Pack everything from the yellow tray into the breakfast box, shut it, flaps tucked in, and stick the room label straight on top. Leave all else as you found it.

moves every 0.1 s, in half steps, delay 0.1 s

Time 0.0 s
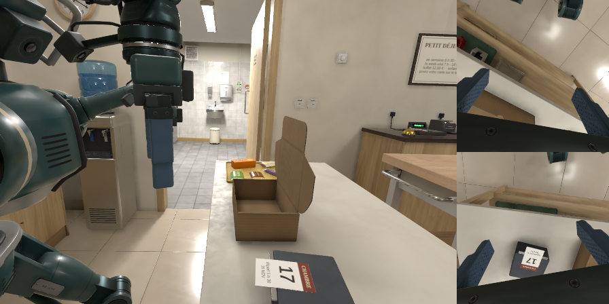C515 R476527320500600501464499593110e439486256 L459543397500600500463500593110e428498463

hold
B501501497
B502505491
B505510481
B507516471
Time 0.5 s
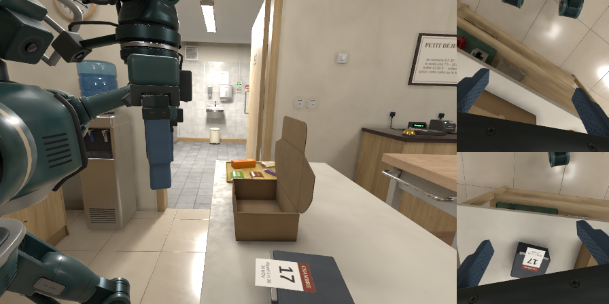C515 R475527319500600501466499594110e436486257 L460543396500600500465500594110e431498464

B510521462
B512525454
B514527448
B515530441
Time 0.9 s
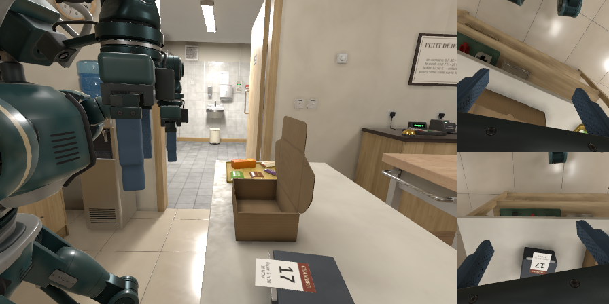C515 R470527318500600501479499598110e422486261 L465543396500600500478500598110e444498467

B517533437
B518535433
B519536431
B519537430
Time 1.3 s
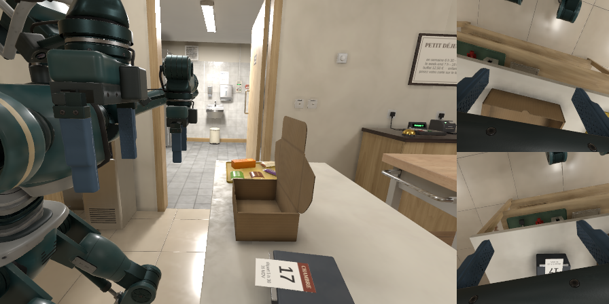C515 R461527317500600501499499600110e403486270 L472543395500600500498500600110e465498468

B518536432
B518535434
B517532438
B515529443
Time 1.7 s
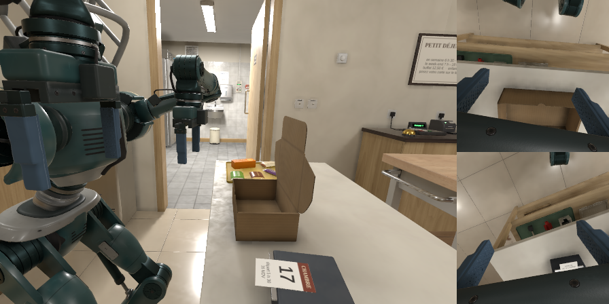C515 R452527318500600501518499598110e386486284 L478543392500600500518500598110e486498465

B513527448
B511524456
B509519464
B507514473
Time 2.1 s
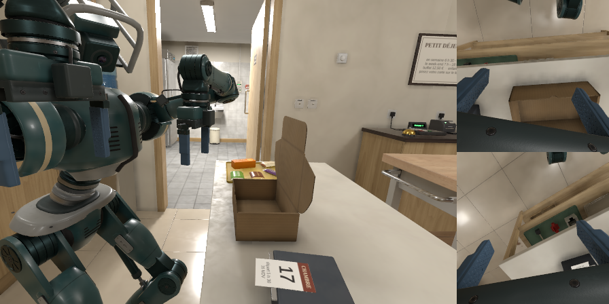C515 R446527320500600501532499595110e376486294 L482543389500600500531500595110e500498461

B505509482
B502504492
hold
hold
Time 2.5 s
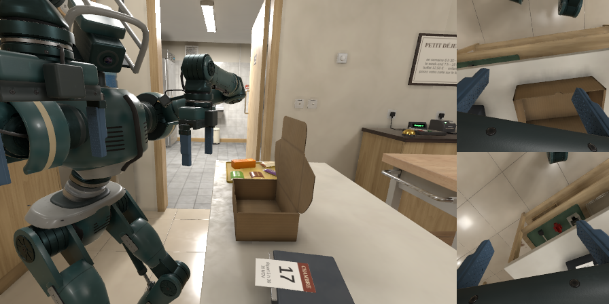C515 R445527320500600501535499594110e374486297 L483543388500600500534500594110e504498459

L512510551500492500460
L526520601500486500460
L535522625500482500460
L533522622500482500460
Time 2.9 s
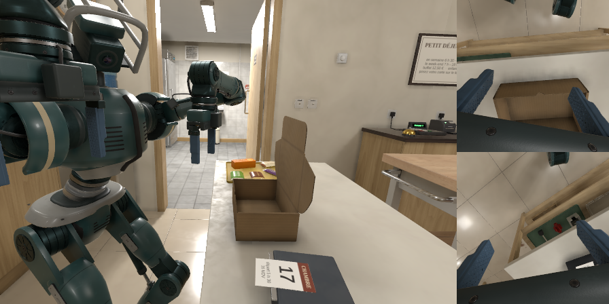C515 R445527320500600501535499594110e374486297 L487546406500600500526500597091e505501477

L531522620500482500500e479526635
L531522622501482502500e465528631
L533522622501482502500e453532627
L533524622502482499500
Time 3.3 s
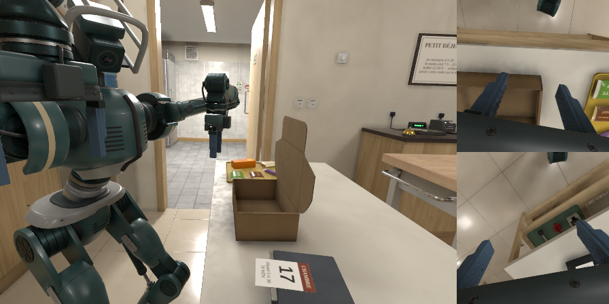C515 R445527320500600501535499594110e374486297 L494551432500600499513501599060e498508506

L533522620502482499500
L533522620500482500500
L533522622500482500500
L533522620502482499500
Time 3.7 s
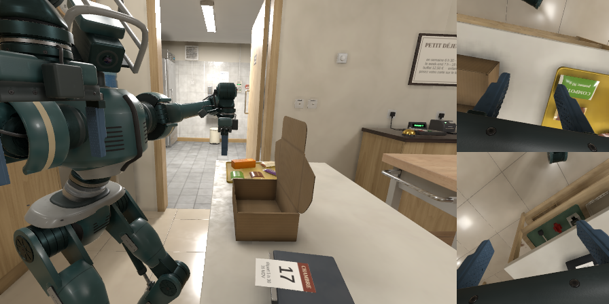C515 R445527320500600501535499594110e374486297 L500555454500600499501501600060e486515524

L535524619502482499500
L535524619500482500500
L535522621500482500500
L535522621501482497500
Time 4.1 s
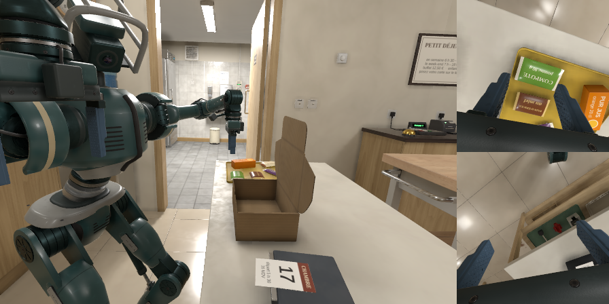C515 R445527320500600501535499594110e374486297 L507561484499600499486500599060e462523541

L535522619501482497500
L535522619502482499500e446514515
L536524623502482499500e457514510
L533522613502484499500e470508505
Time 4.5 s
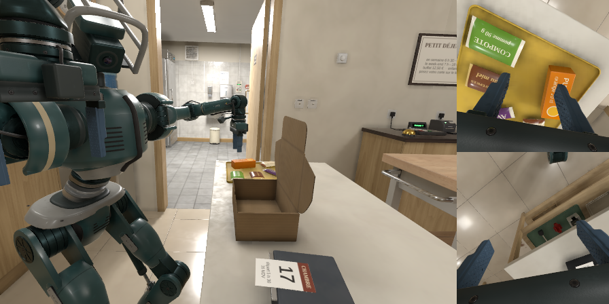C515 R445527320500600501535499594110e374486297 L514566510500600500473500596060e450526545

L521512571500490500500e486504502
L509504522499496498500
hold
L501498497502500499500
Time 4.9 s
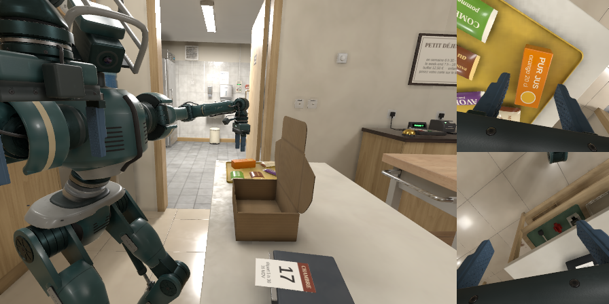C515 R445527320500600501535499594110e374486297 L516568519500600499468501595060e448526546

hold
hold
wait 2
L502500499
L504500499
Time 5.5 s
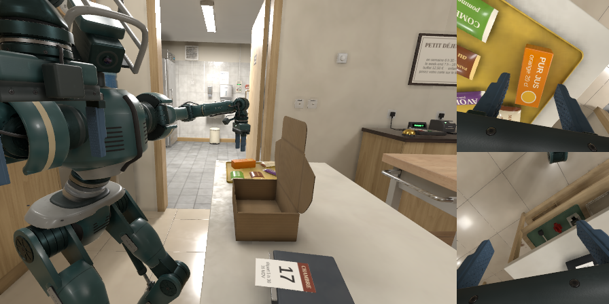C515 R445527320500600501535499594110e374486297 L517568519500600500468500595060e448526546

hold
hold
hold
L518540511500498500500
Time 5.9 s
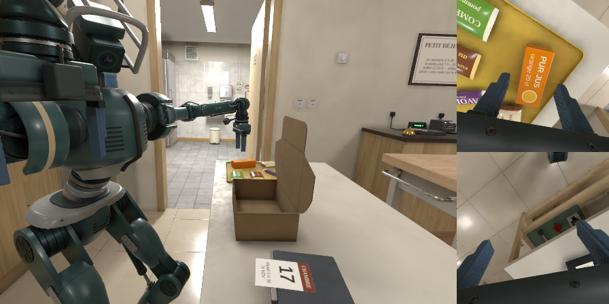C515 R445527320500600501535499594110e374486297 L517568519500600500468500595060e448526545

L531580519500494500500
L524586515
L508568506499498498497
L501546502499500498500
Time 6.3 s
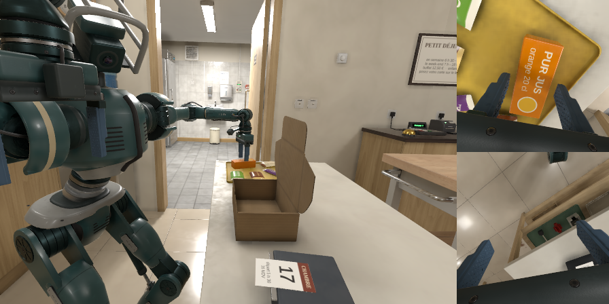C515 R445527320500600501535499594110e374486297 L522583522500600500466500594056e451525545

L500528500500500500497
L500512500
L500504500500500500497
hold
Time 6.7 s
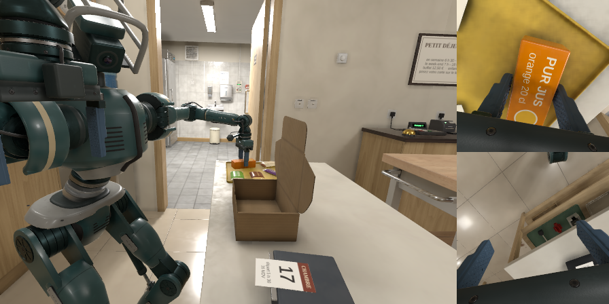C515 R445527320500600501535499594110e374486297 L521587522500600500466500594050e451525545

L500500500500500500497
hold
L500498500500500500497
L500492500
L500456500
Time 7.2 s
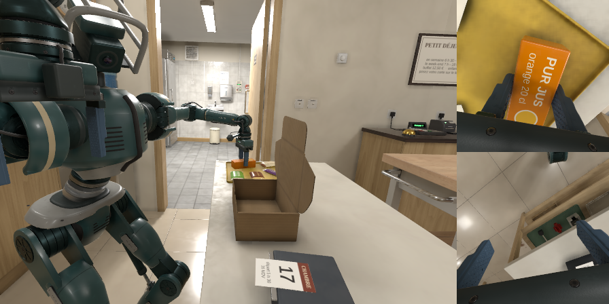C515 R445527320500600501535499594110e374486297 L521587522500600500466500594048e451525545

L501420496
L500406475500502500500
L500418448500506500500
L501448418500508500500
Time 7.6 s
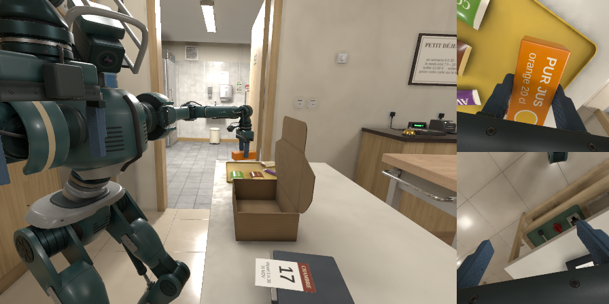C515 R445527320500600501535499594110e374486297 L522571518500600500467500594048e453525544

L501476394500510500500
L501490382501510502500
L501494382501510502500
Re500498500 L500496382500510500500e569484465
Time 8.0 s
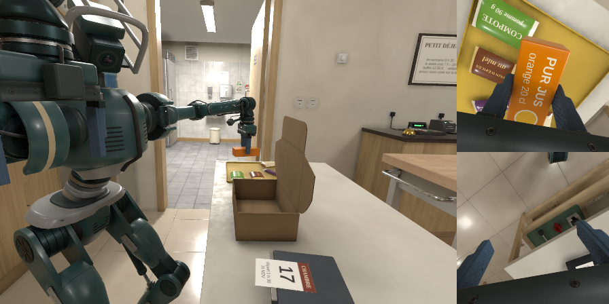C515 R445527320500600501535499594110e374486297 L522566496500600501473499596048e466523539

L500496382500510500500
L501494382500510500500
L501498382498510501500
L502496384498510501500
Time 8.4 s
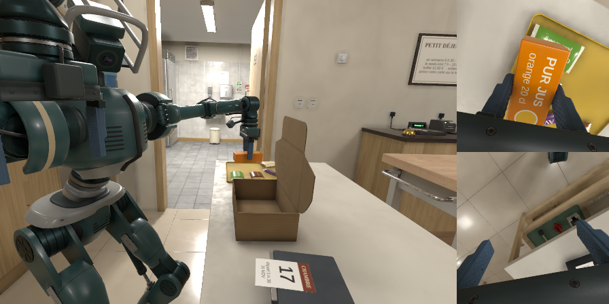C515 R445527320500600501535499594110e374486297 L523566470500600501481499598048e482520529

L502494384500510500500e571480427
L501496382500510500500
L501496382499510498500
L501496382498512501500
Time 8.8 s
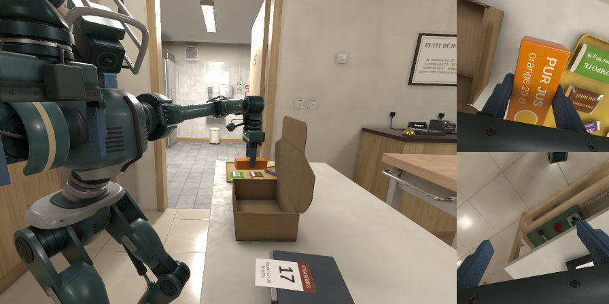C515 R445527320500600501535499594110e374486297 L523565448500600501487499599048e493517516

L502496384500512500500
L503498386499510498500
L502498390499508498500
L500498430498506501500
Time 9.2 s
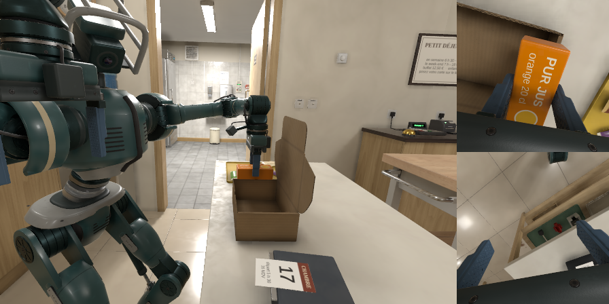C515 R445527320500600501535499594110e374486297 L524565419500600501496499600048e506515489

hold
L503498501
hold
L501502502
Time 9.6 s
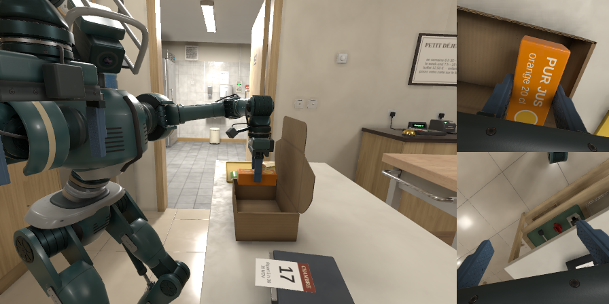C515 R445527320500600501535499594110e374486297 L524565414500600500498500600048e506515486

L505524503
L509548503e501514504
L513560502
L513560502
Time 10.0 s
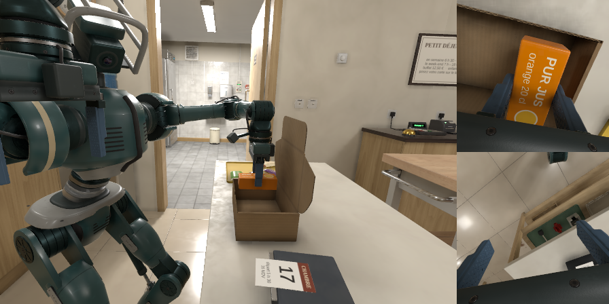C515 R445527320500600501535499594110e374486297 L525572414500600500498500600048e507518486

L511560503
L511558503
L506544500
L502528499499500498512
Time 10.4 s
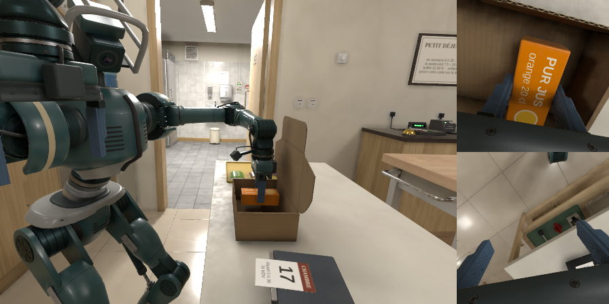C515 R445527320500600501535499594110e374486297 L528585415500600500498500600048e507524486

L500512500
L498504501500500500500
hold
hold
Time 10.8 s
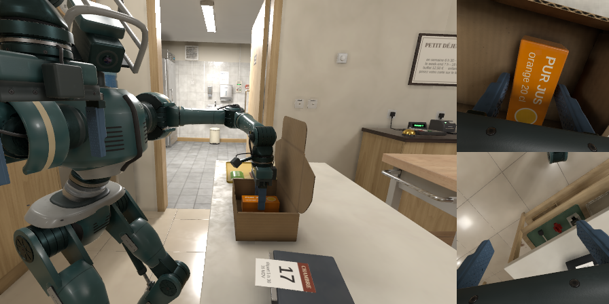C515 R445527320500600501535499594110e374486297 L528587414500600500498500600060e507524486

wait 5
L496450501
L493402504500498500507
L490388520500488500500
L488406540501472502500
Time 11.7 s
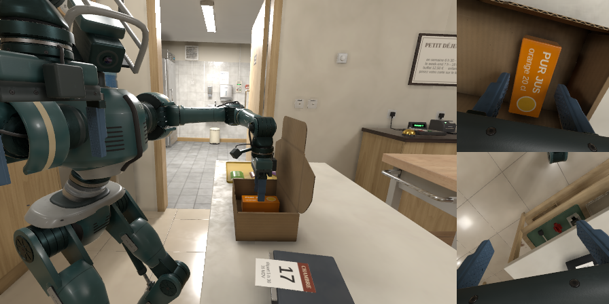C515 R445527320500600501535499594110e374486297 L527577415500600500498500600064e507520487

L483444571501450502500
L477482596500432500500e465490591
L475502609501424502500e454500603
L473506612501422502500e446506600
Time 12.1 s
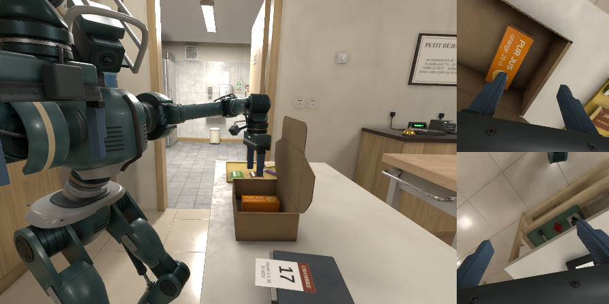C515 R445527320500600501535499594110e374486297 L523564432501600500458501591067e499515506

L475508609501422502500
L475508609501422502500
L476508609501422502500
L475508611501422502500
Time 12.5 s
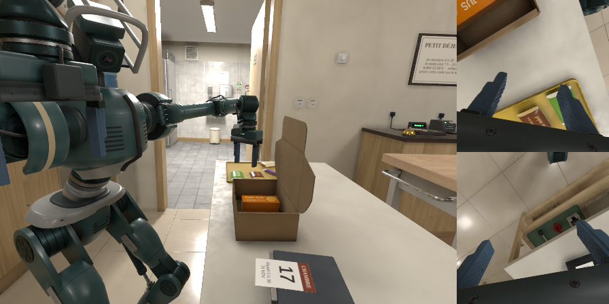C515 R445527320500600501535499594110e374486297 L517565456500600500415500552067e484518526

L476510607500424500500
L476512600500428500500
L484508562501454502500
L496502520
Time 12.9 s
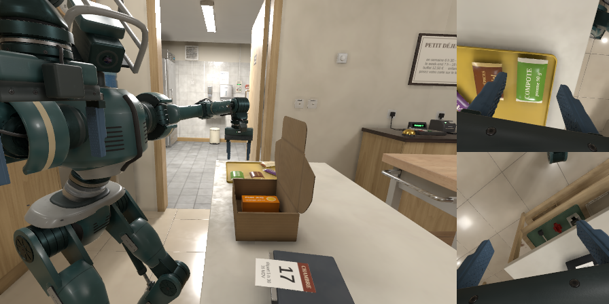C515 R445527320500600501535499594110e374486297 L512567478501600500400501501067e468522538

L503500501
hold
L501508502
L503542516500500500500
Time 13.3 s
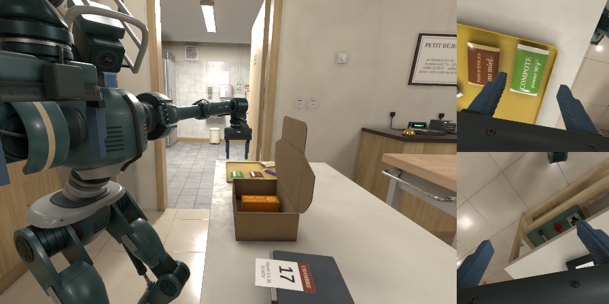C515 R445527320500600501535499594110e374486297 L512568479500600500400500498067e468522538

L505574528
L504580524500498500500
L501568510500498500497
L500546500499500498500
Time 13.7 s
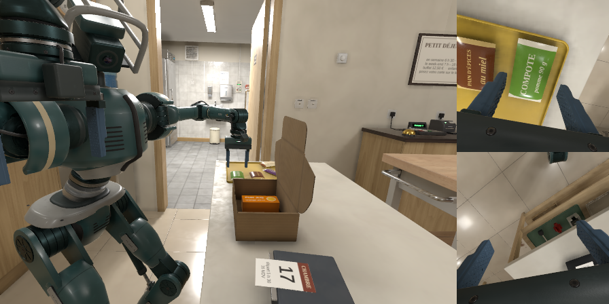C515 R445527320500600501535499594110e374486297 L512582483500600500400500497066e464524540

L499526498499500498497
L500512500
L500504500500500500497
hold
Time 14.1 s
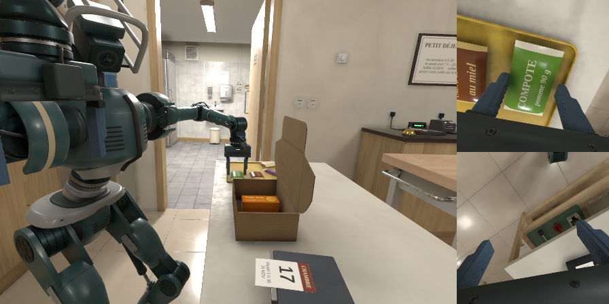C515 R445527320500600501535499594110e374486297 L512587483500600500400500497058e464525540

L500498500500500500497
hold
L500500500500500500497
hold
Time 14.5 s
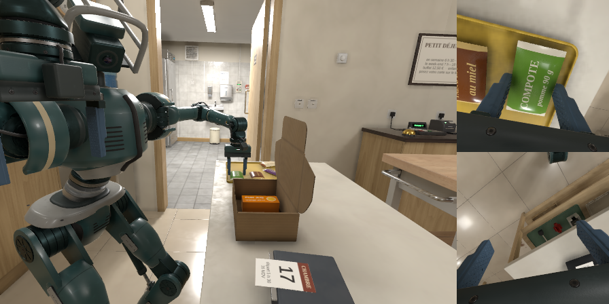C515 R445527320500600501535499594110e374486297 L512587483500600500400500497054e464525540

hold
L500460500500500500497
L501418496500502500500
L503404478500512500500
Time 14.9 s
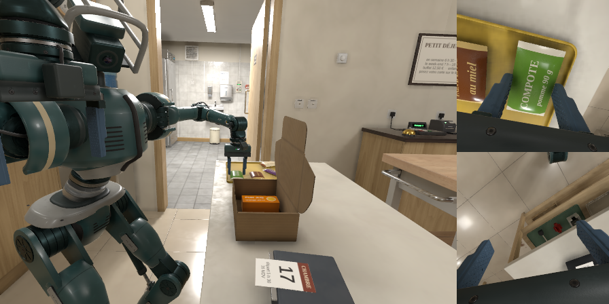C515 R445527320500600501535499594110e374486297 L512581483500600500400500497053e464524540

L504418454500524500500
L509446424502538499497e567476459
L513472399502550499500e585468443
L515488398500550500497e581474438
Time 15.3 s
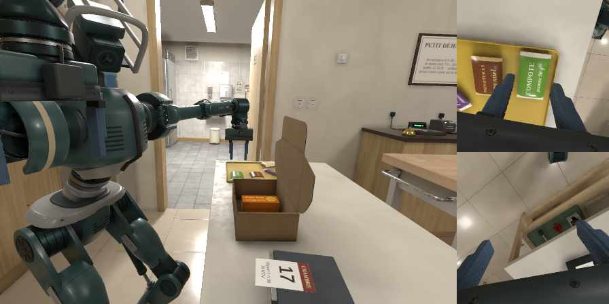C515 R445527320500600501535499594110e374485297 L513567473501600500401501514048e473521535

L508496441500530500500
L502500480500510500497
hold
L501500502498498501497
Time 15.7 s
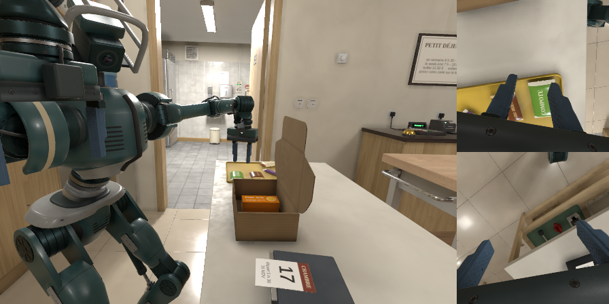C515 R445527320500600501535499594110e374486297 L515565460500600501407500537042e484518527

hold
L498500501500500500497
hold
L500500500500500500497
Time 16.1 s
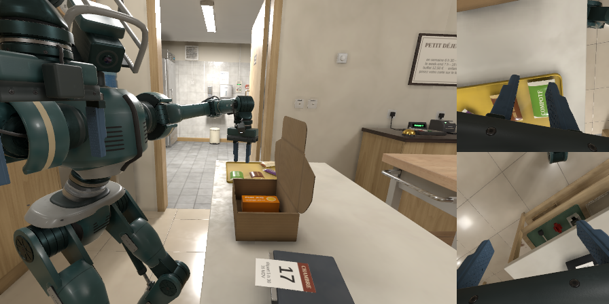C515 R445527320500600501535499594110e374486297 L515565460500600500407500537036e483518527

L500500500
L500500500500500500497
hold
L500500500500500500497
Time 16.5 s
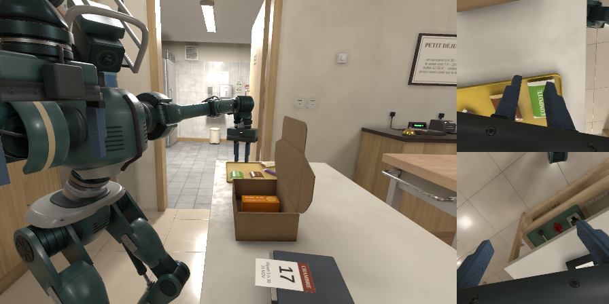C515 R445527320500600501535499594110e374486297 L515565460500600500407500537030e483518527

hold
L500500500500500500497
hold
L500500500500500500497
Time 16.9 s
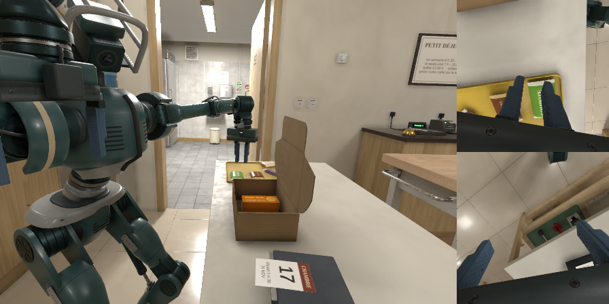C515 R445527320500600501535499594110e374486297 L515565460500600500407500537024e483518527

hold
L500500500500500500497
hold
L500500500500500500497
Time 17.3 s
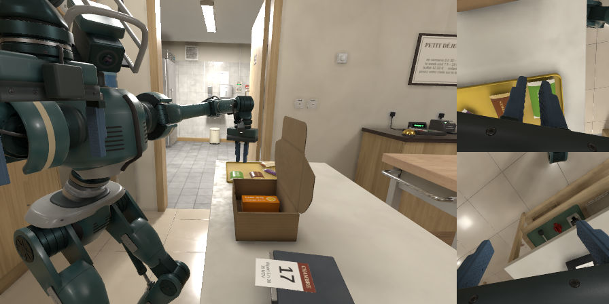C515 R445527320500600501535499594110e374486297 L515565460500600500407500537018e483518527

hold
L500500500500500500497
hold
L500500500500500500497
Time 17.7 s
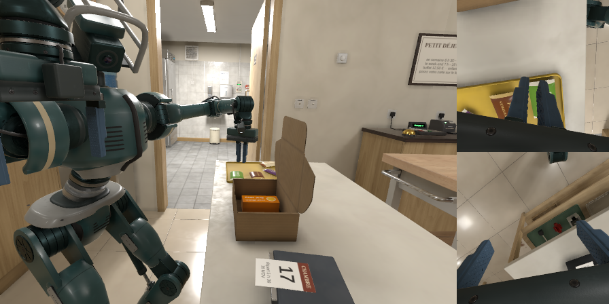C515 R445527320500600501535499594110e374486297 L515565460500600500407500537012e483518527

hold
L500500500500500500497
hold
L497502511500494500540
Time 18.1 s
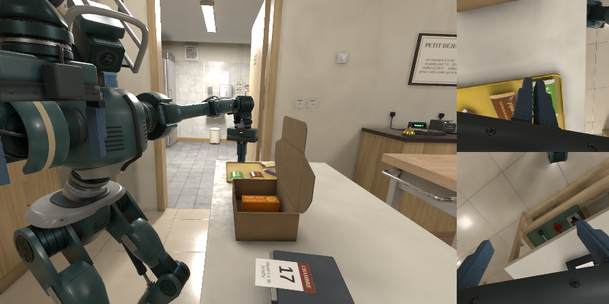C515 R445527320500600501535499594110e374486297 L515565460500600500407500537000e483518527

L493506542500476500540
L489508571500458500540
L485510585500450500540
L486510574500454500540
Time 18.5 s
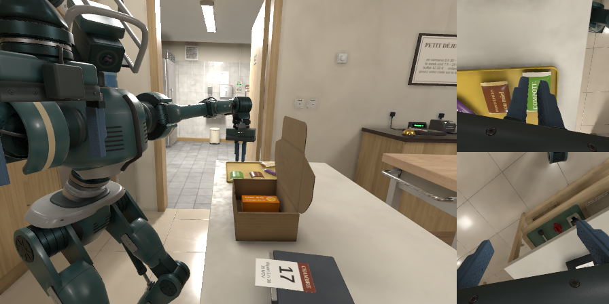C515 R445527320500600501535499594110e374486297 L514566468500600500402500521018e477520532

L493506542500474500540
hold
L500500500501500502500
hold
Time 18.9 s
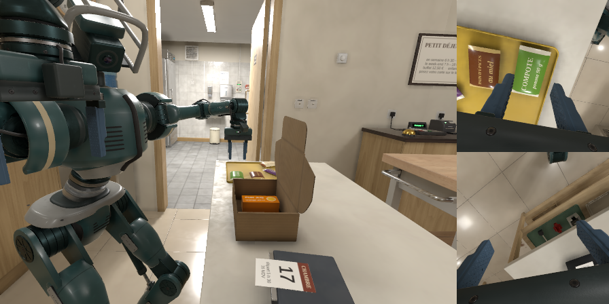C515 R445527320500600501535499594110e374486297 L512568478501600500400501500054e468522538

hold
L501522508500500500497
L502544518
L501556523
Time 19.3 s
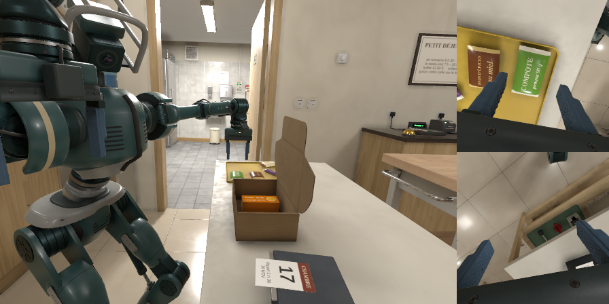C515 R445527320500600501535499594110e374486297 L512571479500600500400500500064e467523539

L500556521
L500558513499498498500
L501556504499498498497
L500544500500500500500
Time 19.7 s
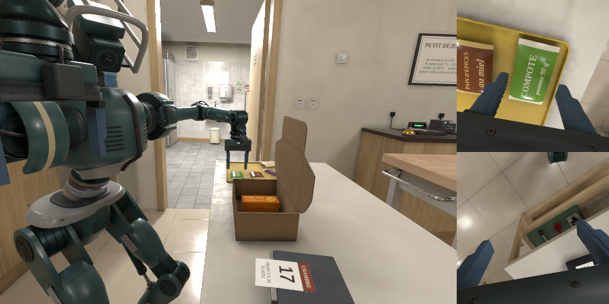C515 R445527320500600501535499594110e374486297 L512582483500600500400500499064e464524540

L500528500500500500497
L500512500
L500502500500500500497
hold
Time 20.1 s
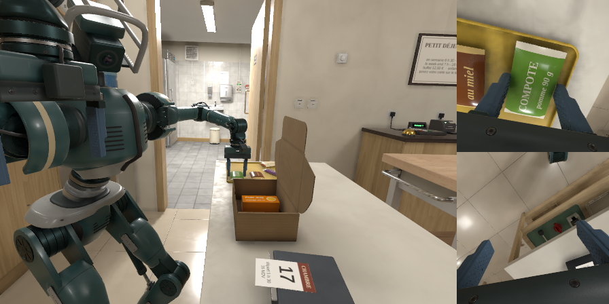C515 R445527320500600501535499594110e374486297 L512588483500600500400500499055e465525540

L500500500500500500497
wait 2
L500500500500500500497
hold
L500478500
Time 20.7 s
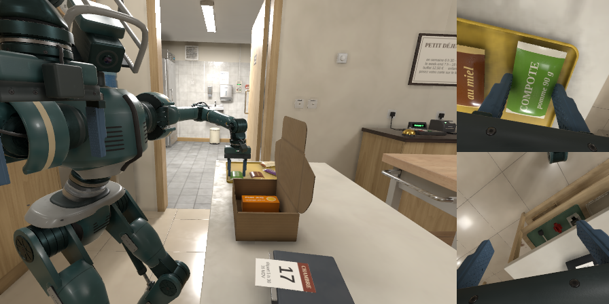C515 R445527320500600501535499594110e374486297 L512588483500600500400500499053e465525540

L500438500
L503408489500506500500
L503406472500514500500
L507424445500528500500
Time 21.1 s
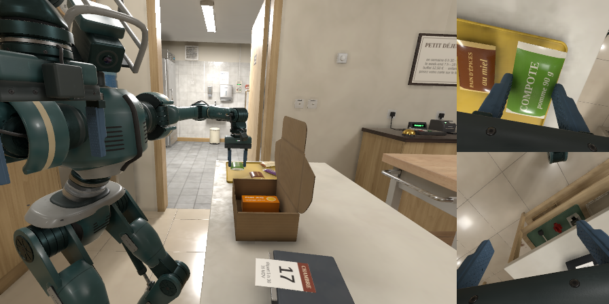C515 R445527320500600501535499594110e374486297 L513572480500600500400500504052e467523539

L512454414500542500500e573474453
L514478394502552499500
L515488386502556499500
L513496384500556500500
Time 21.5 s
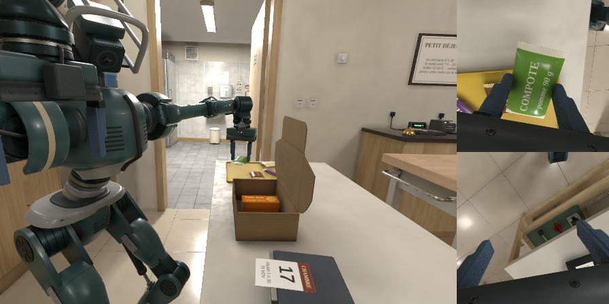C515 R445527320500600501535499594110e374486297 L516565459500600501408500539052e484518526

L515498384500558500500
L517496383500558500500
L515496386498556501500e559486403
L515498386497556499500e549486400
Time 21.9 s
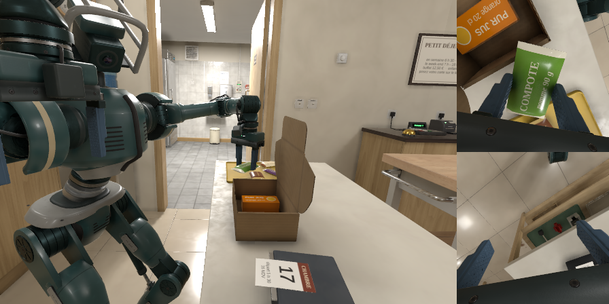C515 R445527320500600501535499594110e374485297 L519565434499600500432499573052e500515505

L517500385499556498500e542490396
L517500385499556498500e534494390
L517498383499556498500
L517496385499556498500
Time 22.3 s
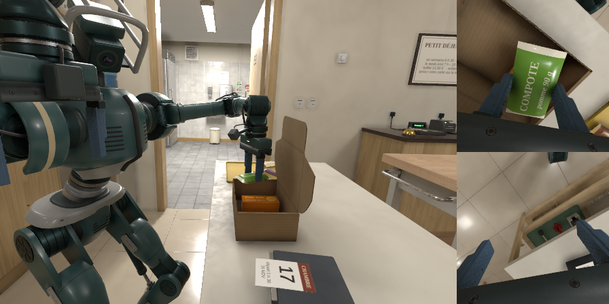C515 R445527320500600501535499594110e374486297 L522565409500600501468499595052e507513481

L517498383499556498500
L513500410499544498500
L507498456497522499500
hold
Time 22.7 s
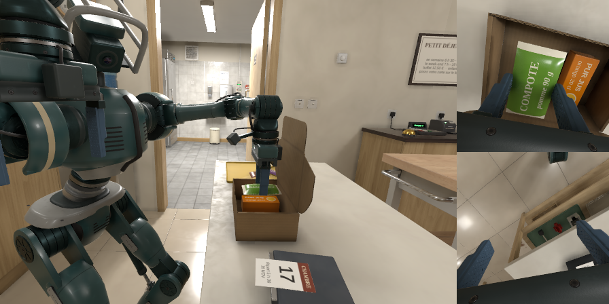C515 R445527320500600501535499594110e374486297 L525565390500600501499499600052e508514463

hold
hold
hold
hold
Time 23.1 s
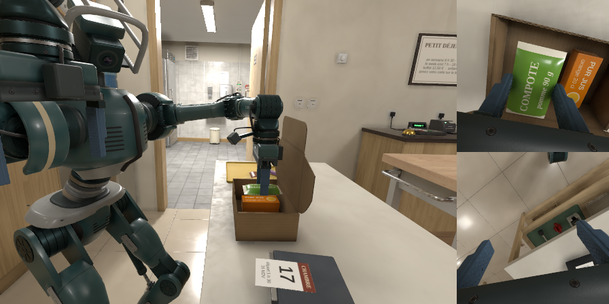C515 R445527320500600501535499594110e374486297 L525565391500600500499500600052e508514463

L501500502
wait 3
L504526501
L509554501
L511568501
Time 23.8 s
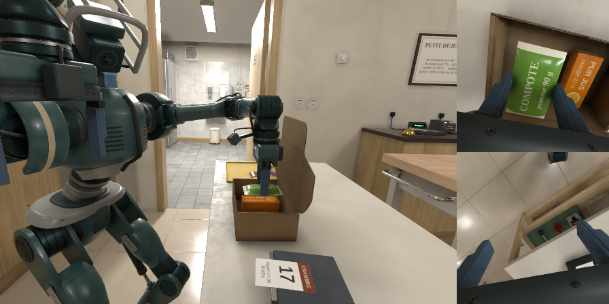C515 R445527320500600501535499594110e374486297 L525568391500600500499500600052e508517464

L509566501
L508564499
L509560501
L506546500
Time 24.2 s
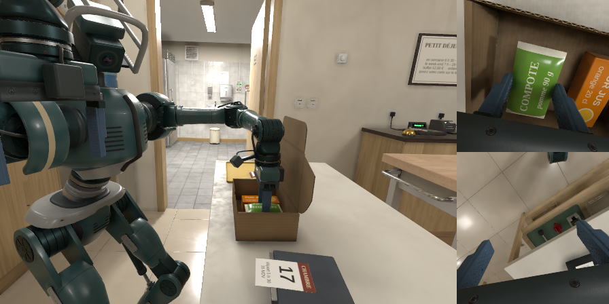C515 R445527320500600501535499594110e374486297 L527583391500600500499500600052e509523463

L502530499500500500514
L500514500
hold
L500500500
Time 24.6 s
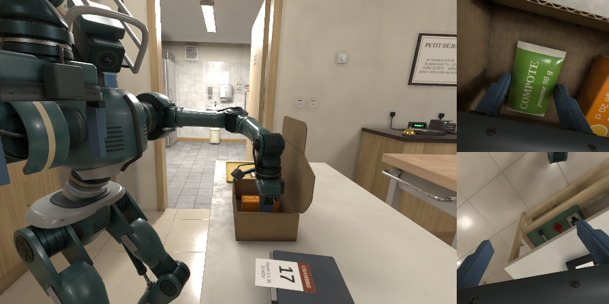C515 R445527320500600501535499594110e374486297 L528588391500600500499500600066e508526463

hold
hold
L498454501
L494406502
L495386510500496500500
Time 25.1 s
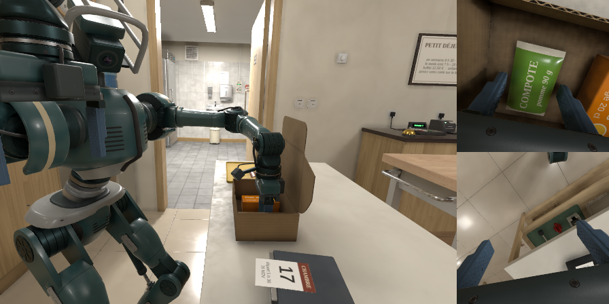C515 R445527320500600501535499594110e374486297 L528582391500600500499500600066e509521464

L493402525500488500500e497446524
L491434562500470500500
L486472599501450502500
L486496618501442502500
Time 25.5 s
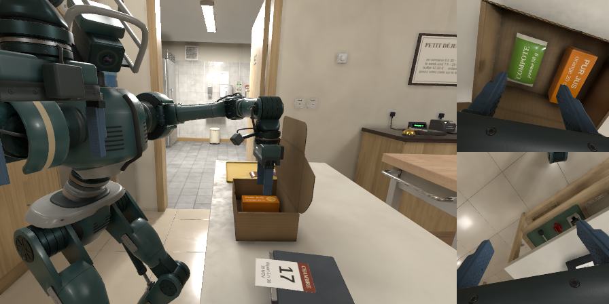C515 R445527320500600501535499594110e374486297 L526564400501600500483500599066e508513476

L487502620501440502500
L487504620501440502500
L487506622501440502500
L489506621501440502500
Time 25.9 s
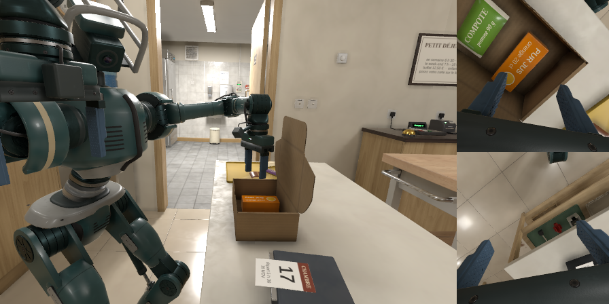C515 R445527320500600501535499594110e374486297 L523564426500600500442501582066e502514501

L493506620501440502500
L504506621501438502500e438510594
L514506620501438502500e436510582
L528510613500440500500e441510565
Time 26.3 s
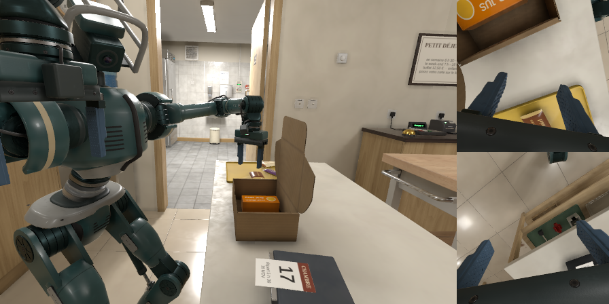C515 R445527320500600501535499594110e374486297 L523565452500600500412500547066e488517522

L540512609500440500500
L552514607500440500500
L556514600501444502500
L537510562502466499500
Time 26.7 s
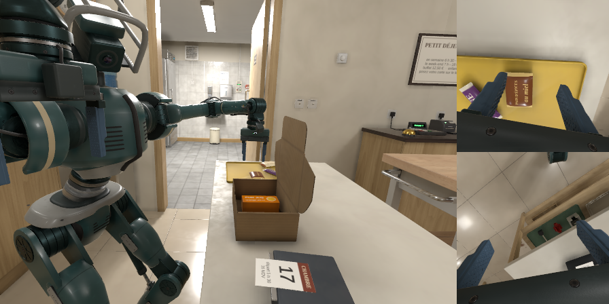C515 R445527320500600501535499594110e374486297 L531568476500600499400500505066e479520530

L513504521502488499500
hold
hold
hold
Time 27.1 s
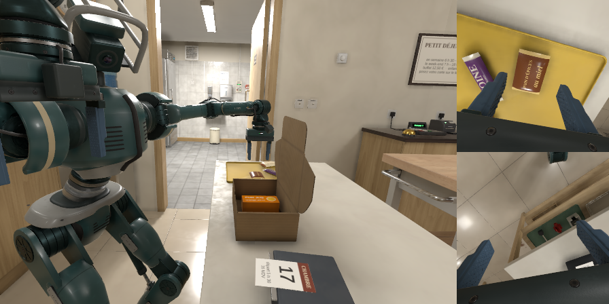C515 R445527320500600501535499594110e374486297 L534569481500600500400500494066e479520531

hold
L499498498
L499498496
hold
hold
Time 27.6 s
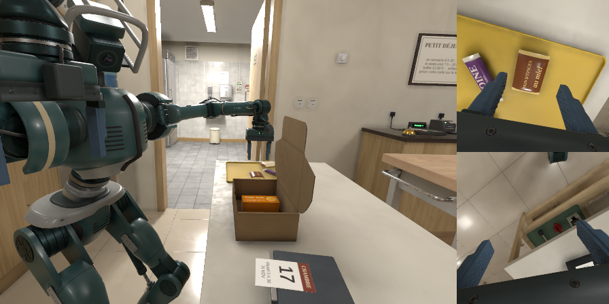C515 R445527320500600501535499594110e374486297 L534569481500600500400500494066e479520531

hold
L500542519
L499582536
L497588530
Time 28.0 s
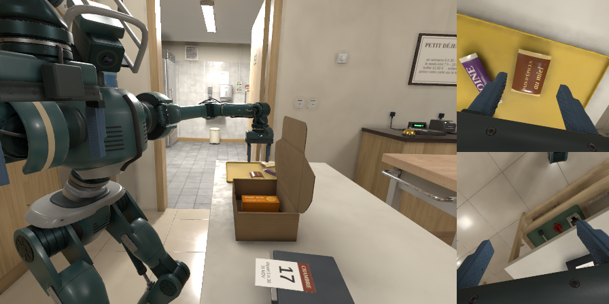C515 R445527320500600501535499594110e374486297 L534577484500600500400500494066e477522532

L499566509500500500497
L500546500
L500528500499500498497
L498514501
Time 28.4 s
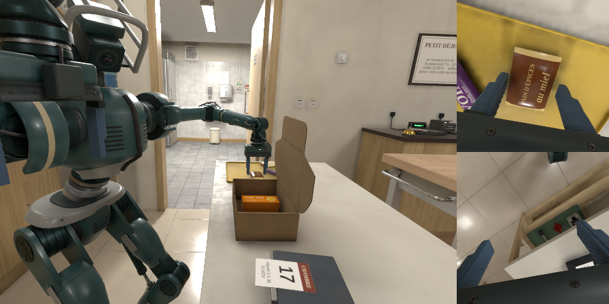C515 R445527320500600501535499594110e374486297 L534588486500600500400500495060e477524533

L500504500500500500497
hold
L500498500500500500497
hold
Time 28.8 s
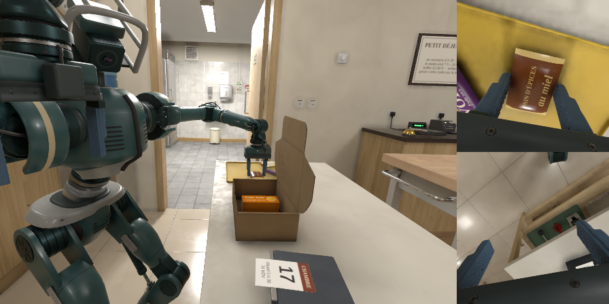C515 R445527320500600501535499594110e374486297 L534589486500600500400500495055e476524533

L500498500500500500497
L500492500
L500456500
L499416496500502500500
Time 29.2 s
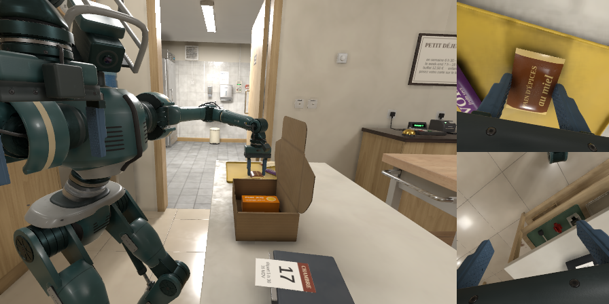C515 R445527320500600501535499594110e374486297 L534585486500600500400500495054e476524533

L489402480500510500500
L478412459500522500500e511480490
L463440430500538500500e522480482
L453472406502550499500e533482472
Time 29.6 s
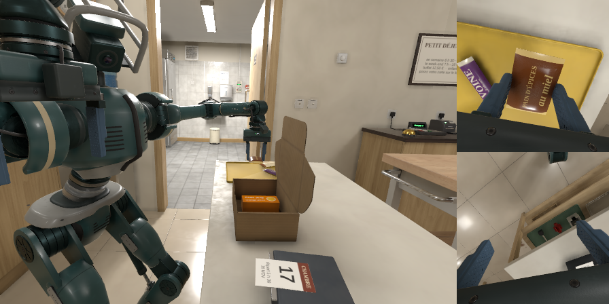C515 R445527320500600501535499594110e374485297 L529567477500600500401500510054e478520531

L451490390503558501500e548486459
L458494385501558502500e556482446
L470496382498560501500
L484496379500560500500
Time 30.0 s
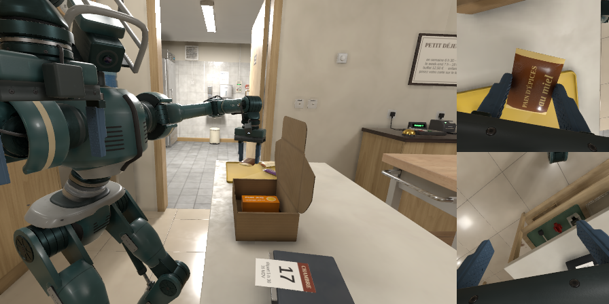C515 R445527320500600501535499594110e374485297 L522565456500600501411500547054e486517524

L496498377500558500500
L504498377500558500500
L508498377498558501500
L512498381498556501500e541490388
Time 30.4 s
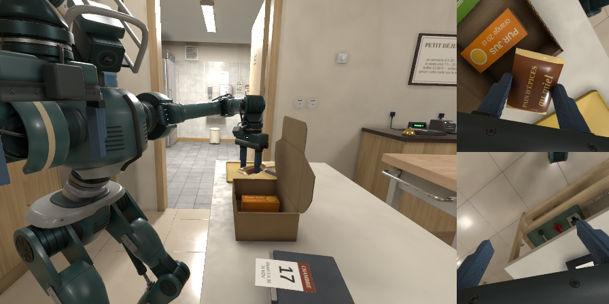C515 R445527320500600501535499594110e374485297 L521565429500600501440499580054e500515504

L512498381499556498500e531492389
L512498381499556498500e522494386
L513500378499558498500
L513498386499554498500
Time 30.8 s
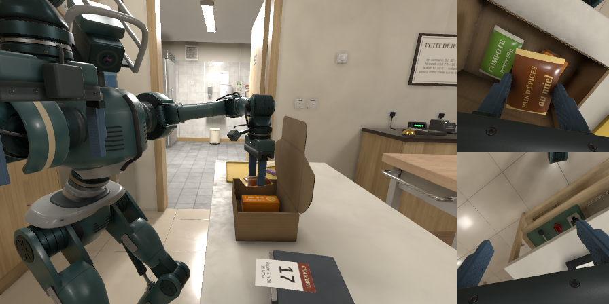C515 R445527320500600501535499594110e374486297 L524565400499600501484499599054e508513472

L509498430497532499500
L505500475497510499500
hold
hold
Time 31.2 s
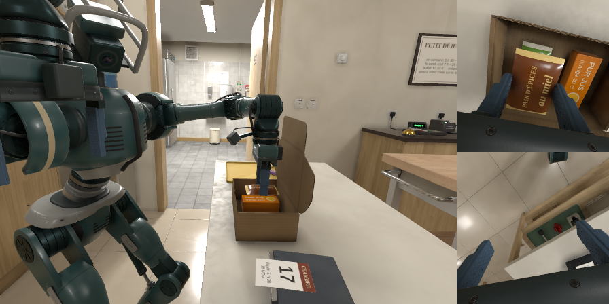C515 R445527320500600501535499594110e374486297 L525565391500600500499500600054e508513463

hold
L501498502
L501498504
L501498504
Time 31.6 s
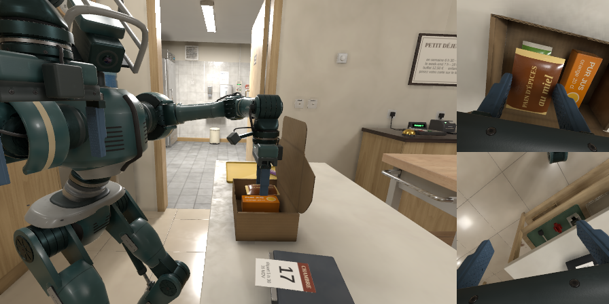C515 R445527320500600501535499594110e374486297 L525564391500600500499500600054e508513464

hold
hold
hold
L506530500
L513562500
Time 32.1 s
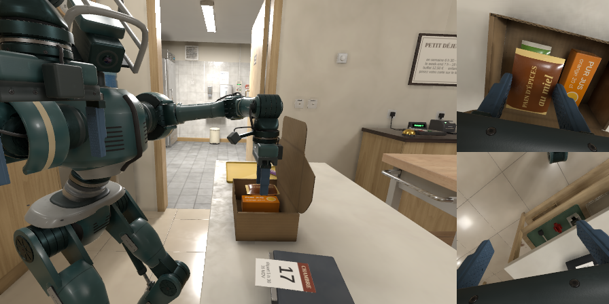C515 R445527320500600501535499594110e374486297 L525565391500600500499500600054e508514464

L515580501
L513572500
L508554499
L504532499500500500513
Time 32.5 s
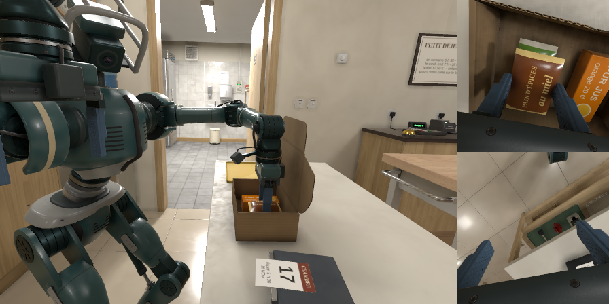C515 R445527320500600501535499594110e374486297 L528580391500600500499500600054e509522463

L500514500
hold
hold
hold
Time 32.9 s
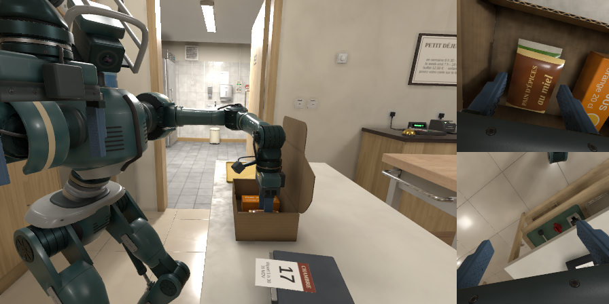C515 R445527320500600501535499594110e374486297 L528583391500600500499500600067e509523463

hold
hold
hold
L499500498
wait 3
L498454501
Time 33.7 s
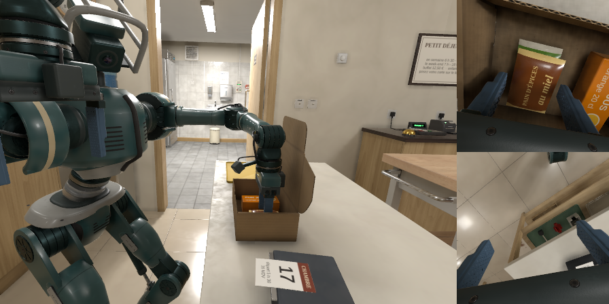C515 R445527320500600501535499594110e374486297 L528583391500600500499500600067e509523463

L496410506500500500497
L495402529500498500500
L494426559500494500500
L497460589500492500500
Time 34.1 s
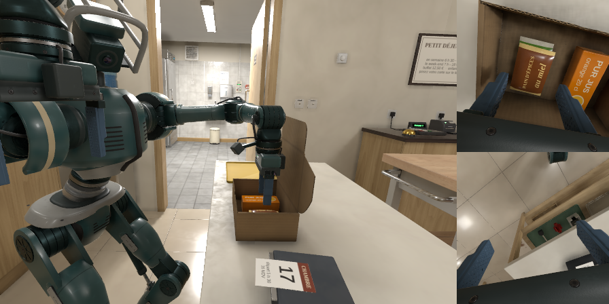C515 R445527320500600501535499594110e374486297 L527567395500600500498500600064e508515470

L498488610500490500500e489490609
L499504620501490502500
L499504618501490502500
L499504620501490502500
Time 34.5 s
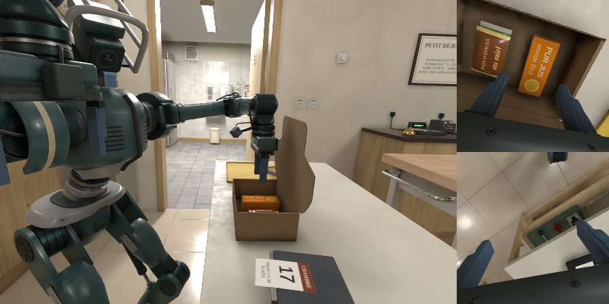C515 R445527320500600501535499594110e374486297 L527564418500600499490501600064e504514493

L499504618501490502500
L503504619502490499500
L509504619502488499500
L515504617500488500500
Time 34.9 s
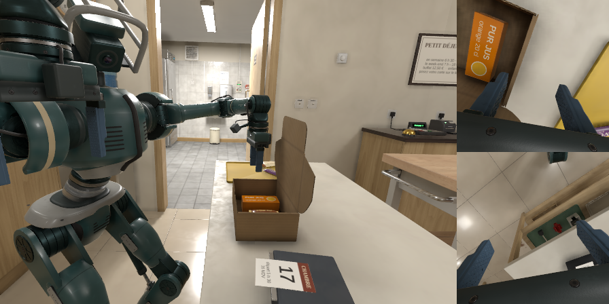C515 R445527320500600501535499594110e374486297 L527565444501600500483500598064e494517515

L521504615501490502500
L528506617501490502500
L534506617500490500500
L538506612502490499500e457502537
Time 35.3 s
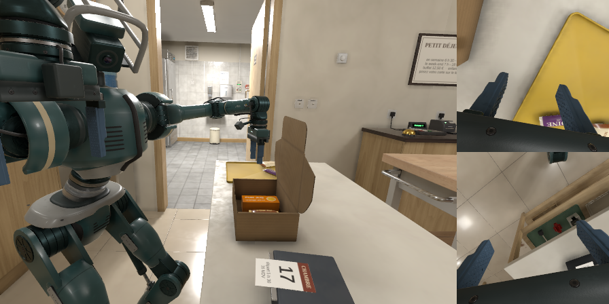C515 R445527320500600501535499594110e374486297 L532566470500600499475500597064e482520528

L542506610502488499500
L544506610501488497500
L542506610500490500500
L543506612500490500500
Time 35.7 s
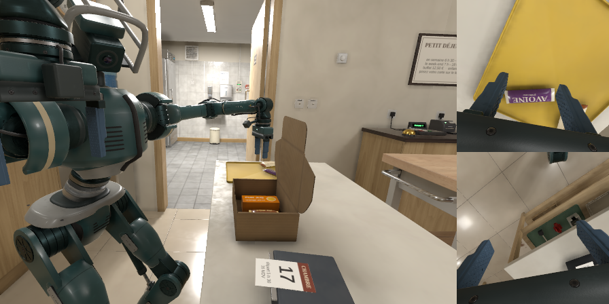C515 R445527320500600501535499594110e374486297 L540567494500600500467500594064e476521533

L543506612502490499500
L543506612501488497500
L540506605501490497500
L525504565502494499500
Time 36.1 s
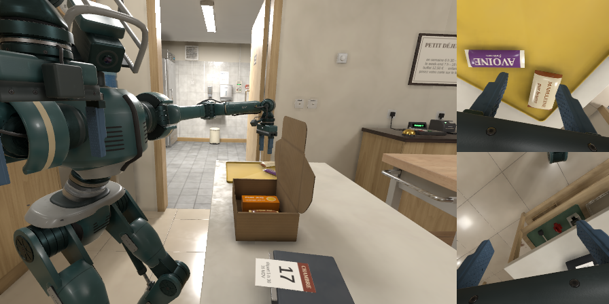C515 R445527320500600501535499594110e374486297 L549568518500600499459501591064e476522533

L511500522
hold
hold
hold
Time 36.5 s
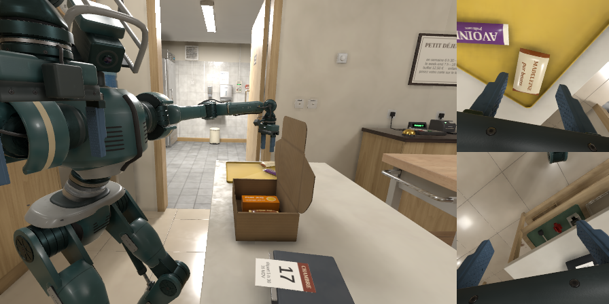C515 R445527320500600501535499594110e374486297 L551569524499600500458500591064e477522532

hold
hold
L501500497
hold
hold
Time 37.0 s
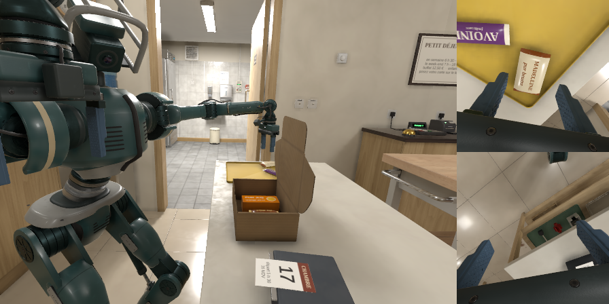C515 R445527320500600501535499594110e374486297 L551569523500600500458500591064e477521532

hold
L515544508
L528584514
L523590512500498500500e515512489
L508568504499498498497e507510496
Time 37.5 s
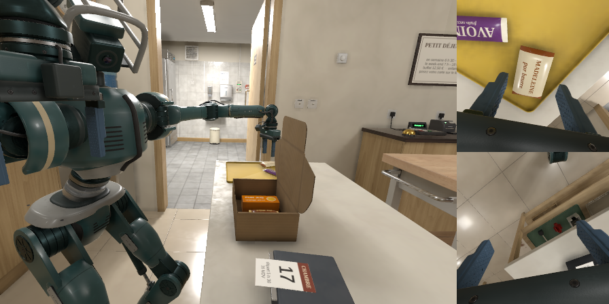C515 R445527320500600501535499594110e374485297 L554580525499600500458500591064e480524530

L501544502e503506501
L500528500500500500497
L502512499
L498504501500500500497
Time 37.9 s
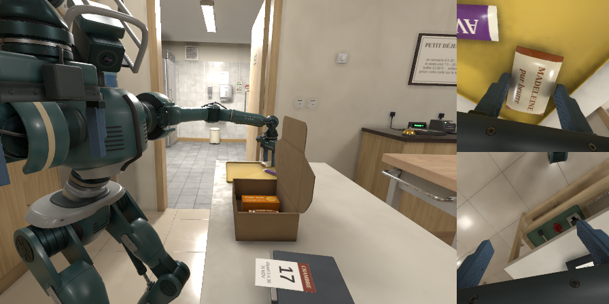C515 R445527320500600501535499594110e374486297 L555589525500600500457500590058e481525529

hold
L500498500500500500497
hold
L500500500500500500497
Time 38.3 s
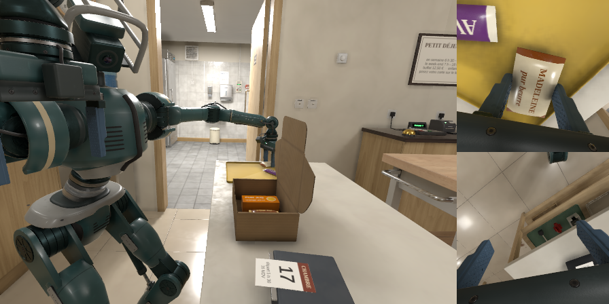C515 R445527320500600501535499594110e374486297 L555589526500600500457500590052e481525530

L500500500
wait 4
L498456501
L497412497500502500500
L489398480
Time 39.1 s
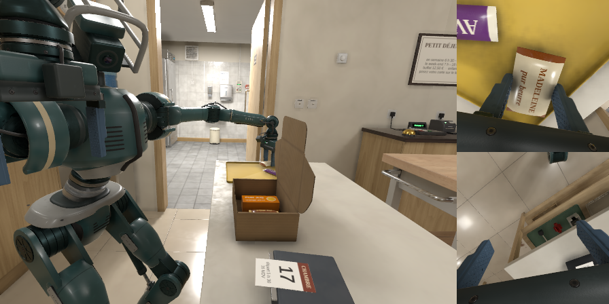C515 R445527320500600501535499594110e374486297 L555583525500600500457500590051e480523530

L480410458500504500500
L468444426500508500500
L456474398500510500500
L449492388501510502500
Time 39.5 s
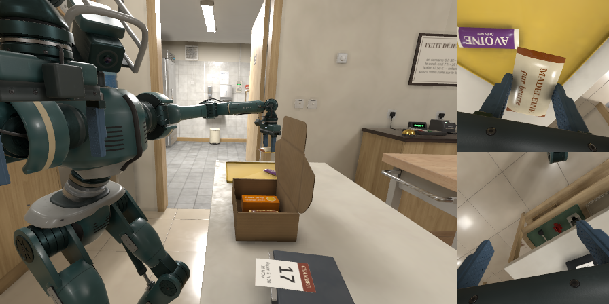C515 R445527320500600501535499594110e374486297 L550567514501600500461500592051e477521532

L447496383499510503500
L449498382499512503500
L449498382499512503500e517492486
L453498383499510503500e525484479
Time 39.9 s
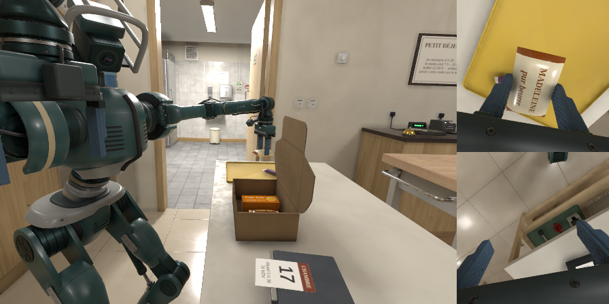C515 R445527320500600501535499594110e374486297 L539566489500600501469499595051e479520531

L457498381498510501500e538486467
L463498380498512501500
L469498380501512502500
L475498378501510502500
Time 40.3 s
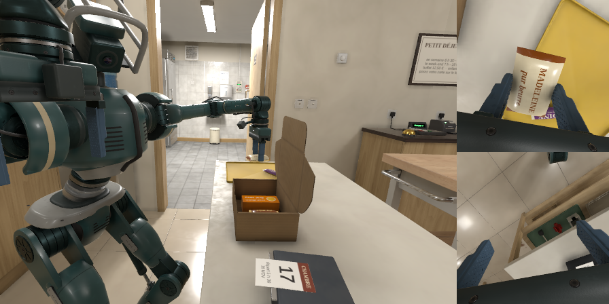C515 R445527320500600501535499594110e374486297 L531565464500600500477500597051e489518522

L481500378498510501500
L488500378498512501500
L491498377500512500500e552488407
L493498374500510500500e546484397
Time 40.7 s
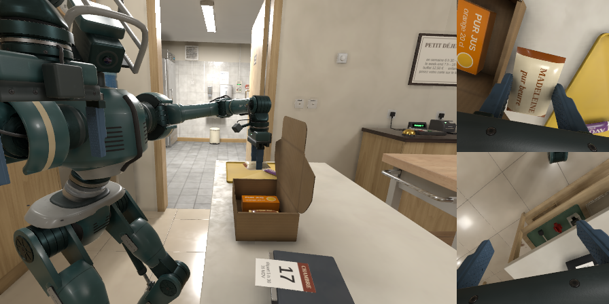C515 R445527320500600501535499594110e374485297 L527565437500600501485499599051e501516503

L493500376500510500500e537488395
L494500378498512501500e530494391
L493498376497512499500e521496390
L494498378499510498500e512498387
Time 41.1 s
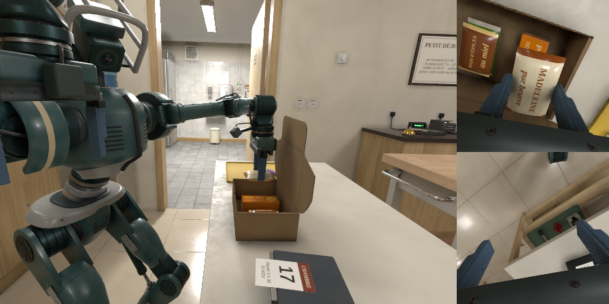C515 R445527320500600501535499594110e374485297 L526565410499600500493500600051e508514479

L494498384499510498500e503498387
L495498426e498494429
hold
L503498501
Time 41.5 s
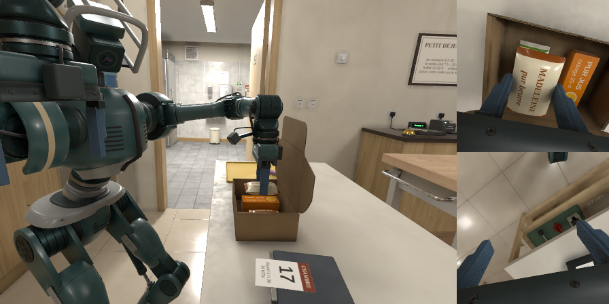C515 R445527320500600501535499594110e374486297 L525565390500600501498499600051e508513463

hold
hold
hold
L506524500
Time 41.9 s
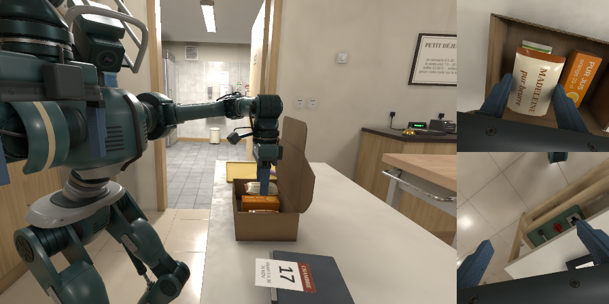C515 R445527320500600501535499594110e374486297 L525564391500600500498500600051e508513464

L513546500
L515556499
L513552500
L508542499
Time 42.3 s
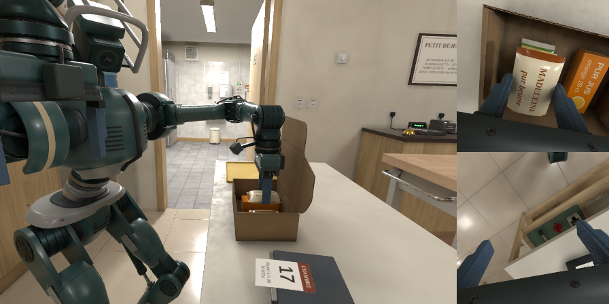C515 R445527320500600501535499594110e374486297 L527574391500600500498500600051e508518463

L504528501500500500513
L500514500
hold
L500500500
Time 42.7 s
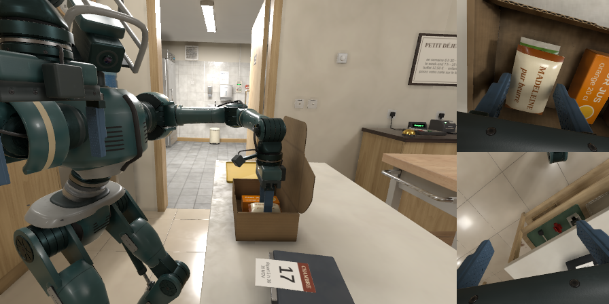C515 R445527320500600501535499594110e374486297 L528579391500600500498500600062e508520463

hold
hold
L497452503
L492412513500494500480
L488420552500474500500
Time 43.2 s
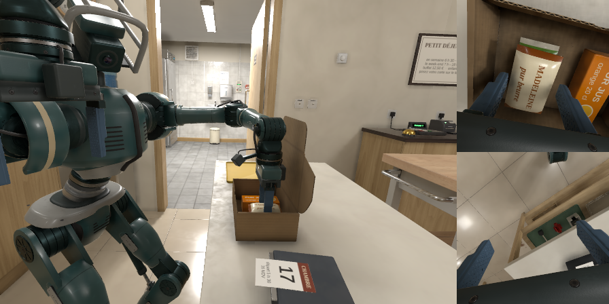C515 R445527320500600501535499594110e374486297 L528572391500600500498500600064e508516464

L485458591501454502500
L487486614501442502500
L485498621501438502500
L483504623501436502500
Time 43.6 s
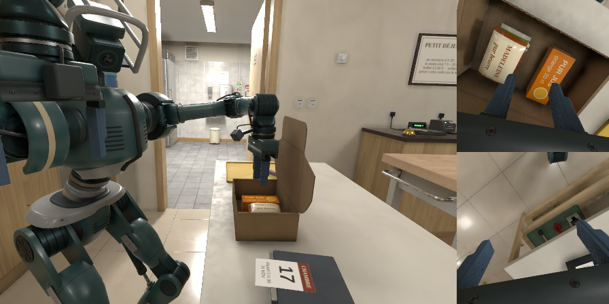C515 R445527320500600501535499594110e374486297 L525564411500600500464500593044e506513486

L484506625501436502500
L484504625501438502500
L486504624500436500500e442502607
L493504620500436500500
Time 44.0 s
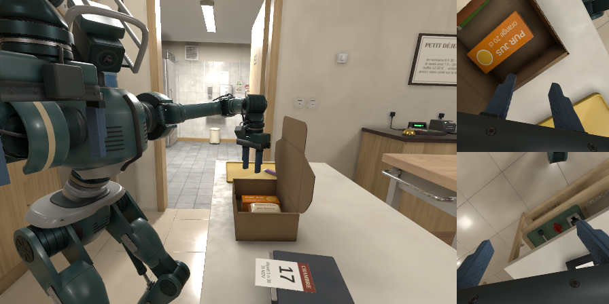C515 R445527320500600501535499594110e374486297 L522564434500600500430500572044e500515505

L503506619501434502500
L524506618501430502500
L543508612501430502500
L566508600501430502500
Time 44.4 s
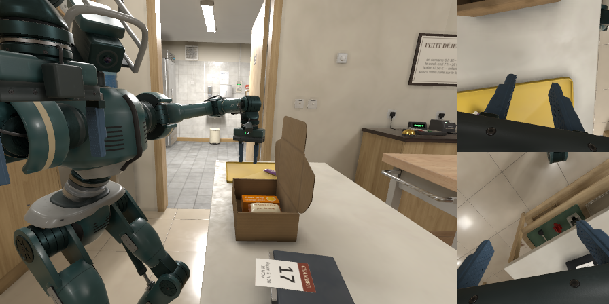C515 R445527320500600501535499594110e374486297 L524565463500600500403500523044e483518527

L581508587500434500500
L593508579502434499500
L600510575502436499500
L605510569500438500500e529492472
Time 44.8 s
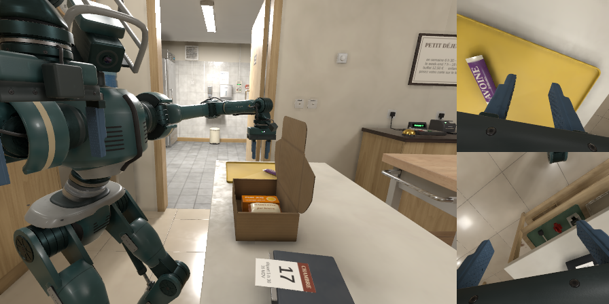C515 R445527320500600501535499594110e374486297 L541567482500600500404500473044e483519527

L598508563500444500500
L563502538501466497500
L523502512501488497500
hold
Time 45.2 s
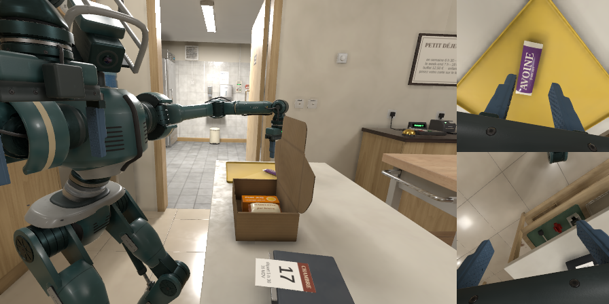C515 R445527320500600501535499594110e374486297 L556569493499600500418499443044e488518522

hold
hold
hold
hold
L501498497
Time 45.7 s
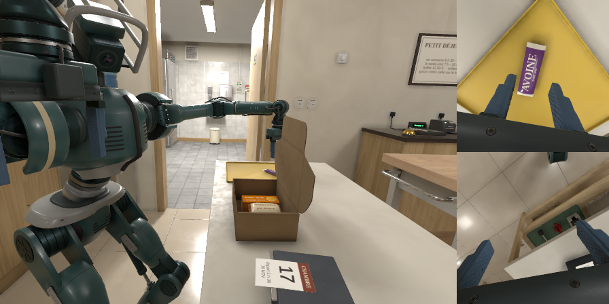C515 R445527320500600501535499594110e374486297 L557569493500600500418500443044e488518522

hold
hold
hold
L489542512500498500500
L482582523
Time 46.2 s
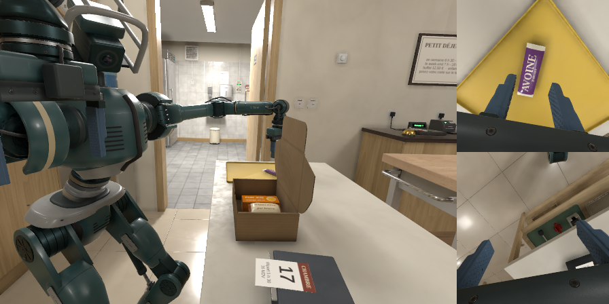C515 R445527320500600501535499594110e374486297 L557569492500600500418500443044e487519523

L485590520
L496568506500500500497
L500544500
L500526500
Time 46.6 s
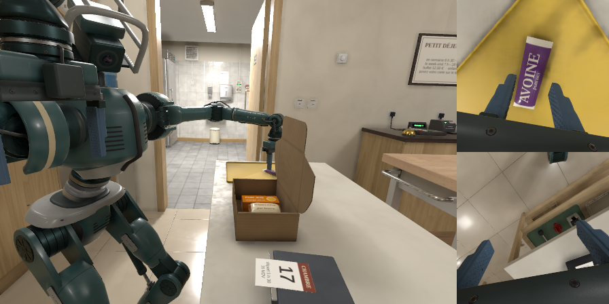C515 R445527320500600501535499594110e374486297 L554586496500600500418500442041e486524525

L500512500500500500497
L500504500
L500500500500500500497
hold
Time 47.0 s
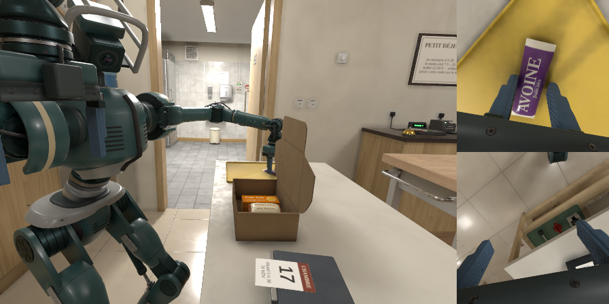C515 R445527320500600501535499594110e374486297 L554589496500600500418500442035e486524525

L500500500500500500497
hold
L500500500500500500497
hold
hold
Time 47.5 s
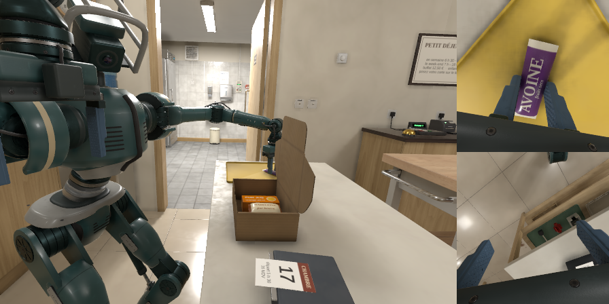C515 R445527320500600501535499594110e374486297 L554589496500600500418500442032e486524525

L500454500
L497410497500502500500
L481396481499516498500
L463412464500534500500
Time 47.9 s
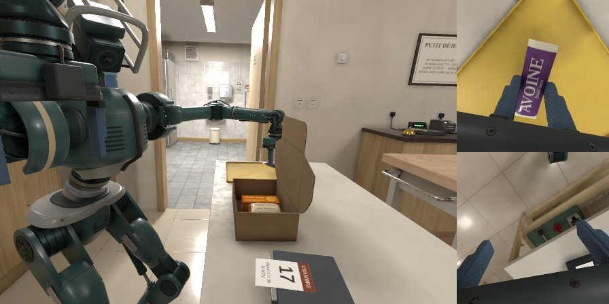C515 R445527320500600501535499594110e374486297 L553574494501600500416500446031e485521526

L442444443501556502500e487482511
L427474425500570500500
L421492418500576500500
L426496415501578502500
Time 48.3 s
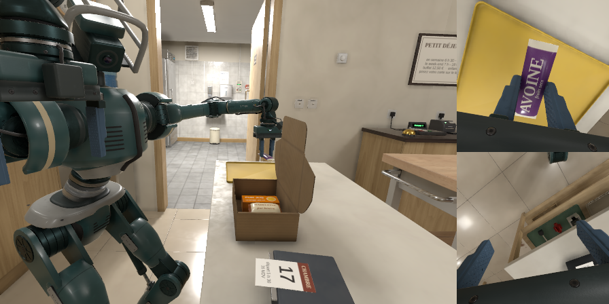C515 R445527320500600501535499594110e374485297 L539566480501600500400501490031e482519528

L435498410501578502500
L444498405500578500500
L458498402500578500500e538486460
L469498399500578500500e547482445
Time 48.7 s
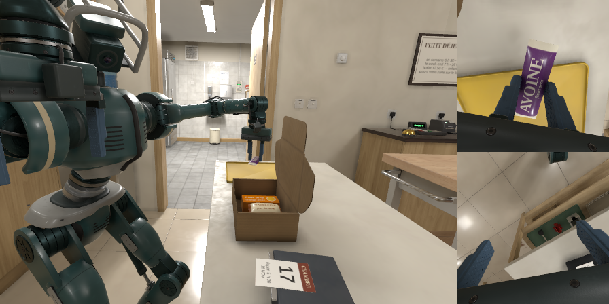C515 R445527320500600501535499594110e374486297 L527565459500600500412500547031e488517523

L482498392500578500500
L489498390500576500500
L494498386500576500500
L498500385500576500500
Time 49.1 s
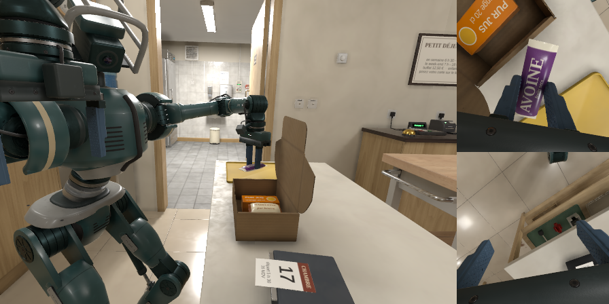C515 R445527320500600501535499594110e374486297 L525565436500600501451500587031e499515506

L500500384500578500500
L501498394500572500500e532492403
L499498433498546501500e516492440
L499500477497516499500
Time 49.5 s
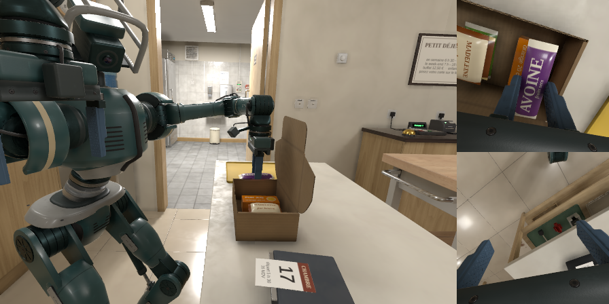C515 R445527320500600501535499594110e374486297 L525565415499600501496499600031e506514489

hold
hold
hold
hold
L501500504
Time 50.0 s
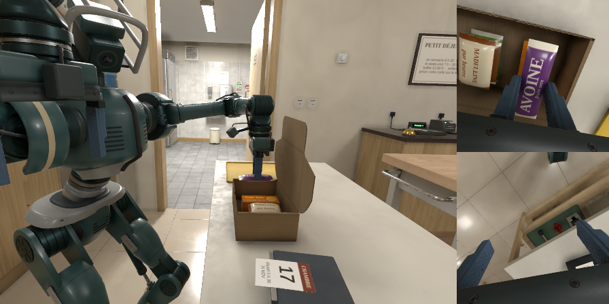C515 R445527320500600501535499594110e374486297 L524565414500600500499500600031e506514487

hold
hold
hold
L506524500
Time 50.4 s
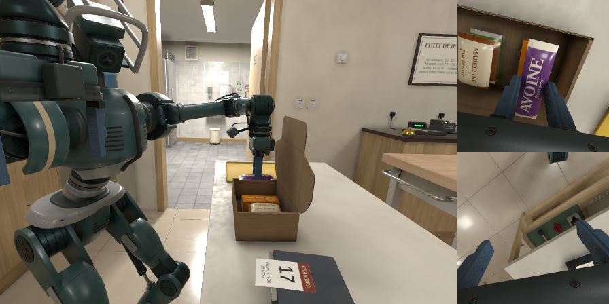C515 R445527320500600501535499594110e374486297 L525565415500600500499500600031e506514487

L513548500
L515560499
L515554499
L508542499
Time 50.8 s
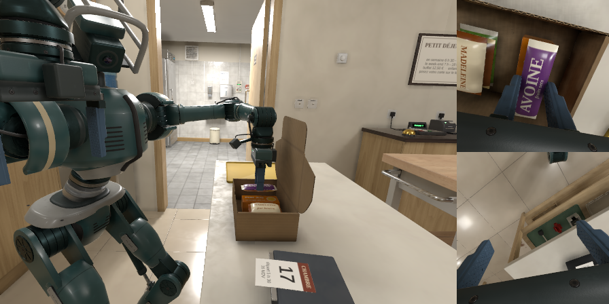C515 R445527320500600501535499594110e374486297 L527576415500600500499500600031e507519487

L503530501500500500512
L500514500
hold
hold
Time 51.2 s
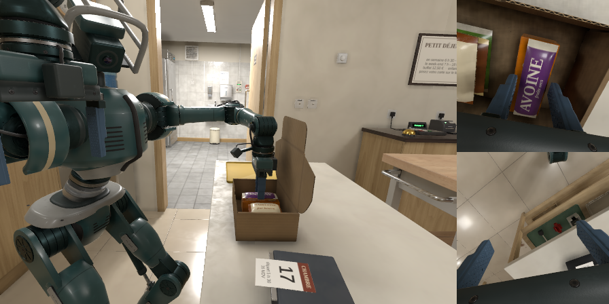C515 R445527320500600501535499594110e374486297 L528580415500600500499500600043e507521487

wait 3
R499500496502502499500
R499500492501506497500
R498498486503510495500e486512496
R496498482506514494500e480516496
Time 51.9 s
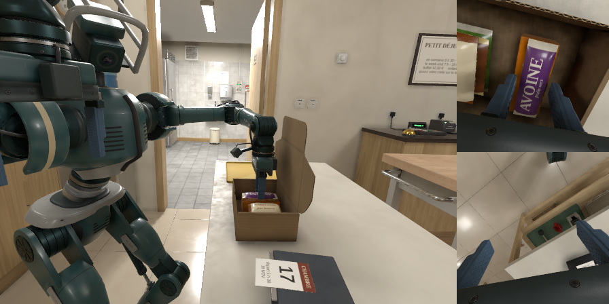C515 R444527319501600502537498593110e373487297 L528580415500600500499500600043e507521487

R497500478508518491500e477522495
R498502473510522491500e475528493
R497502472511524490500e476536491
R496506470515526489500e475546489
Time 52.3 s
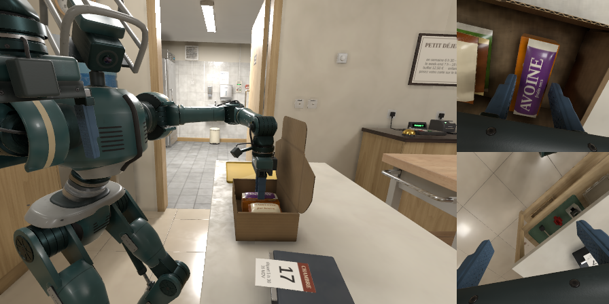C515 R444527314509599508550489586110e368494295 L528580415500600500499500600043e507521487

R498508469517526488500e477550488
R503512470517526488500e481556487
R508516474520526489500e489558487
R514518479522524491500e498560486
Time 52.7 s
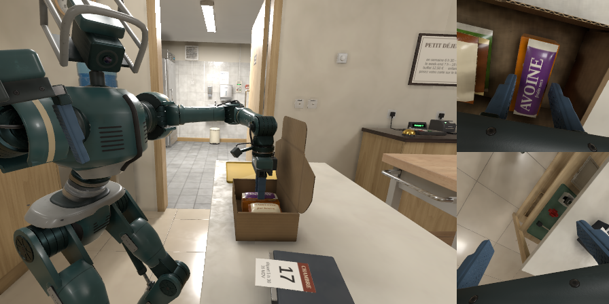C515 R444529307520596518564474573110e364506292 L528580415500600500499500600043e507521487

R520520483523522493500e510560484
R527522487523520493500e515564482
R536522495523518494500e526560483
R543522503522516495500e537556484
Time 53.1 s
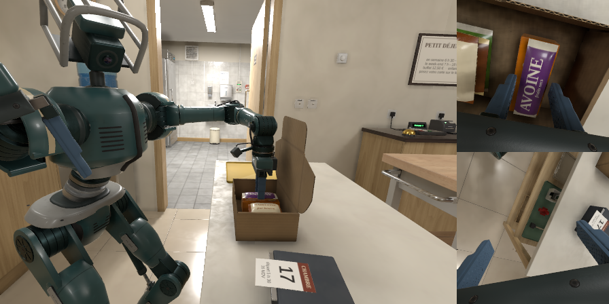C515 R449533304529591531572458555110e367519289 L528580415500600500499500600043e507520487

R548520512520512498500
R554514518517508501500
R561510526515504501500e560522489
R561504533511504503500e537474492
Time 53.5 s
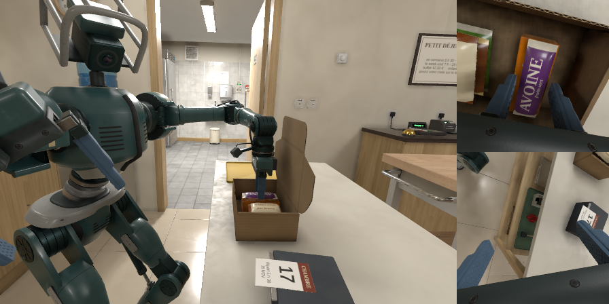C515 R460537307532585541575451543110e381532286 L528580415500600500499500600043e507521487

R560500535508504504500e546480493
R560498537e564494496
R557494540501500504500e567494499
R553488540497500505500e568482501
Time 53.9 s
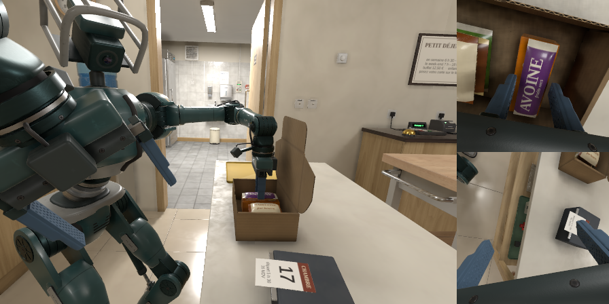C515 R473537315530584544578451540110e394529285 L528580415500600500499500600043e507520487

R548488537496500506500e560478504
R543488534493502504500e552474504
R536488533490502503500e544470507 Le500502500
R530486528490502503500e543472509
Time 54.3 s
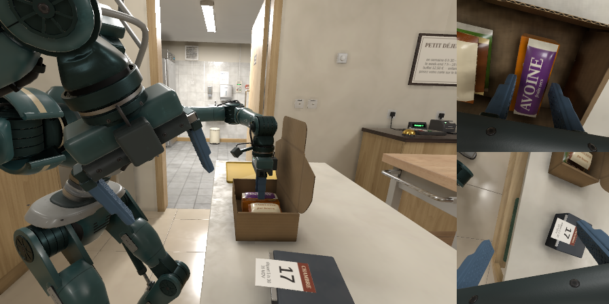C515 R483534323527587541580456541110e406523286 L528580415500600500499500600043e507521487

R526488523492502502500e532470508
R521490518492502502500e523474507
R516490516492502502500e523482507
R512492511e516488505
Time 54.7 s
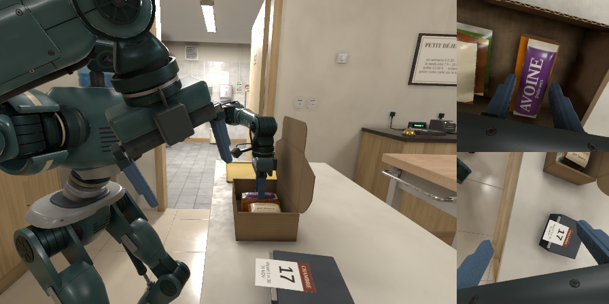C515 R488532328525590535581461543110e412518288 L528580415500600500499500600043e507521487

R506496506498500501500e509492503
Re503496501
hold
R500500500
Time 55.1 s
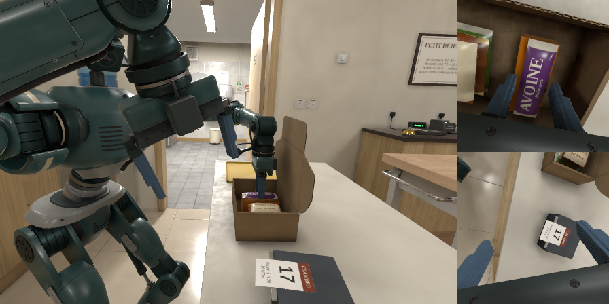C515 R489531329525591533582462543110e413517288 L528580415500600500499500600043e507521487

hold
R502500499499500498465
R531508511503510497500 L498470501
R578520525513524496500 L494426500500498500532e496460506
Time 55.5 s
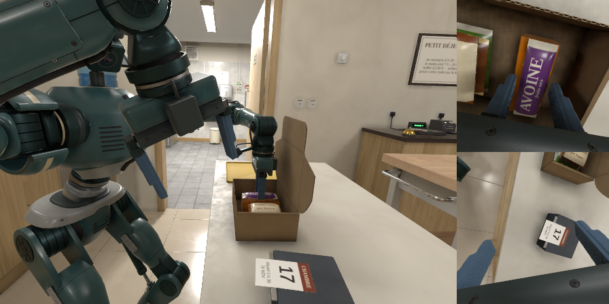C515 R490531329526591533582461543102e413517288 L528579415500600500499500600043e507521487

R610528536519532494500 L488408514493486498500
R619530537521536493500 L485420538482468497500
R620530539521538493500 L483444558476452497500
R620530539520538491500 L486468566472444499500
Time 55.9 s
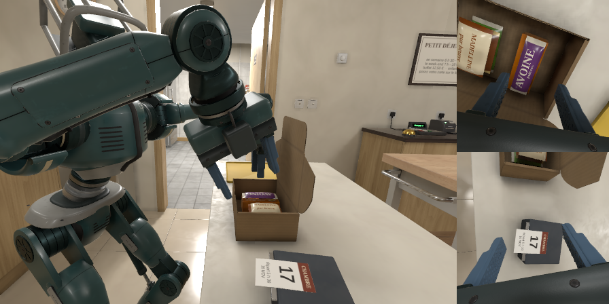C515 R516537337539584538588454512075e429521294 L525561422503599489478511597070e502514500

R621530536522536491500 L488480565470442497500
R621530536522536491500 L486484568470442497500
R619528535520536491500 L491484568470442497500
R619528535518536492500 L496484566470442497500
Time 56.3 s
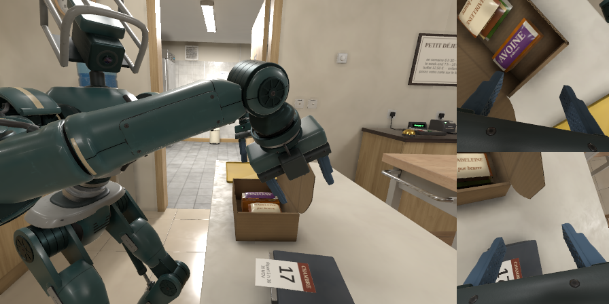C515 R538543344552576539585450486075e439524301 L522557435513595473445530578075e493516517

R608522541515528493500 L510482562470442497500
R590512544509516495500 L523482558470442497500
R559502533 L540482552469442495500
R526500517 L555480547469442495500
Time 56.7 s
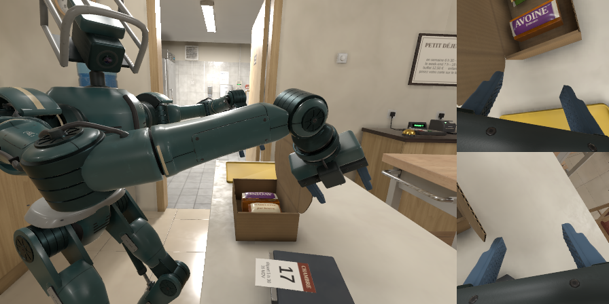C515 R559547353560571536580449467075e453525315 L525553448531587462420546538075e476520533

L574478539470442497500
L591478534470442497500
L602480528472444497500
L604480521473446496500
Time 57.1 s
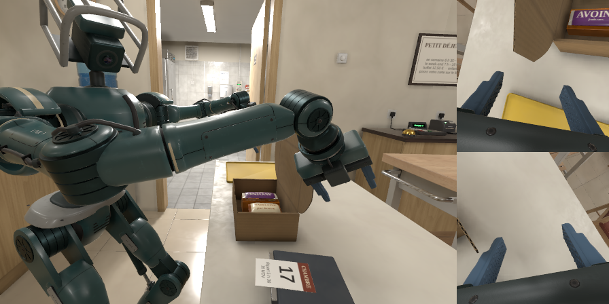C515 R561547354561571536579449467075e456525319 L545548457553575462416552484075e471522536

L591486496480460496500e543490469
L576492463491480497500e558486458
L549496457
L519500475
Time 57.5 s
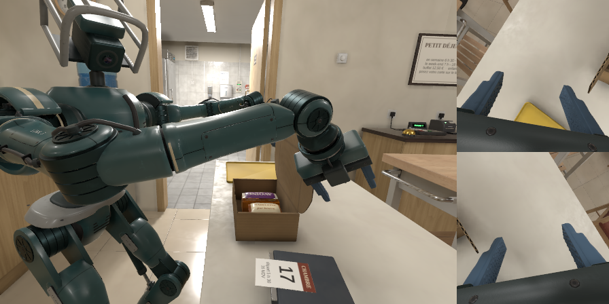C515 R561547354561571536579449467075e456525319 L561546453561571466422551464075e481520529

R500498500
hold
hold
hold
R482500510500502500500 L475502495500498500500
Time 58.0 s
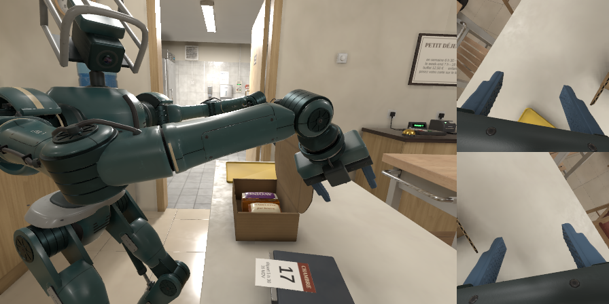C515 R561547354561571536579449467075e456525319 L562546452562571466422551464075e482520529

R464500518500504500500 L451502491500496500500
R451500518500506500500e465498457 L440500490500494500500
R446500522502508499500 L442500483498492501500
R447500524502510499500 L445502480498490501500
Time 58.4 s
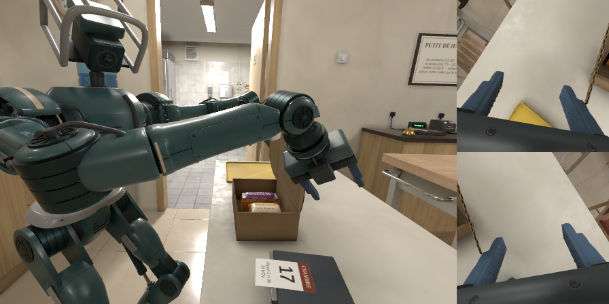C515 R553547357562571534578449465075e449525311 L552547451563571468423551462075e478520531

R450502527500508500500 L449504472500492500500
R457502537500500500500 L458504461501500502500
R468502544500488500500 L468502454501512502500
R482502548501470502500 L482500451500530500500
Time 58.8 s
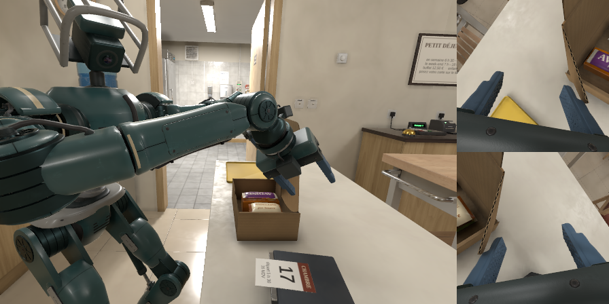C515 R543547363563570533577448463075e446525307 L542547444564571469424551460075e481520529

R491502549501454502497 L491500452500546500497
R495502544501446502500 L497500459498554501500
R497502537500444500500 L498500463498556501500
R497504530500446500500 L499500471499554498500e503498497
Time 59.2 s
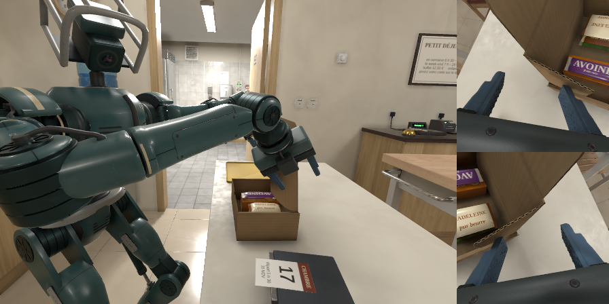C515 R541548373548571551585449490072e450528312 L540547434549571450415550488072e482521528

R495506525501446502488 L496502476499552498488e506496494
R487510517500454500500 L488508483499544498500
R477516512500464500489 L477516487499536498488
R464526505500480500500 L465526495500520500500
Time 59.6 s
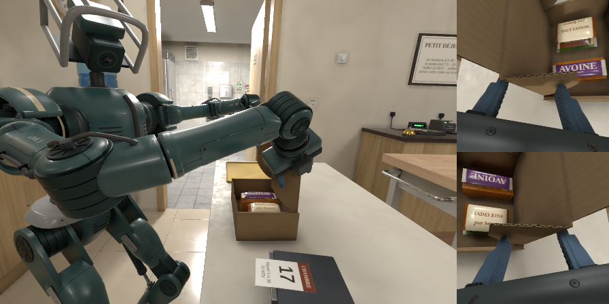C515 R539549377527571565583449521056e455530318 L539549430529571436416551518056e483521528

R456534502500494500490 L458532501500506500490
R455540498 L454538502
R456540495500500500496 L456538502498500501497
R456540495 L456538502
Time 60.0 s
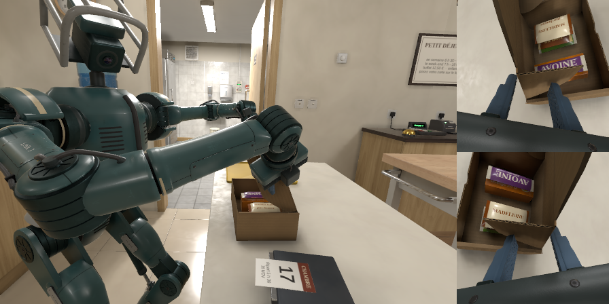C515 R530556377524571567582449525041e449535311 L529556429526571434417551523040e479523531

R456536495 L456532502
R470522497 L471518501
R489508499 L489506499
hold
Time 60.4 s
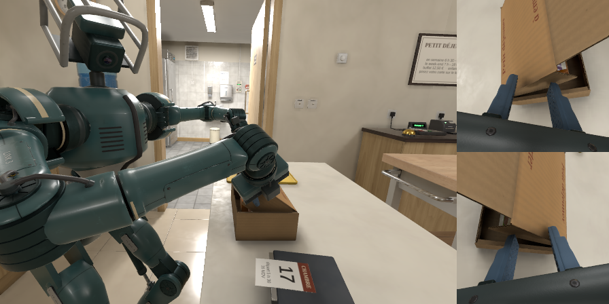C515 R523562377524571567582448525041e444539307 L522561430525570434417551523040e476524533

hold
R508480472 L505480530500498500500
R515458449498498501460 L516462556501496504460
R503434453492504502500 L545466553505490515500
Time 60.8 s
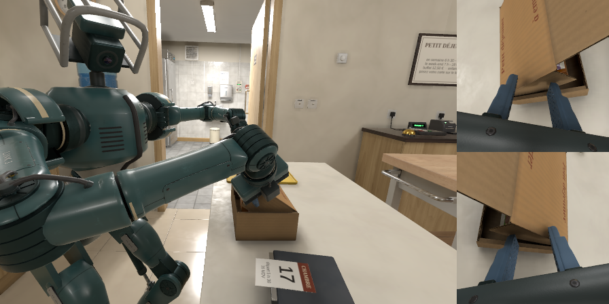C515 R524561375523571567582449526040e444538307 L523560432525571434417551522040e474524535

R487422473484512503500 L574486528511486526500
R474412485478518503500 L594502503514482536500
R467408496476520504500 L595516482515478539500e590486422
R463406502477522506500 L580530455515478539500e592484407
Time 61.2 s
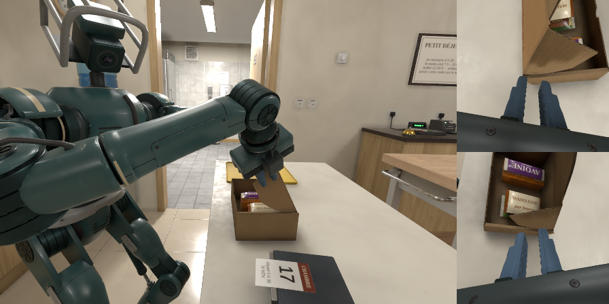C515 R521542367527579555585454524007e443523304 L539556439516580442406530515008e485522525

R463410508477524506500 L556540431514480536500
R465420528474524504500 L533548414512484532500
R472434549472524505500 L516550407509486529500
R482462575475522506500 L504552408508486525500
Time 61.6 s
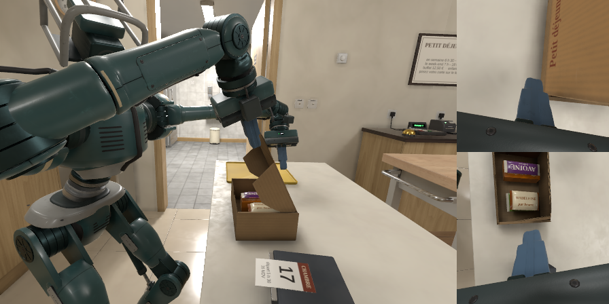C515 R513524371532588534590461517000e445506309 L549565423501587451400504504000e501521504

R493490588478522505500e541442573 L498548417509488520500
R499506595480520504500e542450583 L488540449506492511500
R500508597480518504500 L481528479501496504500
R499508599480516502500 L485514499
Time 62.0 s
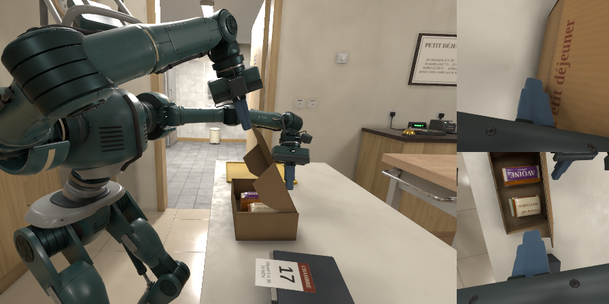C515 R512522390532594513594467509000e454495327 L548574409494589455400491497000e505524493

R498506591484516501500
R499504555490510501500
R500502519
hold
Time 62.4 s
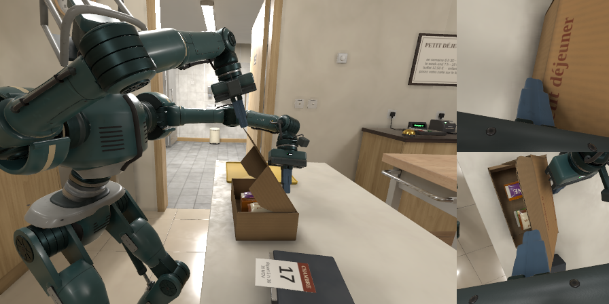C515 R511524406531595500595469503000e458490342 L547575409494589455400491496000e505524494

hold
R502508499
R506516498
R503518497
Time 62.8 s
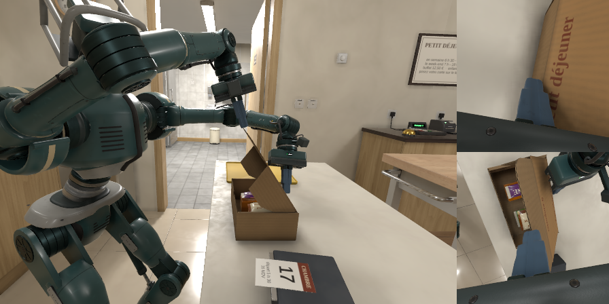C515 R511525405531595501595469503000e459491341 L547575409494589455400491496000e505524494

R497518499
R485522501501500489500
R479532499500500481500
R475538500500500475500
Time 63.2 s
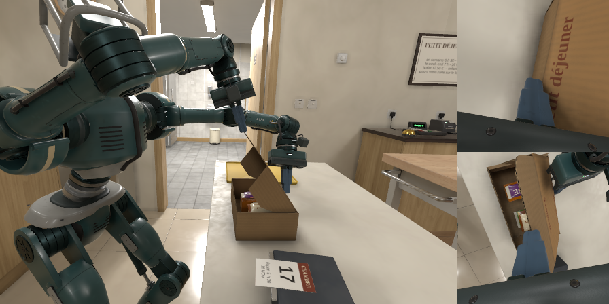C515 R509528405536593501593464503000e458492337 L547575409494589455400491496000e505524494

R475544500501500470500
R477550499501500470500
R481554500501500470500
R487556500501500472500
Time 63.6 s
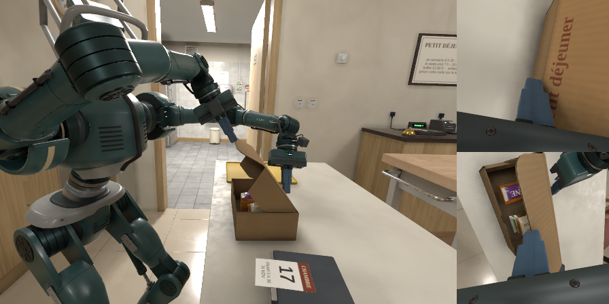C515 R503537405555584501583445503000e456494330 L547575409494589455400492496000e505524494

R492554501501500477500
R498552501500500481500
R506548500501500485500
R515544501501500489500
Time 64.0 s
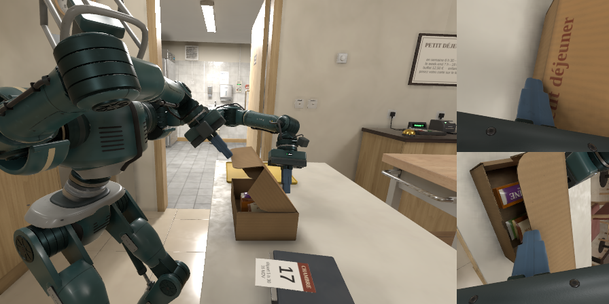C515 R502548404568573502573432503000e457499329 L547575409494589455400491496000e505524494

R521540501499500490500
R525532500
R527524500
R527516500501500502500
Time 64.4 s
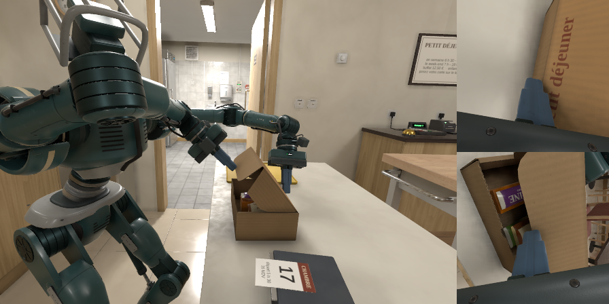C515 R507555405572569502569428503000e459503330 L547575409494589455400491496000e505524494

R525510500501500504500
R515504499
hold
hold
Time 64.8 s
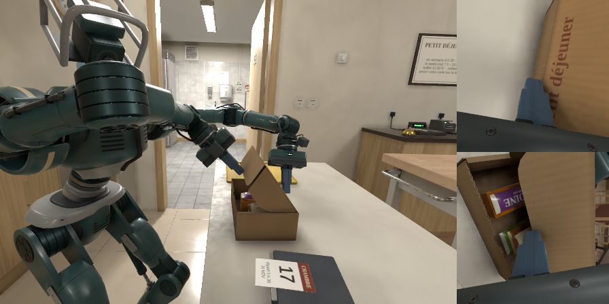C515 R511557405571570503570429503000e460504330 L547575409494589455400491496000e505524494

L499468498
L497436497502500499500
L480424496507500496500
L461438496512502492500
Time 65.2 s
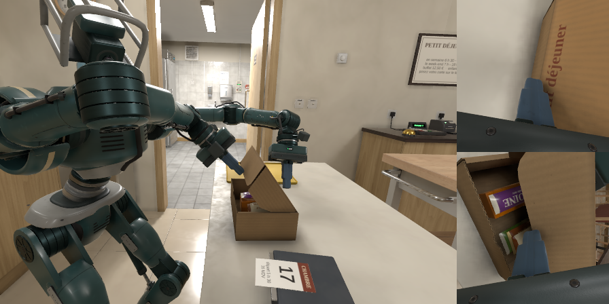C515 R511557405571570502570429503000e460504330 L546567409495589456400492496000e505519494

L450450495516502491500
R500502500 L448456494516500491500e494456500
R496508499e499494504 L456480495510500492500
R489516499e501500504 L470506499
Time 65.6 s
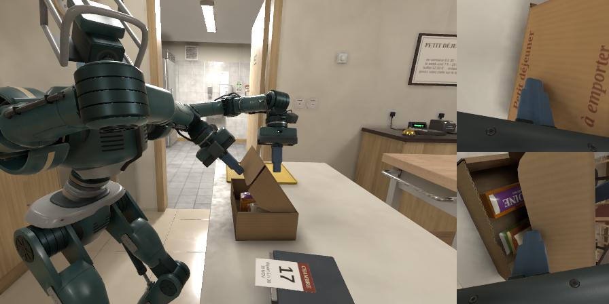C515 R510557405571570502570429502000e460504331 L536556407501594465400500496000e504511494

R489524499 L481516500
R492526501 L484518501
R494526500 L485518501
R494528500 L485520501
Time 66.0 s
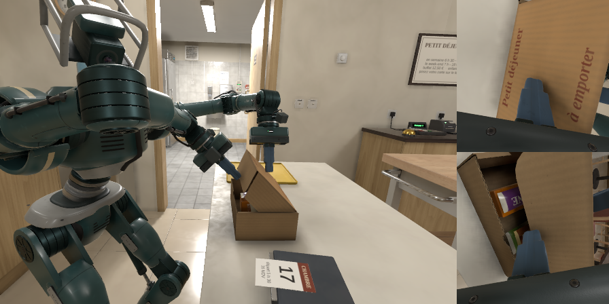C515 R508562405571570502570429503000e460507331 L532558407502594465400501496000e503512496

R496528499 L487520500
R496528499 L488522502
L488524502
R498502501 L490526501
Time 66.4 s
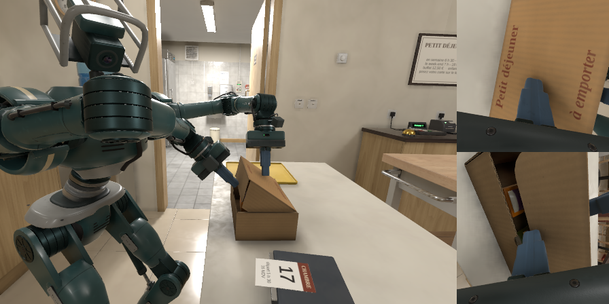C515 R507568404571571502571429503000e461510331 L529561407502594465400501496000e503513497

R485494501 L490526501
R470492499 L490530503
R472488499 L490532503
R481486500 L492528501501500502500
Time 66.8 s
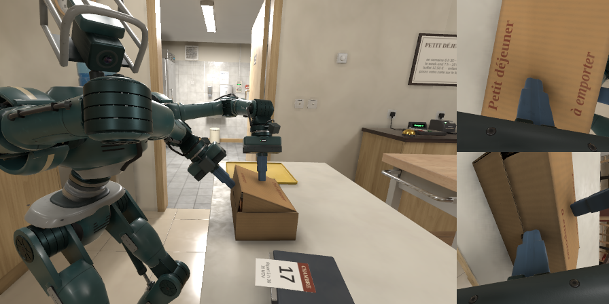C515 R503567404571570502570429503000e461509330 L527566407502594465400501497000e503515498

R490492501 L490524501
L487522500
L492514501
R500500500
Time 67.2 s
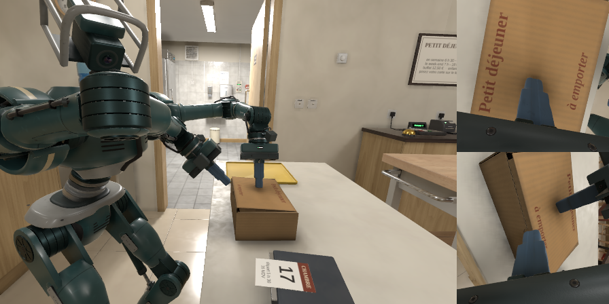C515 R501566404571570502570429502000e460508330 L525571407501594466400500497000e503517498

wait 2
L500502500
L500504500
hold
L500504500
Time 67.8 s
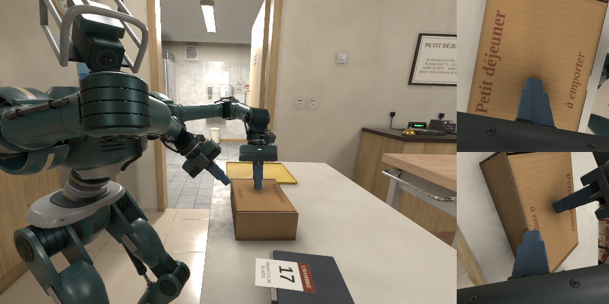C515 R501565404571570502570429503000e460508330 L525572407501594466400500497000e503517498

hold
hold
L500504500
hold
L500504500
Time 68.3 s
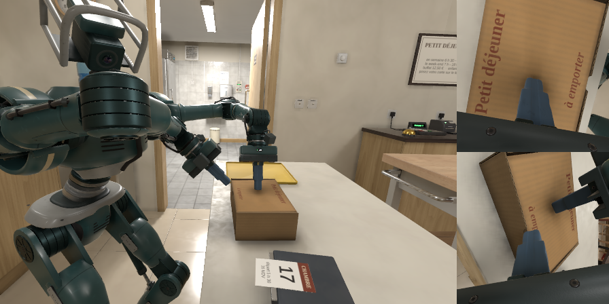C515 R501565404571570502570429503000e460508330 L525572407501594465400500497000e503517498

hold
hold
L500506500
hold
L500508500
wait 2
R496504476527508519526 L504480501
R493506454554516537500 L510456505501500497500
R492506442565520544500 L526444510501500491500
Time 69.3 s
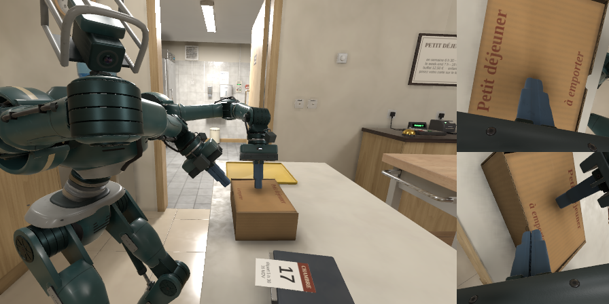C515 R500566400561578513579440486009e455512319 L526568408502594466400501497000e503516498

R493504446567520543500e421548400 L541452522501500485500
R495502447569522543500 L554460529501500483500
R495500445569524538500 L551468528501500483500
R496500442567526533500 L531482517501500489500
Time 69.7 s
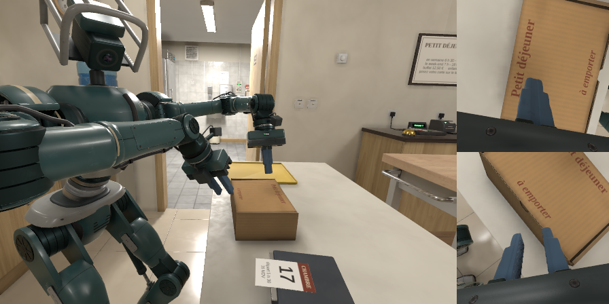C515 R499566388541579545586483452026e437523299 L536559413512593467401512497000e501512501

R499500439569530530500
R501500439569534524500
R502500436569538519500 L500500500
R506500433568540516500
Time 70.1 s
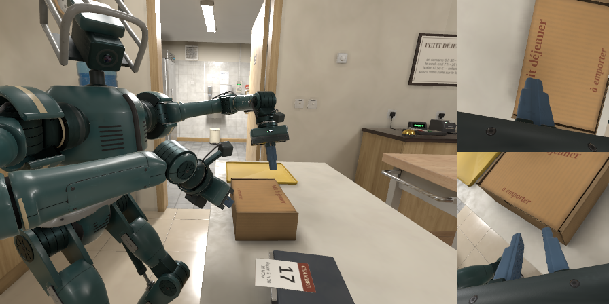C515 R499566375543556570570529434026e416535290 L537558414514593467401514497000e501512502

R509500430568542514500
R508502428566544514500
R509504425566544516500
R511506423565544519500
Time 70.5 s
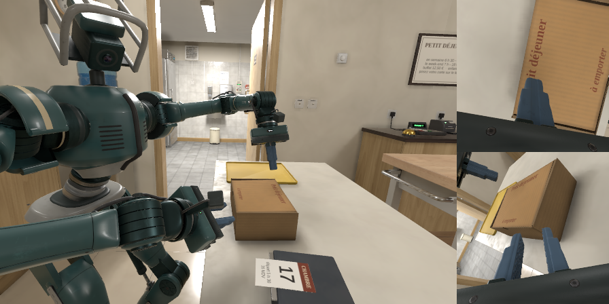C515 R501566359563526573543567440026e398545288 L537558414514593467401514497000e501512502

R509510419566544523500
R511514417566540527500
R509520413567538531500
R511522412567538531500
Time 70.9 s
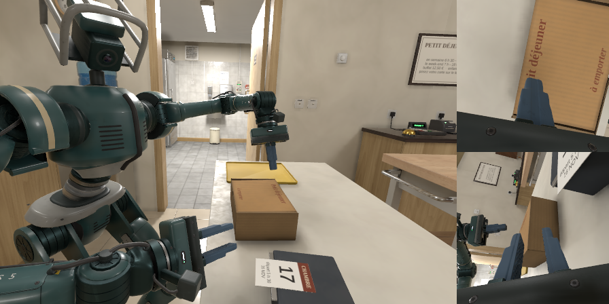C515 R504569340581507559512595472026e387553291 L537558414514593467401514497000e501512502

R509522419560534531500
R507514449538520519500
R502506480515508508500
hold
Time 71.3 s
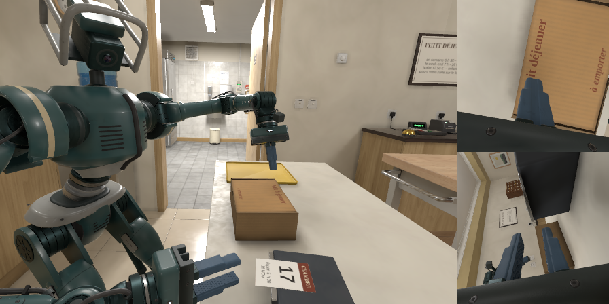C515 R505572328588504546495600500026e383555292 L537558414514593467401514497000e501512502

hold
hold
hold
R521498500
R541498497
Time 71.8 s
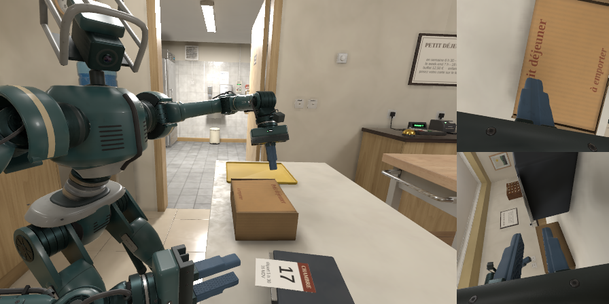C515 R506572329588504546495600500026e385555292 L537558414514593467401514497000e501512501

R549498495
R545500496500500500474
R530500496 L500500500
R516500497
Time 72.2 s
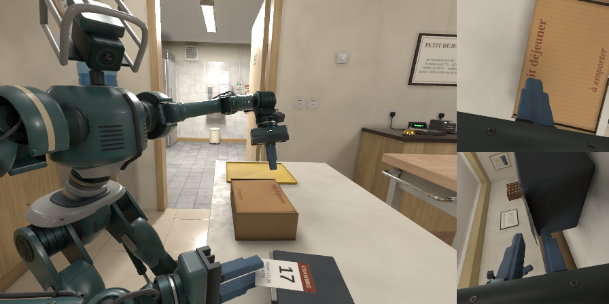C515 R516572328588504547495600501014e393557292 L537558414514593467401514497000e501512501

hold
hold
hold
hold
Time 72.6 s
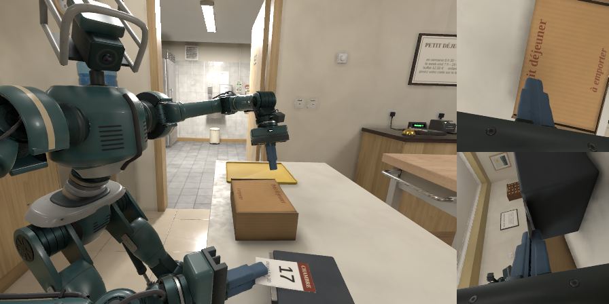C515 R516572327588504547495600500000e394557292 L537558414514593467401514497000e501512501

hold
R503486501
R504468501
R503448501
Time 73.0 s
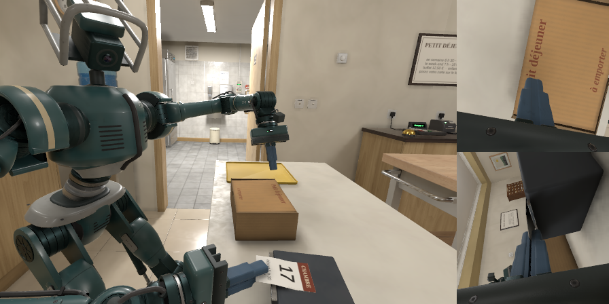C515 R517569328588504547495600500000e394555291 L537558414514593467401514497000e501512501

R498440507
R497452547503498501500
R498470591
R501480613503496501500
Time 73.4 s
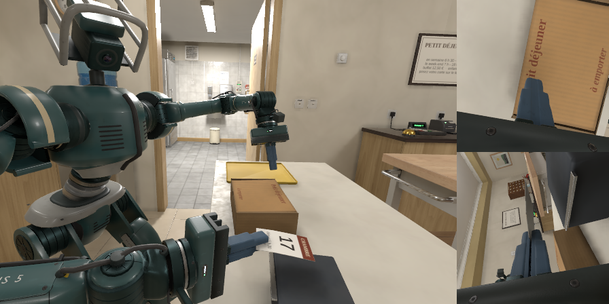C515 R516559334588504547494600501000e395549289 L537558414514593467401514497000e501512501

R500484618502492499500
R500490616501490496500
R500494616500490494500
R500498618499488496500
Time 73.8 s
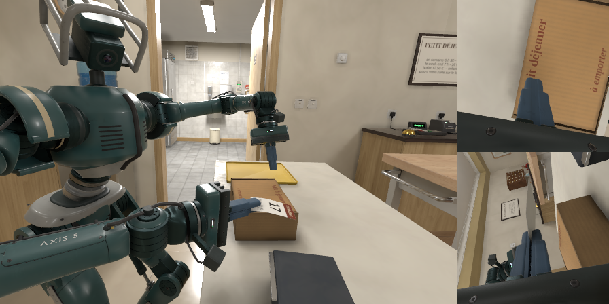C515 R516556363585502553496600502000e407553292 L537558414514593467401514497000e501512501

R498504616498488501500
R499510618499490509500
R500514616500492519500
R500520616499492528500
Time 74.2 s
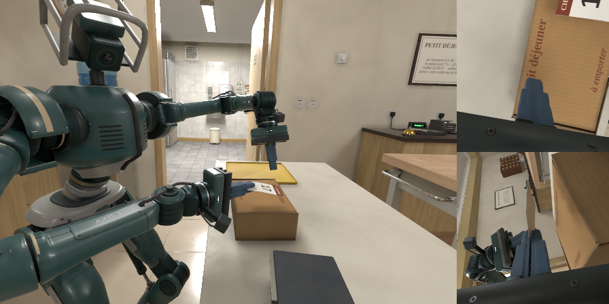C515 R516558388580508559490599501000e424552298 L537558414514593467401514497000e501512501

R499524606498494532500
R498518566497496524500
hold
R500500500
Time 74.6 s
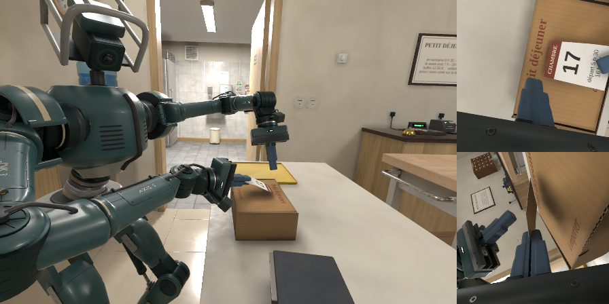C515 R516562403576521561474597498000e437545303 L537558414514593467401514497000e501512501

R500500500
L499504496
R501504497 L494522475
R503510497 L487542454500498500500
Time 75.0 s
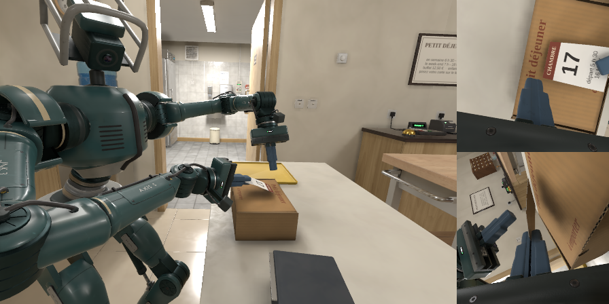C515 R516562403576521561474597498000e437545303 L537560412514593467401514497000e502512500

R501520497500498500500 L488548451
R500524500 L491542461
R500524500 L496534474
R500520500 L498528486e504502486
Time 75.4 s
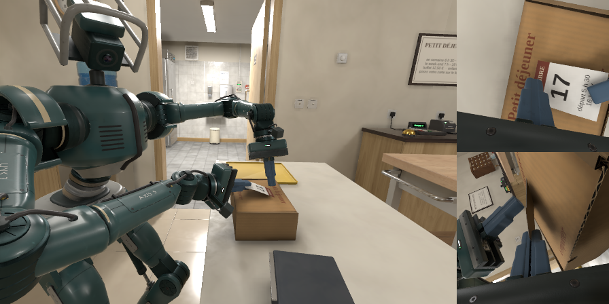C515 R516567402575521562474597498000e436549304 L535569403515593467401514496000e505516493

R500512500 L500520494
R500506500 L501512497
R500502500
hold
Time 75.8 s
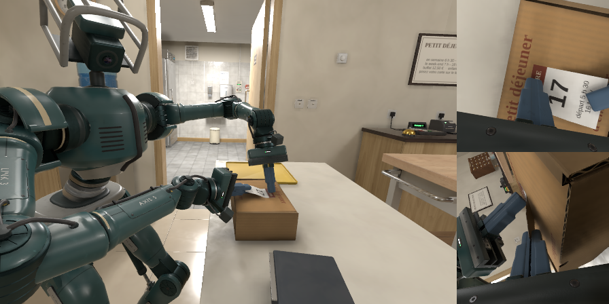C515 R516568402576521562474597498000e435551304 L535571403515593467401514496000e505515492

hold
hold
R498496501500500500514
R492490501
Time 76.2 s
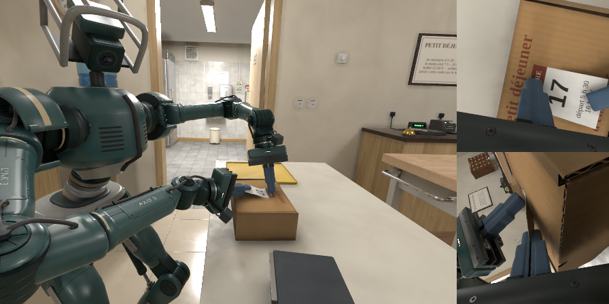C515 R516568402576521562474597498002e435551304 L535571403515593467401514496000e505515492

R475488500
R453492498
R434500496
R433512494
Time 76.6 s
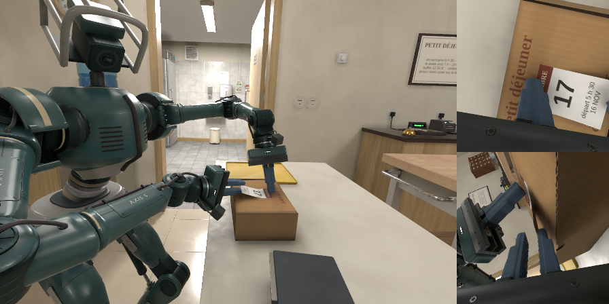C515 R507567402576521562474597498014e431551301 L534571402514593466401514496000e505516492

R461532498
R492544501 L501504502
R509536501 L494504502
R511518501 L485504501
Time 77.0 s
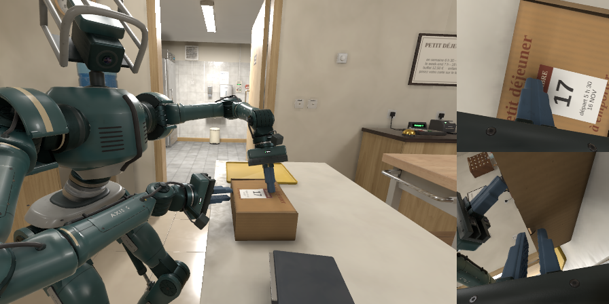C515 R503574402576521562474597498014e426558301 L534571402515593466401514496000e505515493

R506506500 L471506501
L460506500
L458506499
L456508500
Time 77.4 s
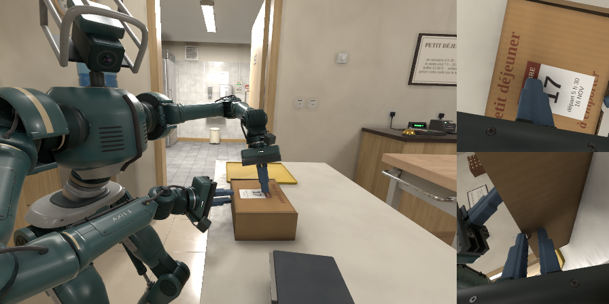C515 R503574402575521562475597498015e426558301 L528571402516593466401515495000e504515494

R504504499 L456508500
L456508500
L455508498
L458508499
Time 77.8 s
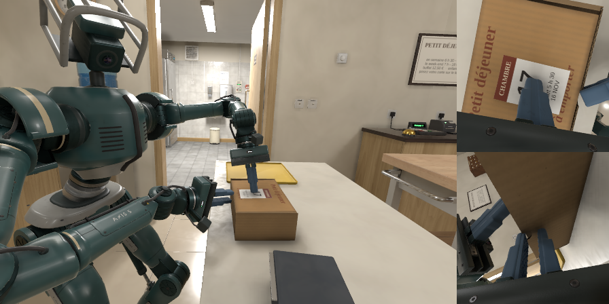C515 R503574402575521562475597498015e426558302 L520572402516593466401515495000e504515495

L470508499
hold
L494506500501502504500
hold
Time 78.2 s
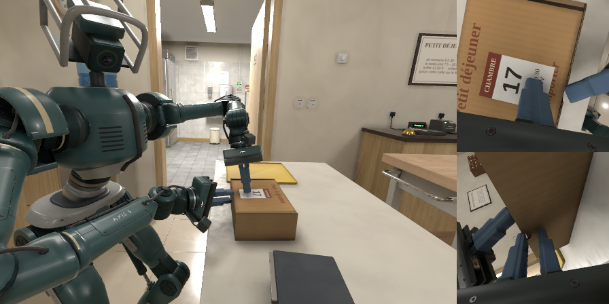C515 R503574402575520562475597498015e426558302 L517572402516593466401515496000e504515495

hold
R484486497 L497470503501500502520
R465468497501498502535 L497436509501500502540
R458446499500492500500 L505414528500500500540
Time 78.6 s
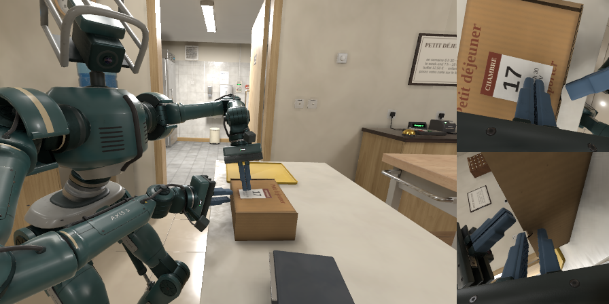C515 R501572401575521562474597498014e426557301 L516568402515593467401514496006e504514495

R466438500500486500500 L509416548500500500540e476468543
R475432502500480500500 L513420561500500500540e471472552
R479426500500476500500 L513418565500500500540e469478552
R481424500500474500500 L513422565500500500533e469484548
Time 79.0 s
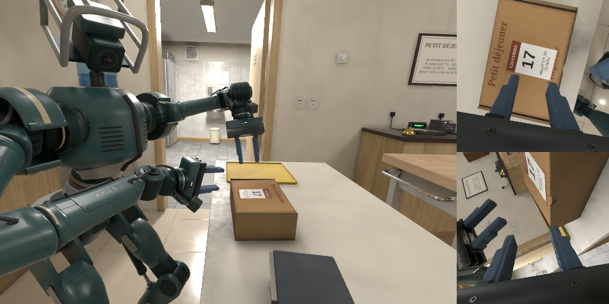C515 R494557401566521572475597495050e425540294 L519548415515593466401514496046e498506506

R483430499500476500500 L512426563
R489458499500484500500 L507456540
R496484499
L502500499
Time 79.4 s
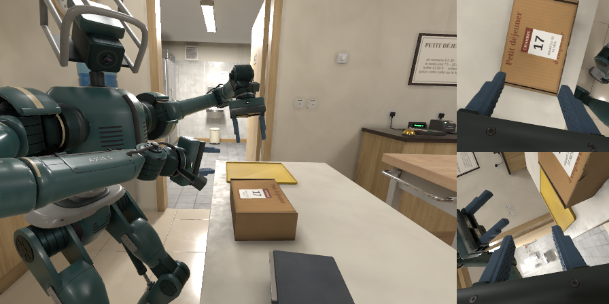C515 R491547401557521579476597492050e424526292 L520537424515593466401514496070e493505512

hold
hold
hold
L501502497
hold
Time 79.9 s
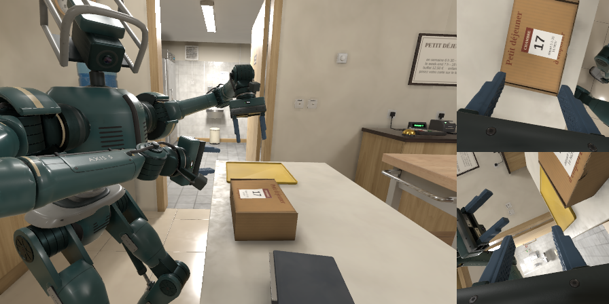C515 R491547401557521579476597492050e424526292 L520537423515593466401514496070e494505512

L499500498
hold
hold
hold
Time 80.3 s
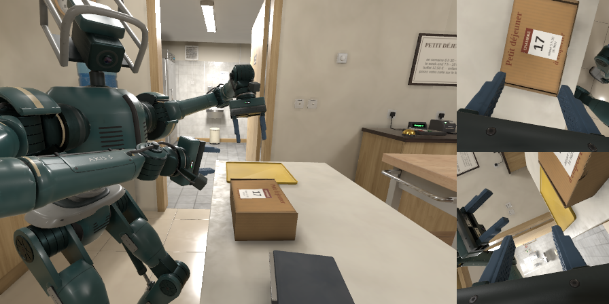C515 R491547401557521579476597492050e424526292 L520537423515593467401514496070e494505512

hold
hold
hold
hold
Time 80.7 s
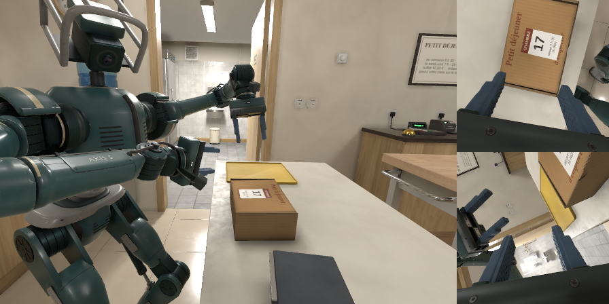C515 R491547401557521579476597492050e424526292 L520537423515593466401514496070e494505512

done
